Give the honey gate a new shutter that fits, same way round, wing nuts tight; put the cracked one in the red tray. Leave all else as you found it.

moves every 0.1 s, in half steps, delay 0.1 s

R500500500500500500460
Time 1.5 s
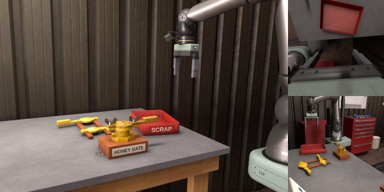C510 R545522510500600500452500588110e611447450

R496502493500500500460
R488504484500500500460
R473508470500500500470
R458514453
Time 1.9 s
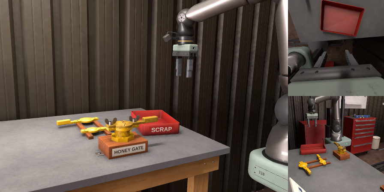C510 R542523506500600500452500588040e611448450

R446516437
R438516428
R433516424
R432516423
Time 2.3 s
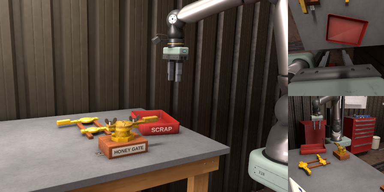C510 R529527491500600500452500588040e606448448

R433514422
R434514423
R433516424
R432516423
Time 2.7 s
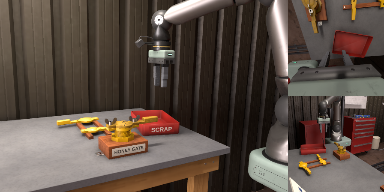C510 R514530473500600500452500588040e597450445

R434514423
R434516423
R433518424
R432520423500502500500
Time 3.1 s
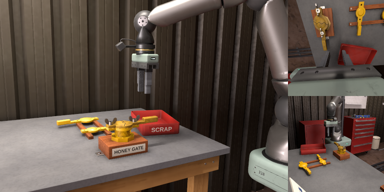C510 R499534456500600500452500588040e585455440

R434522423
R435524425
R438530428
R440538432
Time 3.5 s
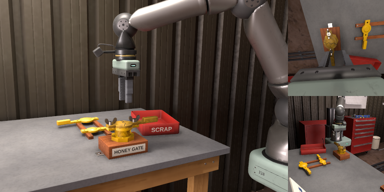C510 R484539440501600501453500588040e572462434

R454544446
R472548468
R486542485
R495532496
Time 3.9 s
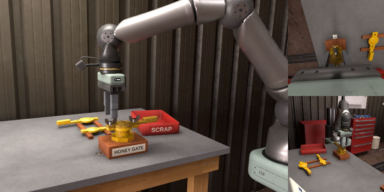C510 R477549431501600500453500588040e564469431

R500518500
hold
hold
hold
R503496501
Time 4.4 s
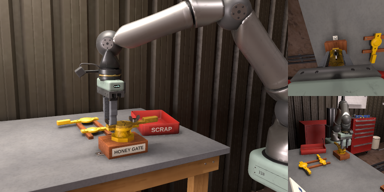C510 R477552431500600500453500588040e564469431

R503492501
R503494501
hold
hold
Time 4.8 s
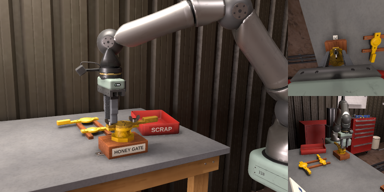C510 R478551431500600500453500588040e565468431

hold
R500500500498500501460
hold
R500500500500500500500
R500500500
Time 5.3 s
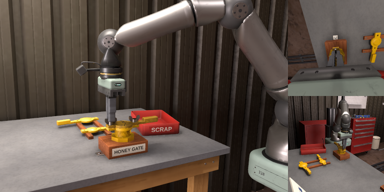C510 R478551431500600500453500588003e565468431

R500500500500490500500
R500500500500472500500
R500500500500448500500
R500500500500426500500
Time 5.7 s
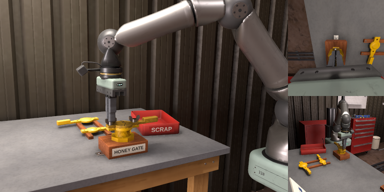C510 R478551431500600500435500576003e565468432

R500500500500412500500
R500500500500410500500
R500500500500430500500
R500500500500468500500
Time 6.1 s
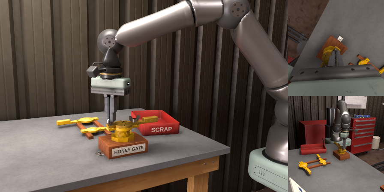C510 R477550431500600500403500524003e565468436

hold
hold
R500500500500500500537
hold
hold
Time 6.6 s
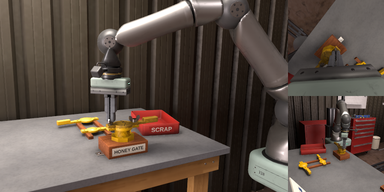C510 R477550431500600500402500521020e565468437

hold
R501500494500502500500
R508500476500510500500
R517500456500518500500
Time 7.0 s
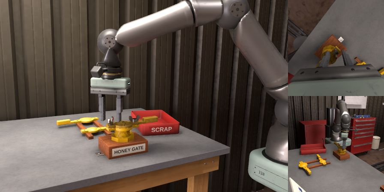C510 R478551430500600500403500523040e565467436

R527498457500522500500
R534498476500522500500
R539498501500522500500
R538500523500522500500
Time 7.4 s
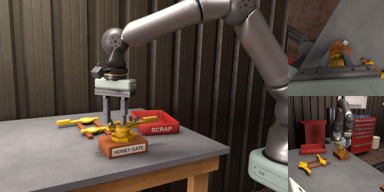C510 R484550423500600500407500538040e571463433

R524500542500522500500
R505500549501524497500
R483500540501524497500
R465500523500522500500
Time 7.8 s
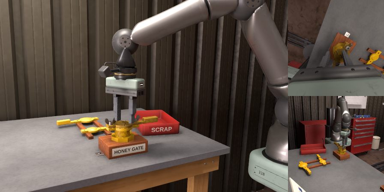C510 R487550432500600500416500554040e572462435

R452500500501522502500
R448500479500524500500
R460500457500522500500
R478500447501522502500
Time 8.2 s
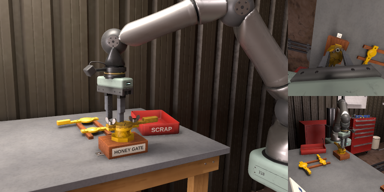C510 R478550430501600500427501568040e564468432

R502500451501522502500
R522500464500522500500
R540500484499522498500
R548498505500522500500
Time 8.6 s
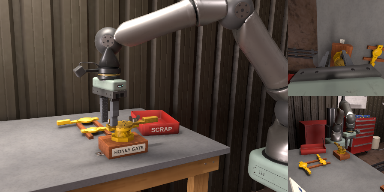C510 R479550421500600500439500579040e567467428

R539498527500522500500
R526500540500522500500
R499500543500522500500
R476498537500524500500e480514499
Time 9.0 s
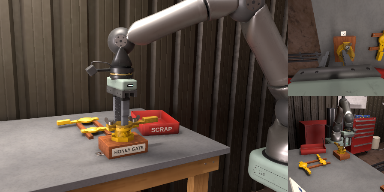C510 R486550427500600500454500589040e572463430

R455500522500524500500
R443500501500522500500
R445500478500522500500
R457502463500522500500
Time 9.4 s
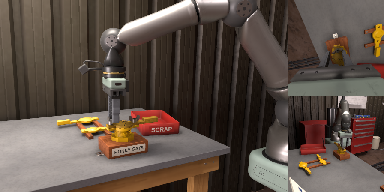C510 R476550430500600500470500595040e563470428

R482500457500522500500
R506500458500522500500
R530498469501522502500
R547500484498522501500
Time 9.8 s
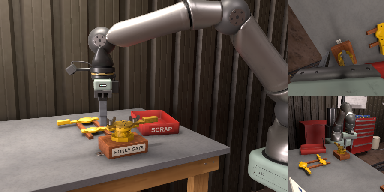C510 R474550421500600500487500599040e564471424

R548500508498522501500
R539500525500522500500
R517498537502522499500
R492498543501522497500
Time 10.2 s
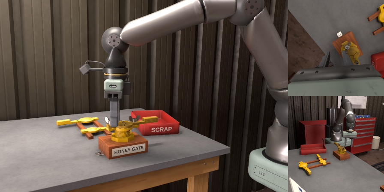C510 R483550423499600500504500600040e570465425

R465500539499522498500
R449500528500524500500
R443500508501524502500
R446502487501522502500
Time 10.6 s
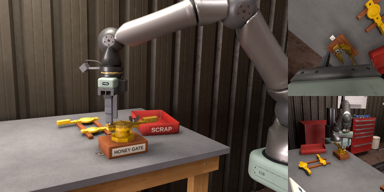C510 R475550430500600500522500598040e562472426

R468500468500522500500
R490500459500522500500
R516500459500522500500
R535500466500522500500
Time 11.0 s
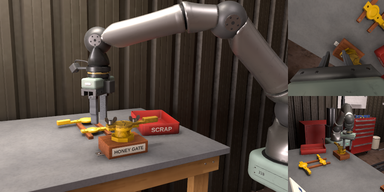C510 R470550424500600500539500592040e560475422

R545500485498522501500
R545500504498522501500
R530498528500522500500
R511498543502522499500
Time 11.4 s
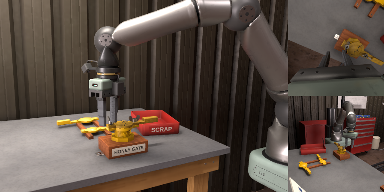C510 R479550422499600500554501584039e567469421

R486500549501522497500
R465500546499522498500
R451500531500522500500
R448500512501524502500
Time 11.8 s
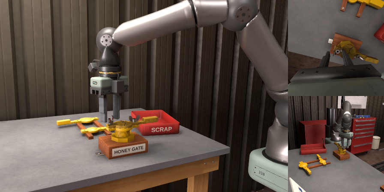C510 R475549432500600500567500574040e561473424

R457500485501522502500
R472500468500522500500
R496500457500522500500
R519500455500522500500
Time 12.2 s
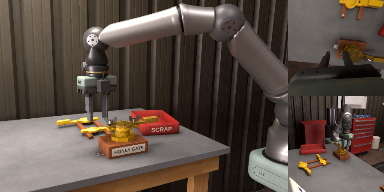C510 R467549428501600500579500561040e557478421

R538498466498522501500
R544500484498522501500
R539500513500522500500
R527500535502522499500
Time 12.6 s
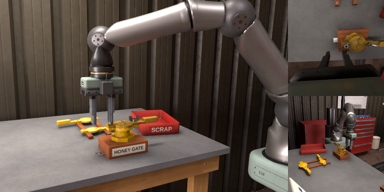C510 R475549423500600500589501546039e564472418

R504500554502524499500
R487498561500522500500
R497500533500512500500
R516500495500504500500
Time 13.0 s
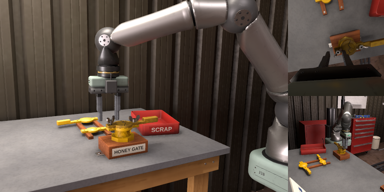C510 R475549434500600500595500531040e563472421

R514498481
hold
hold
R500502500
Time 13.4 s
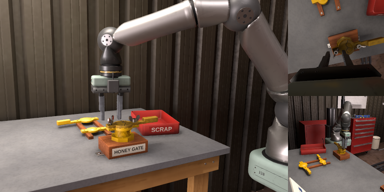C510 R477549431500600500595500531040e565471420

hold
hold
R500500500500500500460
hold
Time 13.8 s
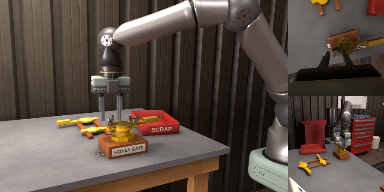C510 R477549431500600500595500531040e565471420

hold
hold
hold
hold
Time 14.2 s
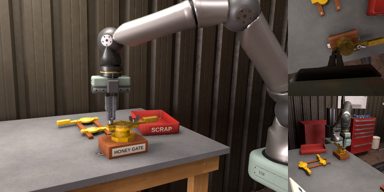C510 R477549431500600500595500531003e565471420

R500500500500484500500
R500500500500454500500e500498504
R500498500500426500500
R500498500500408500500
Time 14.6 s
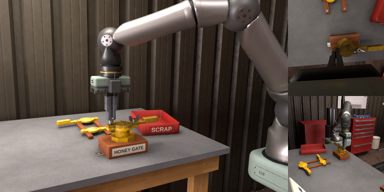C510 R477549431500600500580500560003e565470421

R500498500500402500500
R500498500500398500500
R500498500500398500500
R500498500500398500500
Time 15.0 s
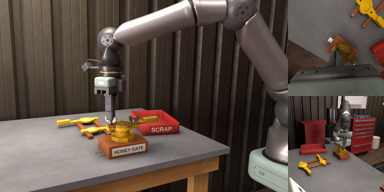C510 R477549431500600500516500599003e565469427

R500496500500396500500
R500496500500396500500
R500496500500398500500
R500496500500398500500
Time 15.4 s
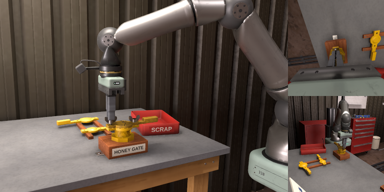C510 R477549431500600500441500581003e565468432

R500498500500404500500
R500500500500418500500
R500500500500442500500
R500498500500474500500
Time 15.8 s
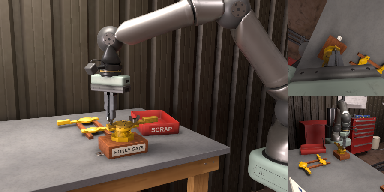C510 R477549431500600500405500532003e565467436

hold
hold
hold
R500490496
R496482490
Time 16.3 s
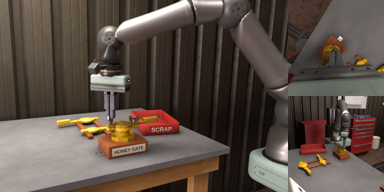C510 R477548431500600500404500529003e565467436

R484488472
R473506453
R463530438
R459552432
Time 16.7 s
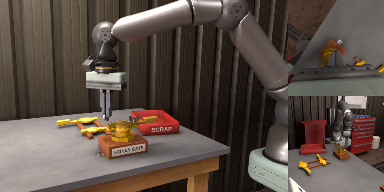C510 R473547424500600500404500529003e560472432

R462572437
R469582448
R481578467
R491568482
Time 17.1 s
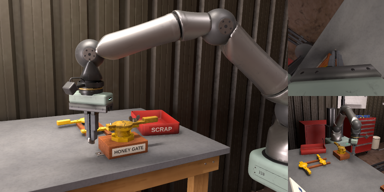C510 R465564411500600500404500530003e551483426

R497548495e490518488
R499530498
R500512500
hold
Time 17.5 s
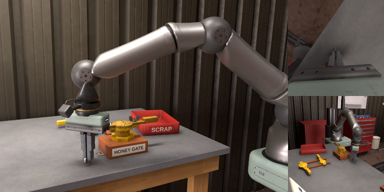C510 R465573410500600500404500529003e549486424

hold
R500500500
R500500500500500500537
hold
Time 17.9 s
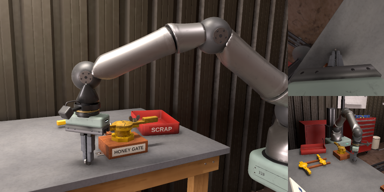C510 R465573410500600500404500529017e549486424

hold
hold
R500498500
R500488500
R501472502
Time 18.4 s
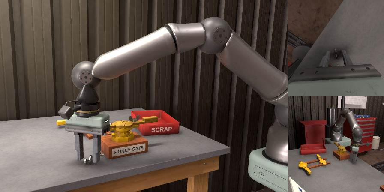C510 R465573410500600500404500529040e550486425

R508452509500506500500
R518436517500512500500
R531428530500522500500
R542430544500532500500
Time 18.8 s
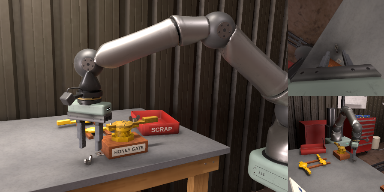C510 R467561412500600500407500536040e556478427

R554438555500540500500
R562446563499544498500
R564456566499548498500
R565468568502548499500
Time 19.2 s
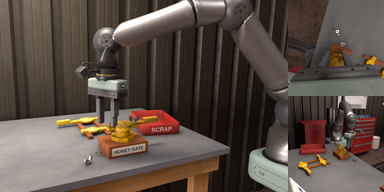C510 R480548425500600500422500563040e569465431

R563480564502546499500
R557494559500542500500
R541512542499532498500
R526524526501518497500
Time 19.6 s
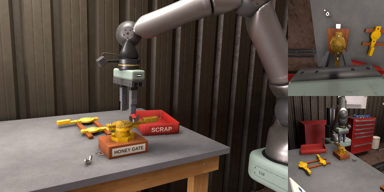C510 R493545439499600500448500585040e580458435

R510528512502508499500
R504524502
R500514500
hold
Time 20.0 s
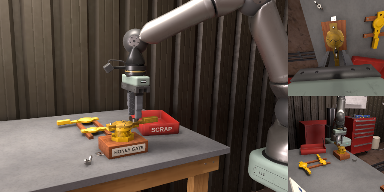C510 R495550441500600500453500588040e579458435

R500500500
hold
R500500500500500500460
hold
hold
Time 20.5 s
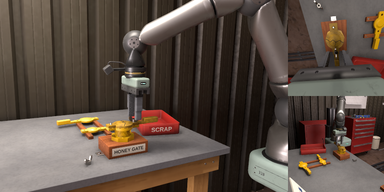C510 R495550441500600500453500588014e579458435

hold
R500500500500496500500
R500500500500480500500
R500500500500460500500
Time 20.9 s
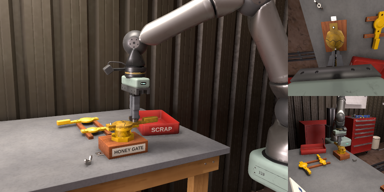C510 R495550441500600500450500587003e579458435

R500500500500436500500
R500500500500418500500
R500500500500412500500
R500500500500416500500
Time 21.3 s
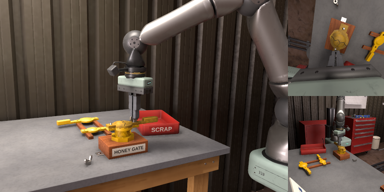C510 R495550441500600500414500550003e579458438

R500500500500448500500
R500500500500482500500
hold
hold
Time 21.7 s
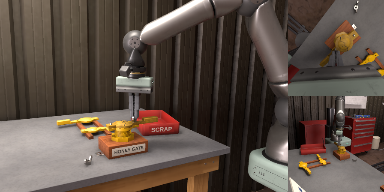C510 R495550441500600500402500520003e579458439

R500500500500500500537
hold
hold
hold
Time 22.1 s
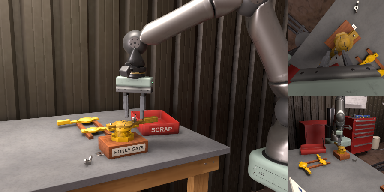C510 R495550441500600500402500520040e579458439

R505500485500506500500
R512500464500516500500
R521500455500522500500
R530500464500522500500
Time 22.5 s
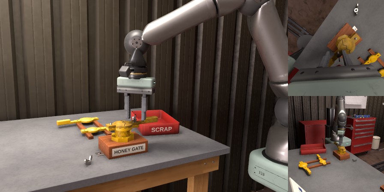C510 R498550435500600500405500530040e581457437

R537498488500522500500
R543500511499522498500
R532500534499522498500
R514500548500522500500
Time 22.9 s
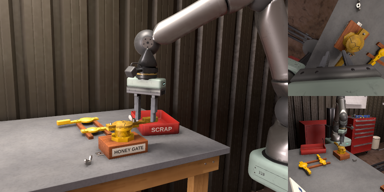C510 R505550436500600500411500546040e588454438

R496500545500524500500
R473498532500524500500
R457500511502522499500
R449500487500522500500
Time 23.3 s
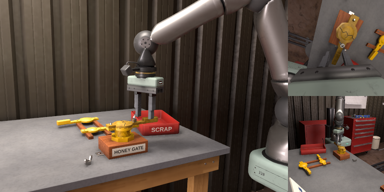C510 R501550443500600500421500561040e584456438

R453500464500522500500
R466500451501522502500
R491500449500522500500
R515500457500522500500
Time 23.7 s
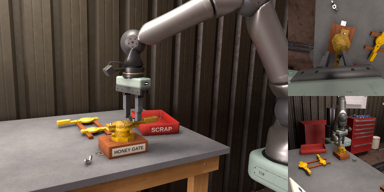C510 R494550434500600500432500574040e578459434

R533500474500522500500
R546500494498522501500
R544500517498522501500
R533498536500522500500
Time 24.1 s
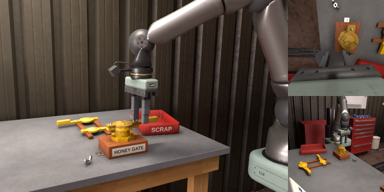C510 R502550432499600500446500584040e585455434

R513498542501524497500
R488500541499524498500
R463500528500522500500
R448500512502522499500
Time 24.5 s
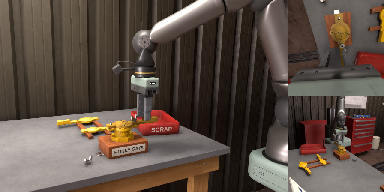C510 R500550440500600499462501592040e584456435

R443500489502522499500
R450500470501522502500
R470500460499522503500
R495500456498522501500
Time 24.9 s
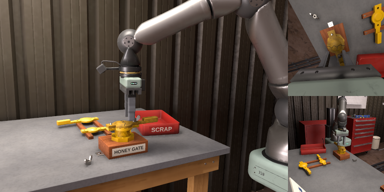C510 R491550435500600500478500598040e576461432

R520500464500522500500
R540500477500522500500
R547500496500522500500
R546500516500522500500
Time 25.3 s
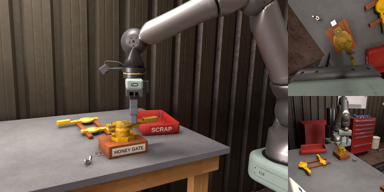C510 R497550430500600500495500600040e581458430

R529500531500522500500
R504498543499522498500
R479500542499524498500
R456500535502524499500e461520492
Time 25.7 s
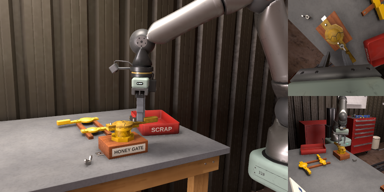C510 R499550437500600499513501599040e583457432

R444500517502522499500e453526485
R441500497500522500500e454528484
R455500479501522502500
R478500462501522502500
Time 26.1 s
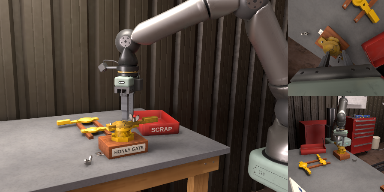C510 R488550438500600500530500595040e573462429

R502500456500522500500
R527500461498522501500
R543500475498522501500
R549498495500522500500
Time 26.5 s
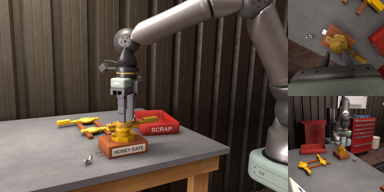C510 R492550430500600500546500589040e577460426

R537500517500522500500
R519500538500522500500
R498500549499524498500
R475500549499524498500
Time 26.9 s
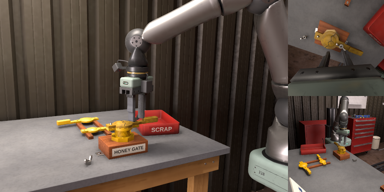C510 R497550437500600499561501579040e581458428

R458500539502522499500
R449500523503522501500
R453500497500522500500
R463500476500522500500
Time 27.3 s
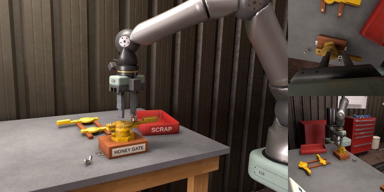C510 R487549441501600500574500567040e572464427

R484500460501522502500
R508500452501522502500
R529500460498522501500
R540500474498522501500
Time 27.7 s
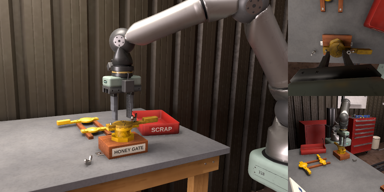C510 R488550433500600500584500554040e573464423

R542498502500522500500
R533498526499522498500
R517500546499524498500
R495500563500524500500
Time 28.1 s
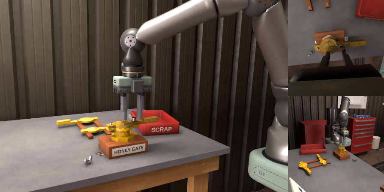C510 R494549437500600500592500538040e579460424

R491500549502516499500
R506500510
R516500485500502500500
R510500489
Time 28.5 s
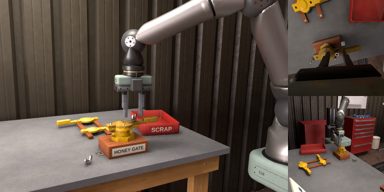C510 R495549441500600500595500531040e578460425

hold
hold
hold
R500500500500500500460
hold
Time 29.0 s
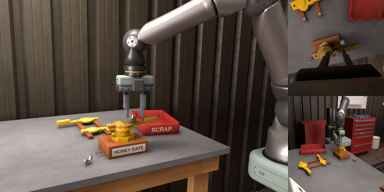C510 R495549441500600500595500531035e579460425

hold
hold
R500500500500482500500
R500500500500454500500
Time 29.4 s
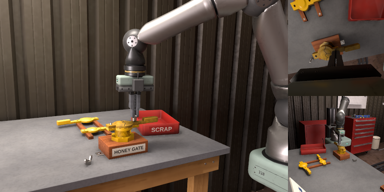C510 R495549441500600500595500533003e579460425

R500498500500428500500
R500498500500410500500
R500498500500400500500
R500498500500398500500
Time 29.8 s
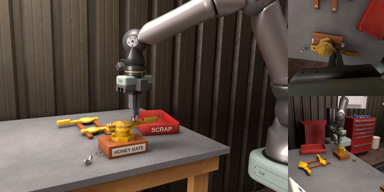C510 R495549441500600500561500579003e579459429

R500498500500396500500
R500498500500396500500
R500496500500398500500
R500496500500398500500
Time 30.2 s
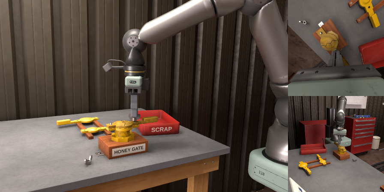C510 R495549441500600500486500599003e579458434

R500496500500396500500
R500496500500398500500
R500498500500406500500
R500500500500418500500
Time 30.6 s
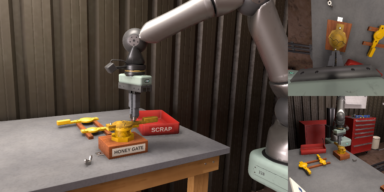C510 R495549441500600500420500560003e579458438

R502500499500442500500
R502498499500474500500
R500498500500494500500
hold
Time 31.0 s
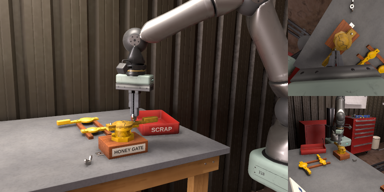C510 R495548441500600500404500529003e580457439

hold
R499490503
R498484508
R493488523
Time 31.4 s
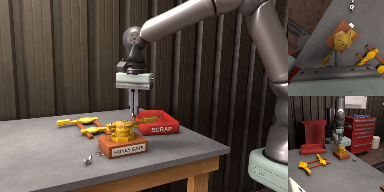C510 R495546442500600500404500529003e580457439

R486496542
R481512560
R479530571
R475546573
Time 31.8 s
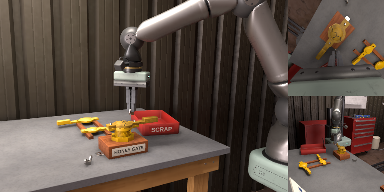C510 R491549454500600500404500529003e576460443

R478560569e457528518
R482570557
R486574542
R491566527
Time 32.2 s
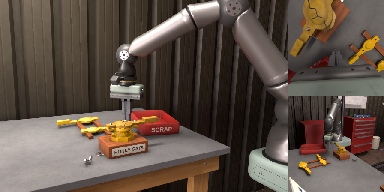C510 R487564467500600500404500529003e566466447

R496554512
R500538504
R500522500
R500510500
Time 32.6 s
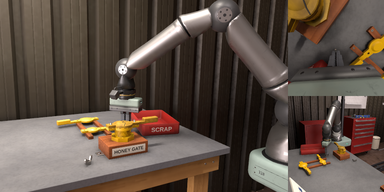C510 R486573468500600500404500529003e563469448

hold
hold
R500502500500500500537
hold
hold
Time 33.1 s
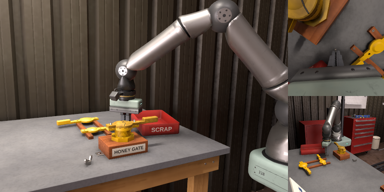C510 R486573468500600500404500529020e562469449

hold
R500492500
R500480500
R502462496500502500500
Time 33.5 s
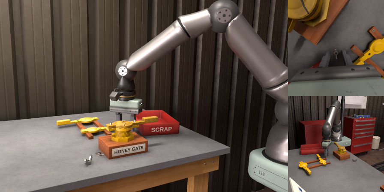C510 R486572468500600500404500529040e563469448

R506444491500508500500
R519430481500520500500
R531424466500536500500
R543430451500550500500
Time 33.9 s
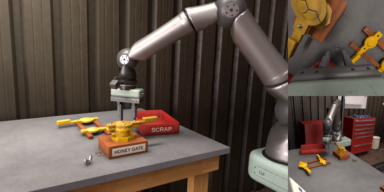C510 R489559465500600500408500540040e572462445

R552444440500560500500
R556462438499564498500
R553482442499560498500
R540506455499548498500
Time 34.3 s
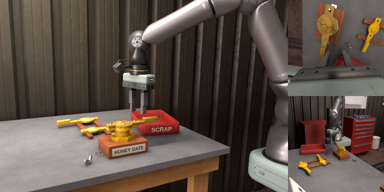C510 R501548452500600500435500576040e585455439

R526524469500532500500
R512532485500516500500
R506528494
R502520499
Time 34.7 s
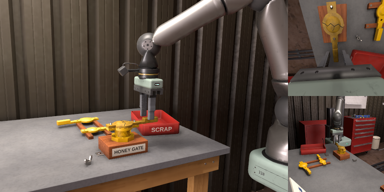C510 R506553447500600500453500588040e586454437

hold
R498500501500500500500
hold
R500500500
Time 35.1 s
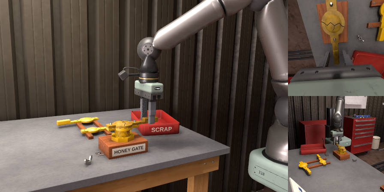C510 R506555447500600500453500588040e586455437

R500500500500500500460
hold
hold
hold
hold
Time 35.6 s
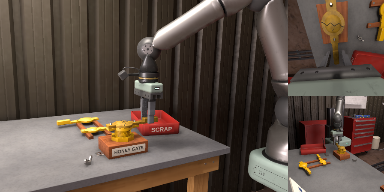C510 R506555447500600500453500588017e586455437

hold
R500494500
R500484500
R502474499500504500500
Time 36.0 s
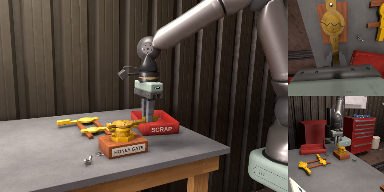C510 R506553447500600500453500588017e586454437

R508468497500510500500
R517468496500522500500
R531476492500540500500
R543486489500556500500
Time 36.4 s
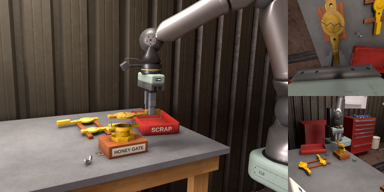C510 R510547446500600500470500595017e592452437

R553494487499570498500
R558500487499578498500
R558504487500580500500
R560508486500580500500
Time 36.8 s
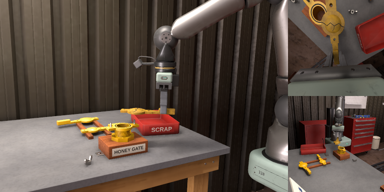C510 R522546443500600500526500597017e603449439

R560512486500580500500
R560514486500578500500
R560518486500580500500
R555520486499576498500
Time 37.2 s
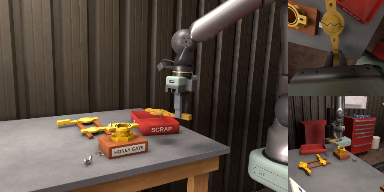C510 R535550440500600500577500564017e614447442

R551522487499568498500
R540524491500554500500
R526522495500536500500
R514516496500520500500
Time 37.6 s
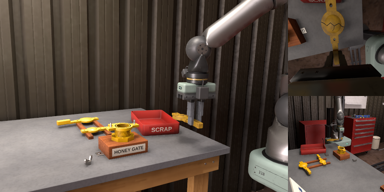C510 R544555437500600500596500528017e619446444

R506508498
hold
R498500501500500500500
hold
hold
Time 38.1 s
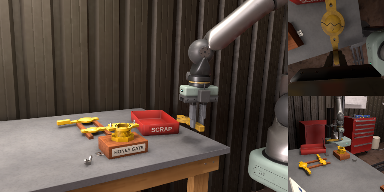C510 R545556437500600500597500524017e619446444

B500499500
B500493500
B500482500
B500468500
B500456500
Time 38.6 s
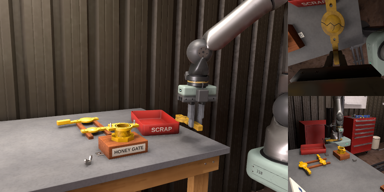C510 R542556442500600500597500525017e616446451

B499448501
B499442501
B500439500
B500440500
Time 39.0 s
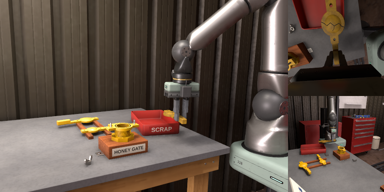C510 R531556463500600500597500525017e604446473

B499444500
B499450500
B500459500
B500470501
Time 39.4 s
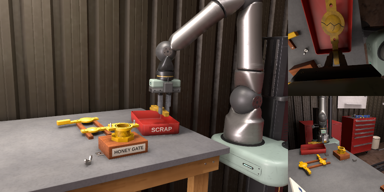C510 R519556484500600500597500525017e593446493

B500482501
hold
hold
R502512499 B500500500
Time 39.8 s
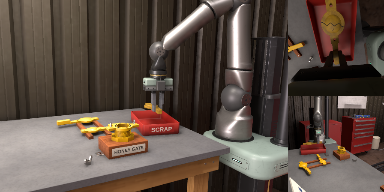C510 R516556490500600500597500525017e591446497

R500526500
R498546501
R500560500
R500560500
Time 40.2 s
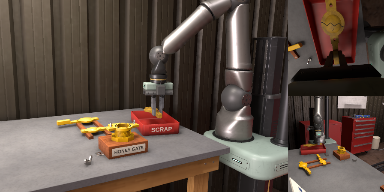C510 R516564490500600500597500525017e584447494

R501550502
R500536500
R500524500
R500510500
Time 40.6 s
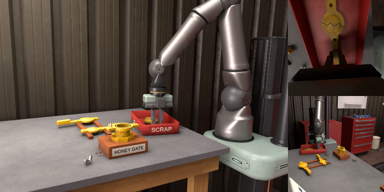C510 R516574490500600500597500525017e577448491

R500504500
hold
hold
R500500500
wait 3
R500500500500500500523
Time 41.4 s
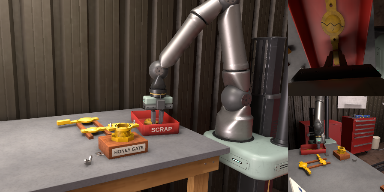C510 R516574490500600500597500525017e577448491

hold
hold
hold
R500496500
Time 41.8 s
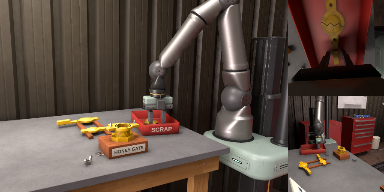C510 R516574490500600500597500525040e577448491

R500486500
R493472500500502500500
R479456501500508500500
R459448503500516500500
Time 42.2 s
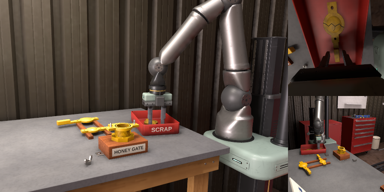C510 R514568490500600500598500522040e580448493

R434452504500524500500
R412462504500532500500
R402472506500536500500
R398480508500538500500
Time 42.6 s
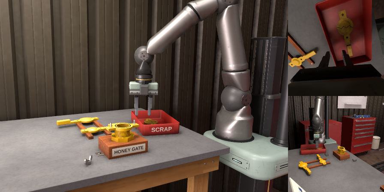C510 R496559491500600500600500500040e571450489

R397486506500538500500
R399490505500538500500
R397494506498538501500
R397498506499538503500
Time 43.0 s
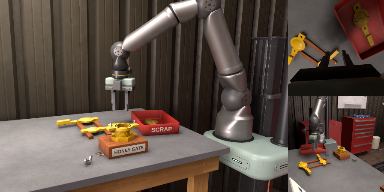C510 R473556493501600499595499470040e553457483

R397502506501538502500
R397504506500538500500
R396506507500538500500
R397510506501538502500
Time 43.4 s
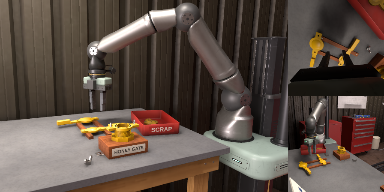C510 R450557494501600500582499443040e535470480

R397514506501538502500
R402516506499536503500
R412522507499532503500
R431524504501526502500
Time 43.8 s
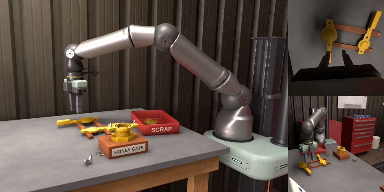C510 R429561496500600500564500423040e517489482

R456524502501516502500
R479516501499508503500
R492508503
hold
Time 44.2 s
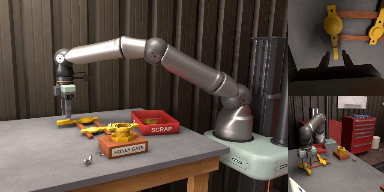C510 R423565496500600500557500418040e512497484

R500500500
hold
R500504500
R500518500
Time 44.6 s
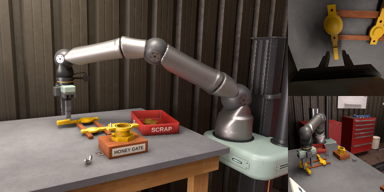C510 R423565496499600500557500418040e512497484

R499530498
R499534498
R500528500
hold
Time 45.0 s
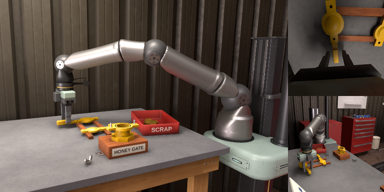C510 R423572496499600500557500418040e512499483

R500504500
hold
hold
R500500500500500500460
hold
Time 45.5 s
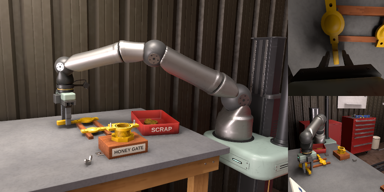C510 R423572496499600500557500418040e512499483

hold
hold
R502494499
R503482498500498500500
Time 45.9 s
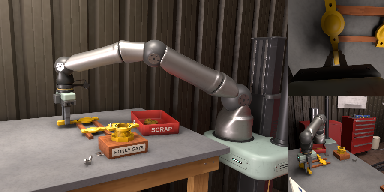C510 R423572496499600500557500418017e512499483

R512468492500488500500
R531454482500466500500
R553448468500446500500
R567452460501430497500
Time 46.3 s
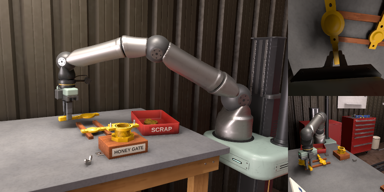C510 R428564493499600500571500430017e519488480

R574460455501422497500
R575464454500422500500
R577466453500422500500
R575472454501420497500
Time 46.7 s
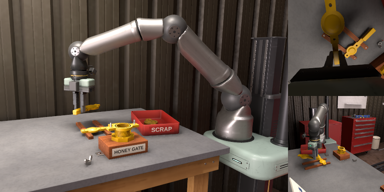C510 R444555483499600500598501481017e534471478

R576474456501420497500
R576476456500420500500
R577476453500420500500
R575480454499420498500
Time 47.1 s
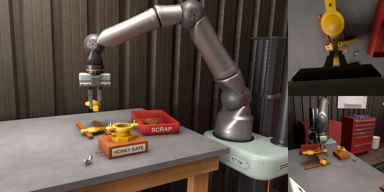C510 R461550473499600500591501542017e549460480

R575482454501420497500
R575482454502422499500
R575482454500422500500
R576486456499420498500
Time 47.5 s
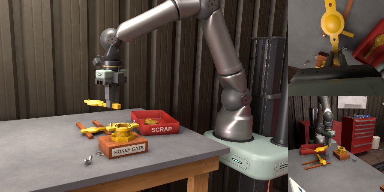C510 R478546463500600500550500587017e562454483

R575488454500420500500
R575490454500422500500
R575494457500424500500
R567502460499430498500
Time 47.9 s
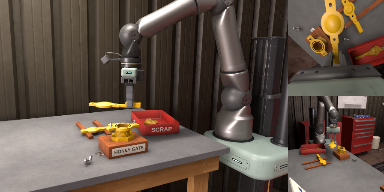C510 R495543453500600500491500600017e573450486

R554506465501442497500
R535512477502462499500
R520514490500480500500
R507508496498492501500
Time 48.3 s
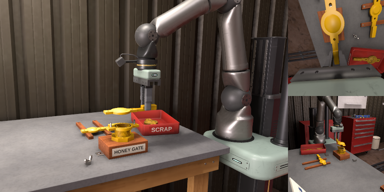C510 R505545446501600501454500589017e577449486

hold
hold
R498500501500502500500
hold
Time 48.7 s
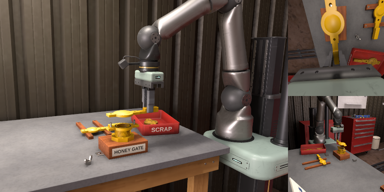C510 R506546446500600500453500588017e577449486

R500502500500502500500
hold
R500500500
hold
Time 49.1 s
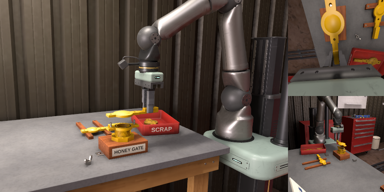C510 R506546446500600500454500589017e577449486

R500500500
R500508500
R501516502
R500518500
R500516500
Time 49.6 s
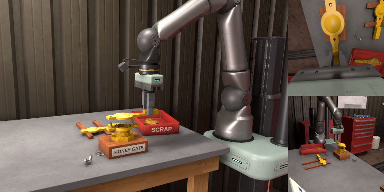C510 R506549446500600500454500589017e576449485

R500516500
R500514500
R500512500
R500512500
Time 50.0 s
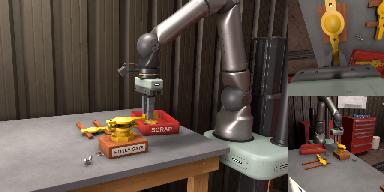C510 R506552446500600500454500589017e575449485

R500512500
R500512500
R500508500
R500506500
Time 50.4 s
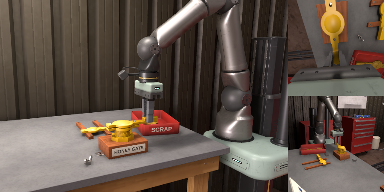C510 R506555446500600500454500589017e574450484

hold
hold
R500500500500500500500
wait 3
R500500500500500500523
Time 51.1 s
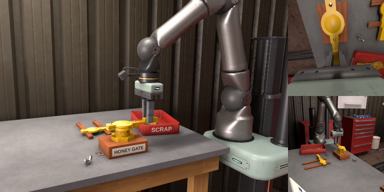C510 R506555446500600500454500589017e574450484

hold
hold
hold
R500496500
R500488500
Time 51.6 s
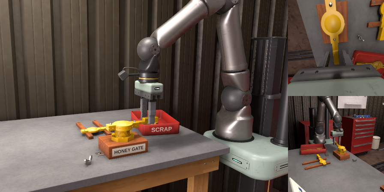C510 R506555446500600500454500589040e574450484

R499476503502498499500
R494464509502492499500
R485464517500482500500
R473478529500468500500
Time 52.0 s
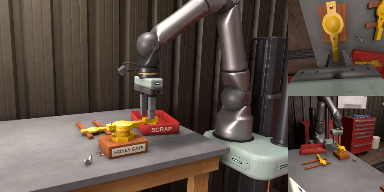C510 R505549448500600500449500586040e576449486

R460498542500456500500
R451522553500444500500
R447540558500438500500
R450556556500440500500
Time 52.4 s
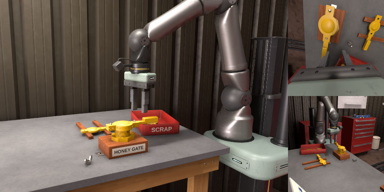C510 R496550458500600500422500562040e569451487

R459564548500450500500
R470564536500462500500
R481556522501476502500
R492542510501488502500
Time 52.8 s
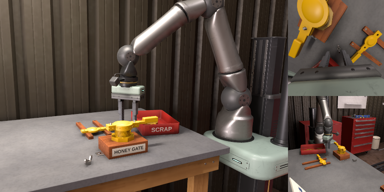C510 R487564467501600500405501532040e558455487

R498524504
R498510501
hold
hold
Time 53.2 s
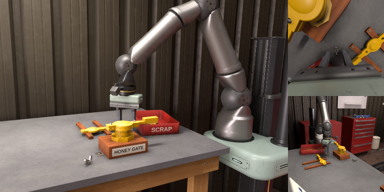C510 R487569468500600501404500529040e556455487

R500508500
R500516500
R500520500
R502518499
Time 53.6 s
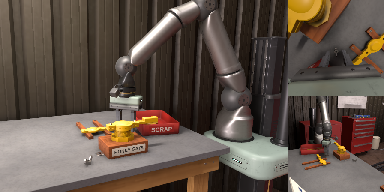C510 R487571468500600501404500529040e555456486

hold
R500502500
hold
hold
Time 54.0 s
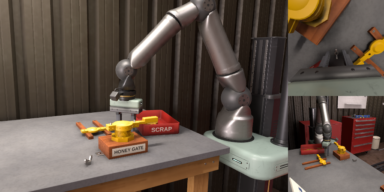C510 R487573468500600501404500529040e554457486

R500488500
R500476500
R500478500
R500490500
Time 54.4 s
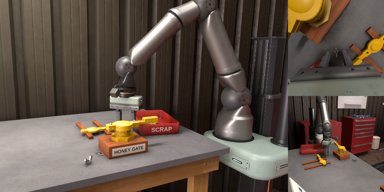C510 R487569468500600501404500529040e556456486

R500496500
hold
hold
hold
R500508500
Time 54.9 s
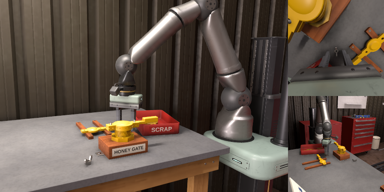C510 R487569468500600501404500529040e556455487

R500516500
R500520500
R500518500
R500510500
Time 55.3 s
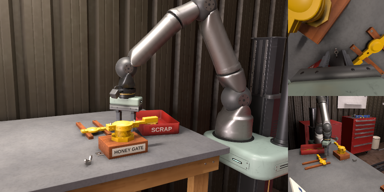C510 R487572468500600501404500529040e554456486

hold
R500500500
hold
R500500500500500500460
hold
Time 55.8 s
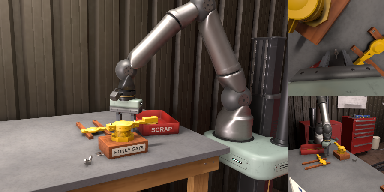C510 R487573468500600501404500529039e554457486

hold
hold
R500498500
R500486500
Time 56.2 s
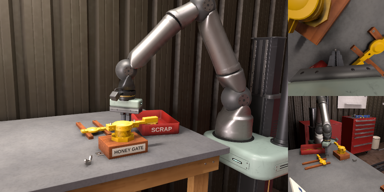C510 R487573468500600501404500529003e554457486

R501470497
R504446488
R507428474500498500500
R514420455500496500500
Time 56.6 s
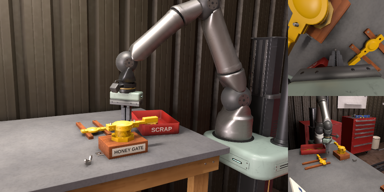C510 R487561465500600500404500528003e560454487

R519422438500496500500
R524432423500494500500
R525448417499492498500
R524472426499494498500
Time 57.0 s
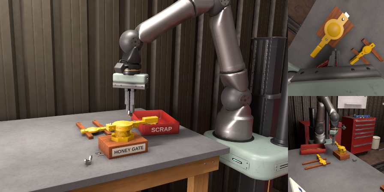C510 R493546449500600500403500524003e567451485

R519492440500496500500
R511508465
R503518486
R501514497
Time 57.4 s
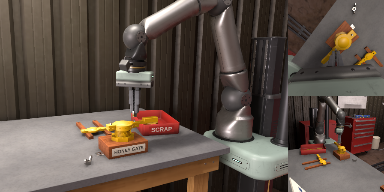C510 R495547440500600501403500522003e566452482

hold
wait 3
R498502501
hold
R500504500
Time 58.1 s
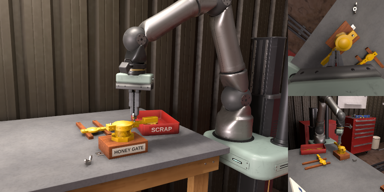C510 R495548440500600500403500522003e566452482

R500506500
R500508500500504500500
R500506500500526500500
R500502500500554500500
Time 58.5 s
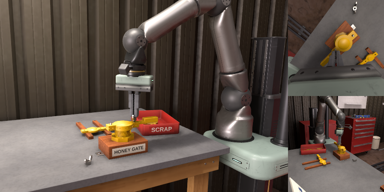C510 R495549440500600500403500526003e566452482

R502502499500576500500
R502504499500588500500
R502504499499592498500
R502504499499592498500
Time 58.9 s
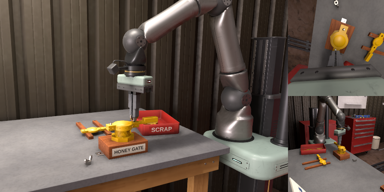C510 R495549441500600500435500576003e567452480

R503504498500582500500
R503502498500566500500
R502500496499538498500
R502496496499514498500
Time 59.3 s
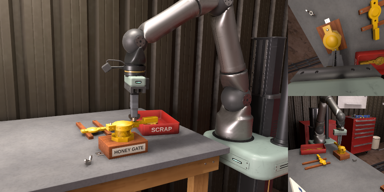C510 R495549441500600501484499599003e567452479

hold
hold
R500500500500500500500
hold
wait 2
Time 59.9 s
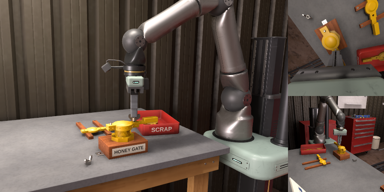C510 R495549441500600501488499599003e567452479

R502500499500500500537
hold
R500500500
hold
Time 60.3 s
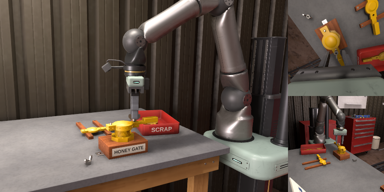C510 R495549441500600501488499599040e567452479

R498500501
R484500508499492498500
R463500517497486499500
R462502529498484501500
R476500537500482500500
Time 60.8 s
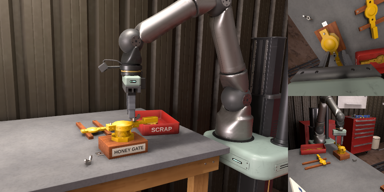C510 R490549443501600500481500598040e564453479

R500500538500482500500
R525500539501482502500
R546500523501482502500
R552500503502484499500
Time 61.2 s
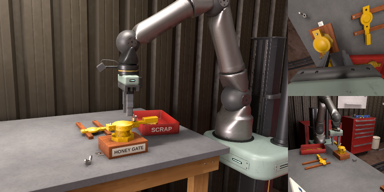C510 R492549451500600500468500595040e568451483

R540500481502482499500
R522500464500482500500
R497500454499482498500
R471500452499482498500
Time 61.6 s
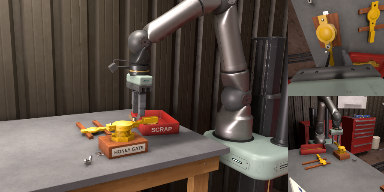C510 R498549446500600500455500589040e570451482

R452502466500484500500
R447500484500484500500
R453500509500482500500
R464502530500482500500
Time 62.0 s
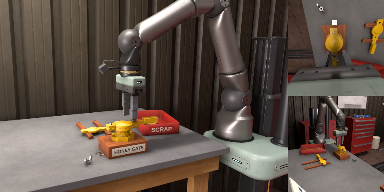C510 R489549441501600500444500583040e561454479

R491500541500484500500
R514500548500484500500
R535500537501482502500
R546500520501482502500
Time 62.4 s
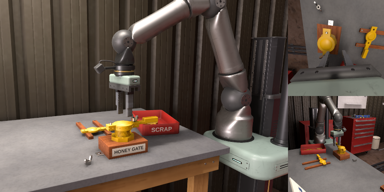C510 R488550449501600500433500575040e564453483

R544500495500484500500
R532500472500484500500
R510502453502482499500
R488500444500482500500
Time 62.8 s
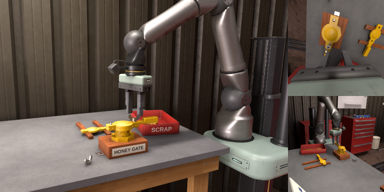C510 R496550447500600500424500565040e568451483

R465500453499482498500
R453500468499482498500
R454502494500484500500
R461500518498484501500
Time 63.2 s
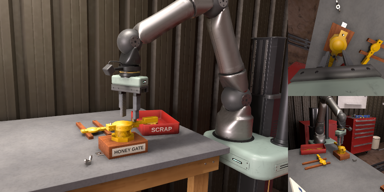C510 R488550438501600501416500554040e560455479

R479500537498482501500
R499500550500482500500
R522500545501484502500
R536500534501484502500
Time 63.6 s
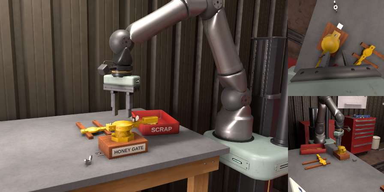C510 R486550446500600500409500542040e561454482

R542500506500482500500
R539500480502482499500
R525502458502482499500
R507500444500482500500
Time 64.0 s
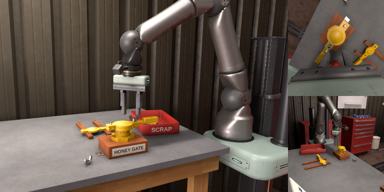C510 R494550446500600501405500530040e566452483

R483500444499484498500
R468500454499484498500
R458502482500484500500
R457500506498482501500
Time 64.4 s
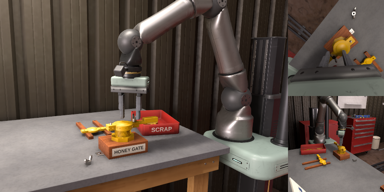C510 R490550435501600501401501517040e559455479

R467500530498482501500
R484500546500484500500
R507500548501484502500
R524500542501482502500
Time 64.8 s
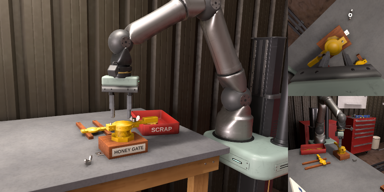C510 R484550442500600500400500504040e558455482

R539500520500482500500
R543500494500482500500
R537500469500482500500
R526500448502484499500
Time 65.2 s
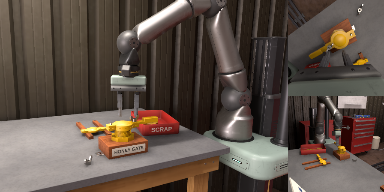C510 R492550445499600500400499490040e564452484

R504502440501484497500
R484502446499482498500
R464500470500482500500
R457500492500484500500
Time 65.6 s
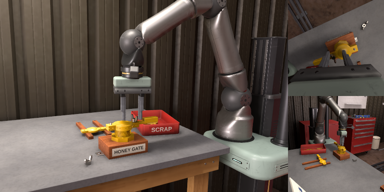C510 R492550434500600501403501477040e559455480

R461500518498484501500
R471502540498482501500
R490500551500482500500
R510500548500484500500
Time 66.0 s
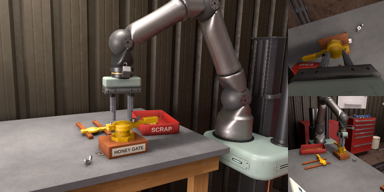C510 R485550438500600500407500464040e556456482

R532500527500484500500
R544500505501482502500
R547500477501482502500
R543500451500482500500
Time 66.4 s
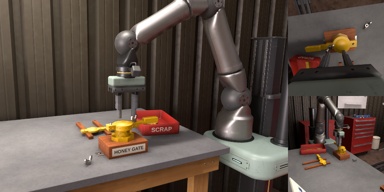C510 R491550443499600500412499452040e563453484

R526500469501488497500
R506500510
R498500523
R499500510
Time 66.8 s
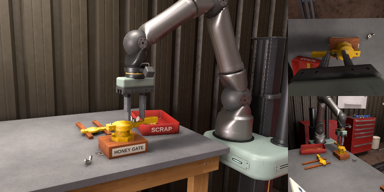C510 R495550440500600501416500446040e564453484

hold
hold
R500500500500500500460
hold
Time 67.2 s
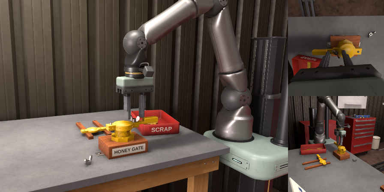C510 R495550440500600500416500446040e564453484

hold
hold
R500500500500502500500
R500500500500530500500
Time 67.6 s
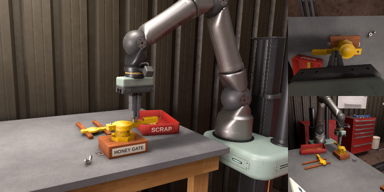C510 R495550440500600500415500447003e564453484

R500502500500568500500
R500502500500592500500
R501502502500602500500
R503500501500606500500
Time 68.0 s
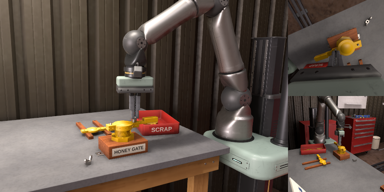C510 R495550440500600500400500498003e565452483

R503500501500606500500
R503500501500600500500
R504500500499590498500
R504500500499578498500
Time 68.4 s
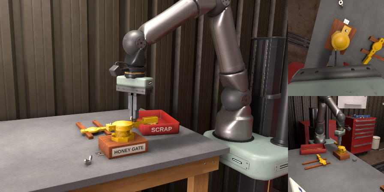C510 R495550440500600500426499568003e566452481

R504502502499566498500
R502502503499542498500
hold
hold
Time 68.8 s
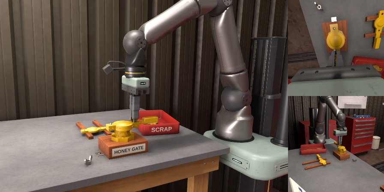C510 R495550440500600500458500591004e566452480

R500500500500500500500
hold
hold
hold
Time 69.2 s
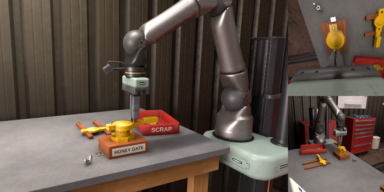C510 R495550440500600500458500591004e566452480

R498500501500500500536
hold
hold
R500502507
hold
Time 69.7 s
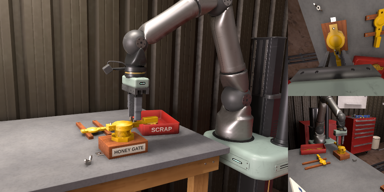C510 R495550440500600500458500591040e566452480

R500492500500502500500
R499480503
R493474497500494500500
R482474483502484499500
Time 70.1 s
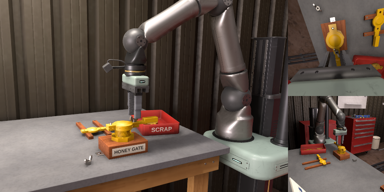C510 R495547440500600500458500591040e567452481

R462488460502470499500
R444506443500456500500
R434522433500448500500
R430534428500444500500
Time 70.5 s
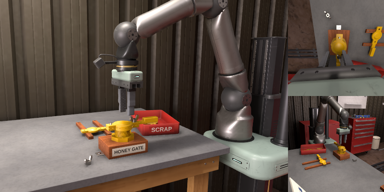C510 R485546431500600501436500577040e555458474

R430548428498444501500
R434556433498446501500
R443562441500454500500
R454566451500462500500
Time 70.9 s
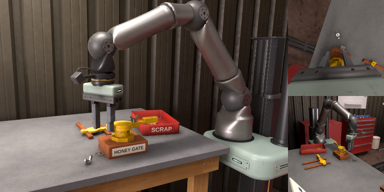C510 R471557415501600501410500544040e538473465

R471558469498474501500
R486542485498488501500
R495524496
R499510498
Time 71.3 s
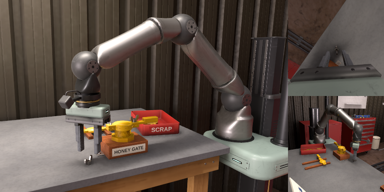C510 R465568409501600500404501529040e532480461

R500502500
hold
hold
R500504500
R500512500
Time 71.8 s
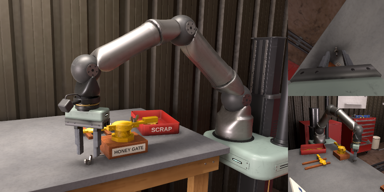C510 R465569409501600500404500529040e532480461

R500518500
R500520500
R498514501
R498506501
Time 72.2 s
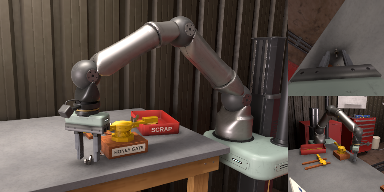C510 R465573409501600500404501529040e531481461

hold
hold
R500498500500500500460
hold
R500500500
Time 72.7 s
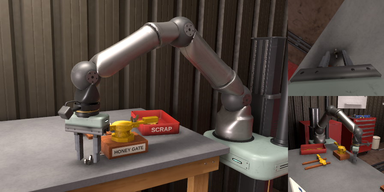C510 R465573409501600500404501529020e531481461

hold
R500498500
R501486502
R502470503500502500500
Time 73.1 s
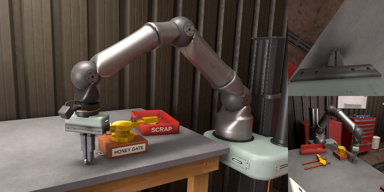C510 R465572409501600500404501529003e532481461

R508450512500504500500
R515434524500506500500
R524424542500508500500
R532426553500512500500
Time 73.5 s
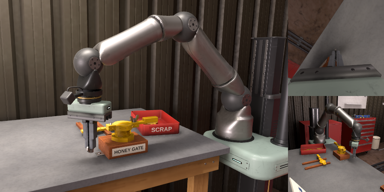C510 R467560413500600500405500533003e538472466

R536434560500514500500
R537446562502514499500
R532466553502512499500
R523486540500508500500
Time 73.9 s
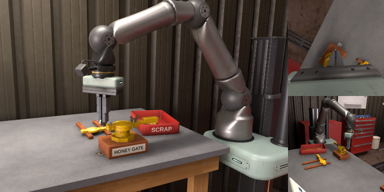C510 R475547427500600500409500542003e549462474

R514506522500504500500
R505514508
R501512502
hold
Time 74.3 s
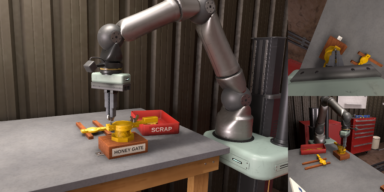C510 R478548431500600500410500545003e551460476

hold
hold
R498500501
R498502501
R498502501
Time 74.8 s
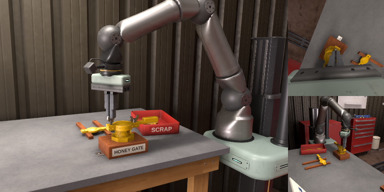C510 R477548431500600500410500545003e551460476

R500502500
R500506500
R500508500500506500500
R500506500500528500500
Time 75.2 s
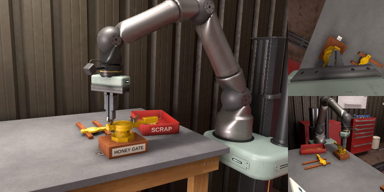C510 R477549431500600500411500546003e550460476

R500504500500554500500
R500504500500576500500
R502504499500588500500
R502504499500592500500
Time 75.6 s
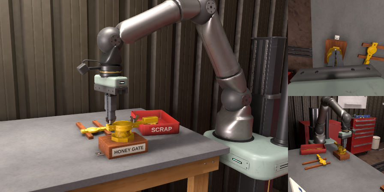C510 R477549431500600500447500585003e552460473

R502504499499592498500
R502504499499584498500
R501502497500568500500
R501500497500540500500
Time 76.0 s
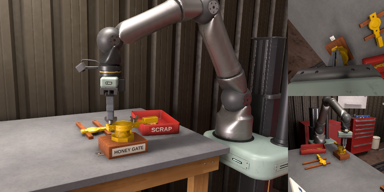C510 R477549431500600500506500600003e553460470

R501496497
hold
hold
R500500500500500500500
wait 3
R500500500500500500537
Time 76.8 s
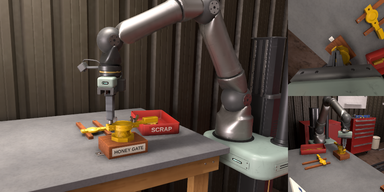C510 R477549431500600500512500599003e553460470

hold
hold
hold
R493500504500498500500
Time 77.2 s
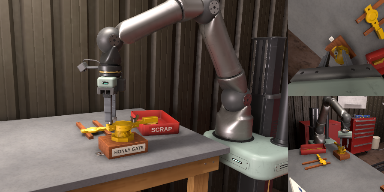C510 R477549431500600500512500599040e553460470

R476500518500490500500
R468502532500484500500
R478502540500482500500
R499498539500482500500
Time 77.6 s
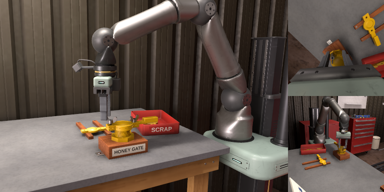C510 R472549437500600500501500600041e550461472

R522498538500484500500
R542500525500484500500
R550500501500482500500
R545500481502482499500
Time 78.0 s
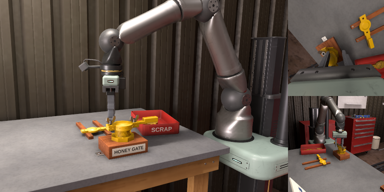C510 R479549442500600500488500599040e556457476

R524500463502482499500
R498500456500482500500
R473500458499482498500
R455502470499482498500
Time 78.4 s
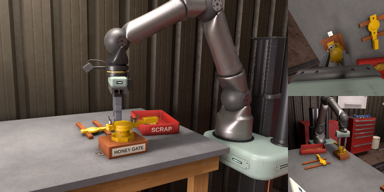C510 R480549434501600500475500597040e554459473

R443502489500484500500
R447500510500484500500
R463500531498484501500
R486500542499484503500
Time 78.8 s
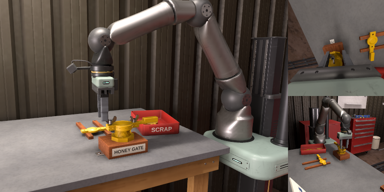C510 R470550435501600500462501593040e547463472

R514500544501482502500
R536500534500482500500
R547500518500484500500
R548500498502482499500
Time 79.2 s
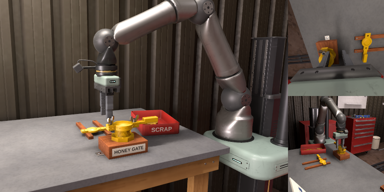C510 R476550442500600500451500587040e552459477

R532500472502482499500
R512500456500482500500
R489502450500482500500
R466502455500484500500
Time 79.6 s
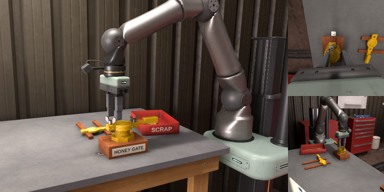C510 R479550434500600500439500579040e553459475

R450502470500484500500
R448500493500482500500
R458500520500482500500
R476500537498484501500
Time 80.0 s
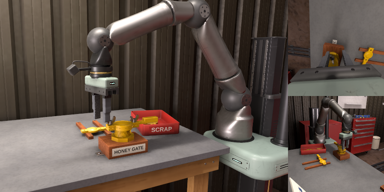C510 R469550432501600501429500570040e545465473

R500500548498484501500
R522500545500484500500
R539500532503482501500
R545500511501482502500
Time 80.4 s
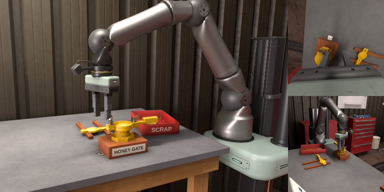C510 R472550440500600500420500561040e549461478

R540500484500482500500
R524500463501482497500
R504500447501482497500
R482500445500484500500
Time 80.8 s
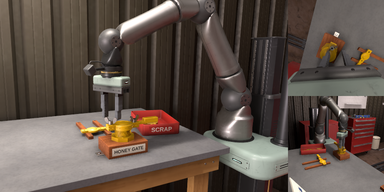C510 R477550434501600501413500549040e550460476

R464500454498484501500
R454502477500484500500
R457502506500482500500
R468500528498482501500
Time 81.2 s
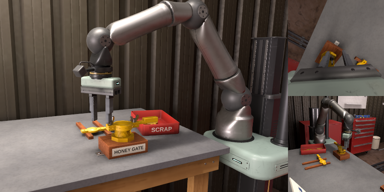C510 R469550428501600501407500537040e543466473

R486500545498484501500
R506500551500484500500
R527500542500482500500
R539500525501482502500
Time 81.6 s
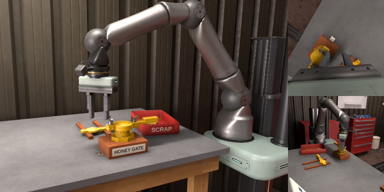C510 R469550438500600500403500525040e545463479

R542500495503482501500
R536500470502484499500
R521500451499484498500
R501500442499482498500
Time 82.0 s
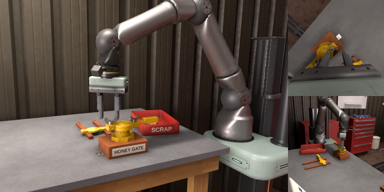C510 R476550433500600500401500512040e549461478

R480502446500482500500
R466502465500484500500
R459500491500482500500
R459500517500482500500
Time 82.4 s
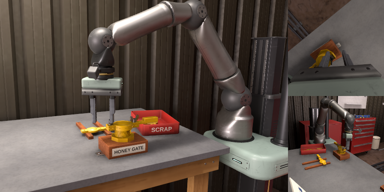C510 R470550425500600501400500498040e542466474

R471500540500484500500
R491500549498484501500
R513500546499482503500
R529500534501482502500
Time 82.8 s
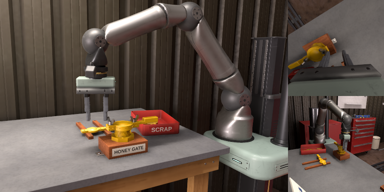C510 R468550434500600500401500485040e542465479

R540500507500482500500
R543502482502482499500
R536500453502482499500
R525500451499486498500
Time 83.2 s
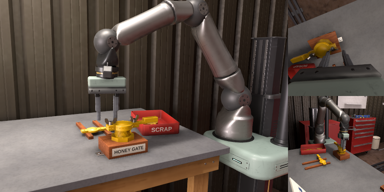C510 R476550431500600501404500471040e546462479

R513500487
R506500520500498500500
hold
hold
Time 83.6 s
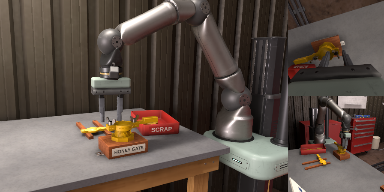C510 R478550431500600500405500468040e548461480

hold
hold
R500500500500500500460
hold
hold
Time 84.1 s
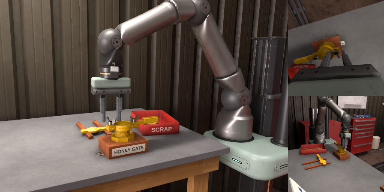C510 R478550431500600500405500468006e548461480

hold
R501500502500512500500
R501500502500542500500
R501502502500570500500
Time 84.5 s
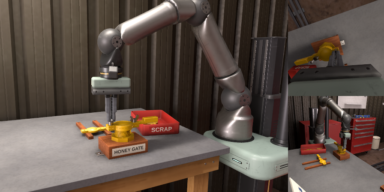C510 R478550431500600500402500482003e548461479

R501502502502584499500
R501500502501590497500
R501500502499592498500
R501500502500590500500
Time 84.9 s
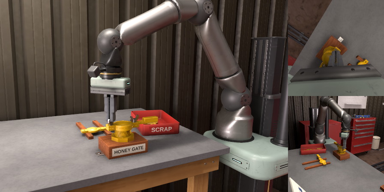C510 R477550431500600500412500547003e550461476

R502500503502582499500
R504500502501574497500
R502500503499562498500
R502502503500546500500
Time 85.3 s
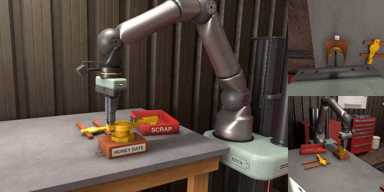C510 R478550430500600500449500586004e552460473

R500502504502526499500
hold
hold
R500500500500500500500
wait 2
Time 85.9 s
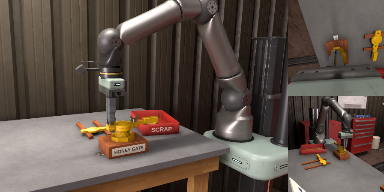C510 R478550430500600500457499591004e552460472

hold
R500500500500500500540
R500500500500502500540
R496500509500502500540
R500500504499500498535
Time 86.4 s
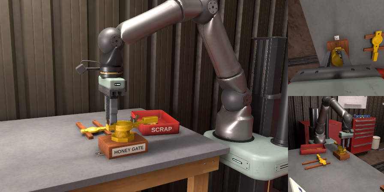C510 R478550430500600500458499591046e552460472

R502500499500500500500
hold
hold
R498494501
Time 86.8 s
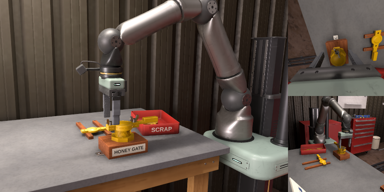C510 R478550430500600500458500591079e552460472

R500482504
R505464508499502498500
R514446510
R525432513
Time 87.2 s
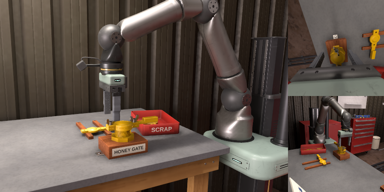C510 R479544432500600500459500591079e555458474

R536422520
R541426524
R540436522
R531454516
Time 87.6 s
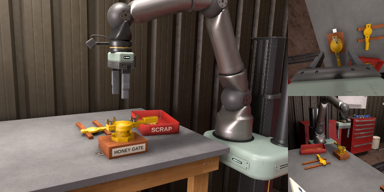C510 R486528436500600499459501591079e566453480

R524474511
R513490506502500499500
hold
R500500500
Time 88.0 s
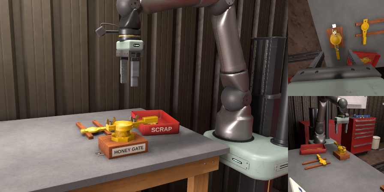C510 R491523438500600500459500591079e569451482

hold
R500500500500500500460
R501506502500498500500
R502516503
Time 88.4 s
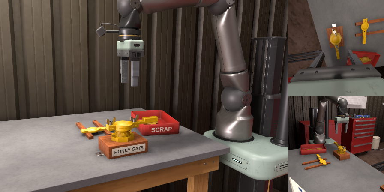C510 R491523438500600500459500591047e569451482

R505532504500490500500
R510550505500480500500
R513566509500466500500
R514576510500454500500
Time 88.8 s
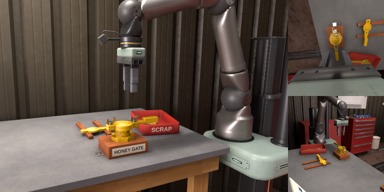C510 R493532439500600500448500586039e569451482

R513574509500456500500
R510564505500466500500
R507548503500478500500
R501532502
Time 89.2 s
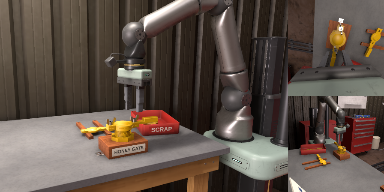C510 R495547441501600500425500567039e566452481

R500516500
R500506500
hold
hold
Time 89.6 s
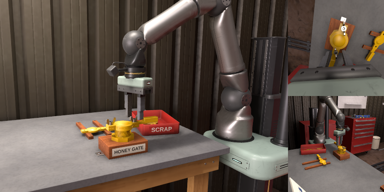C510 R495550441501600500424500565039e566452481

R500500500500500500460
hold
hold
hold
hold
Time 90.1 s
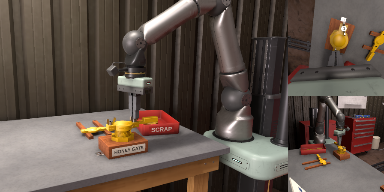C510 R495550441501600500424500565003e566452481

hold
R500500500500504500500
R500500500500518500500
R500500500500534500500
R500500500500542500500
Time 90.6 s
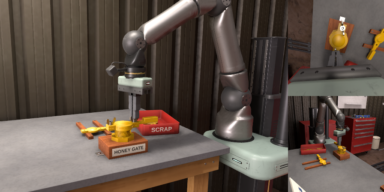C510 R495550441501600500432500574003e566452481

R500500500500542500500
R500500500500532500500
R500500500500520500500
R500500500500516500500
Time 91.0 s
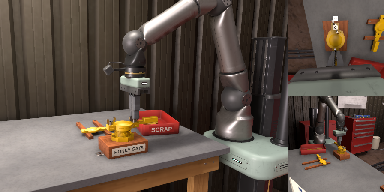C510 R495550441501600500449500586005e566452480

R500500500500516500500
R500500500500516500500
R500500500500514500500
hold
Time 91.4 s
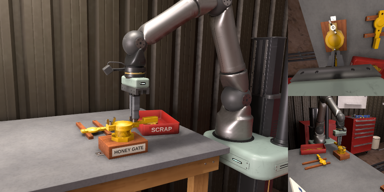C510 R495550441501600500456500590006e566452480

hold
R500500500500506500534
hold
hold
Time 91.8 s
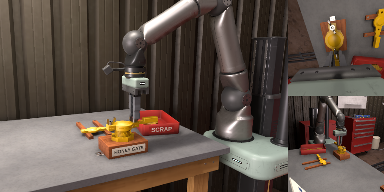C510 R495550441501600500457500590040e566452480

hold
R500496500
R500486500
R496474498500498500500
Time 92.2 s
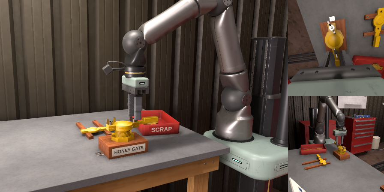C510 R495549441501600500458500591040e567452480

R482468490500486500500
R461470480500472500500
R439484468500456500500
R427500461500446500500
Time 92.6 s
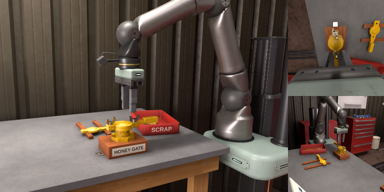C510 R487543437501600500440500580040e561455478

R439518468500456500500
R459530481501472502500
R482532490499486503500
R496528498
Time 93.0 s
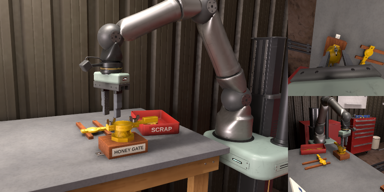C510 R477549431500600501423500563040e551460474

R501514502
R500504500500500500500
hold
hold
R500500500500500500460
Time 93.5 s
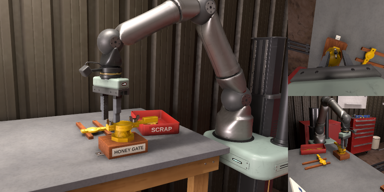C510 R477550432500600500422500563040e551460474

hold
R502500499
hold
hold
hold
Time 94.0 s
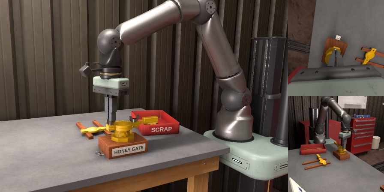C510 R477550431500600500422500563003e551460474

R500500500500504500500
R500500500500520500500
R500500500500536500500
R500500500500544500500
R500500500500546500500
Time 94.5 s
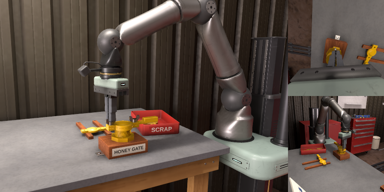C510 R477550431500600500434500575003e551460473

R500500500500542500500
R500500500500534500500
R500500500500522500500
hold
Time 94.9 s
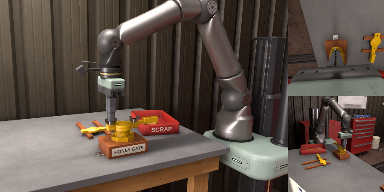C510 R477550431500600500456500590003e552460472

hold
R500500500500504500540
R500500500500504500540
R500500500500504500540
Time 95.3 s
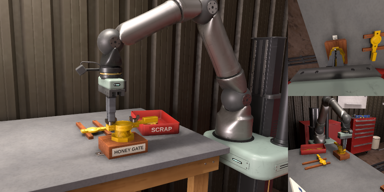C510 R477550431500600500457500590030e552460472

R500500500500502500536
hold
hold
R500498500
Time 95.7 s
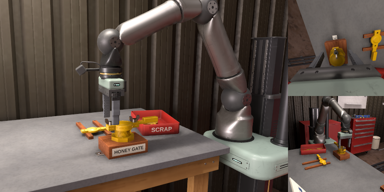C510 R477550431500600500458500591080e552460472

R500488500
R503472501
R510454505
R519438511
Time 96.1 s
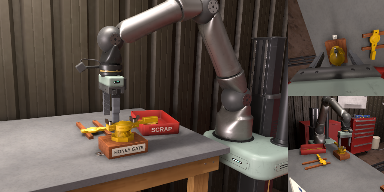C510 R478546432500600500458500591080e554459473

R531426518
R540422522
R542430521
R536444520
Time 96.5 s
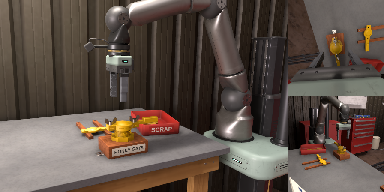C510 R485530436500600500458500591080e565453479

R527464516
R518482510
R508494505
hold
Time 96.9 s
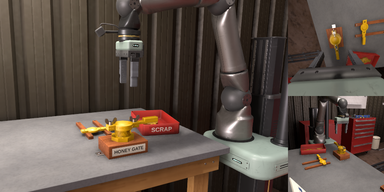C510 R491523439500600500458500591080e569451481

R500500500
hold
hold
hold
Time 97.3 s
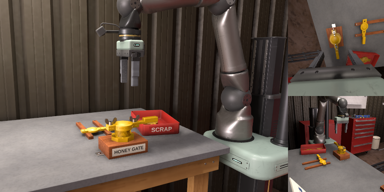C510 R491523439500600500458500591080e569451481

hold
hold
hold
hold
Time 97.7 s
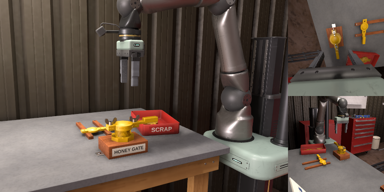C510 R491523439500600500458500591080e569451481

done
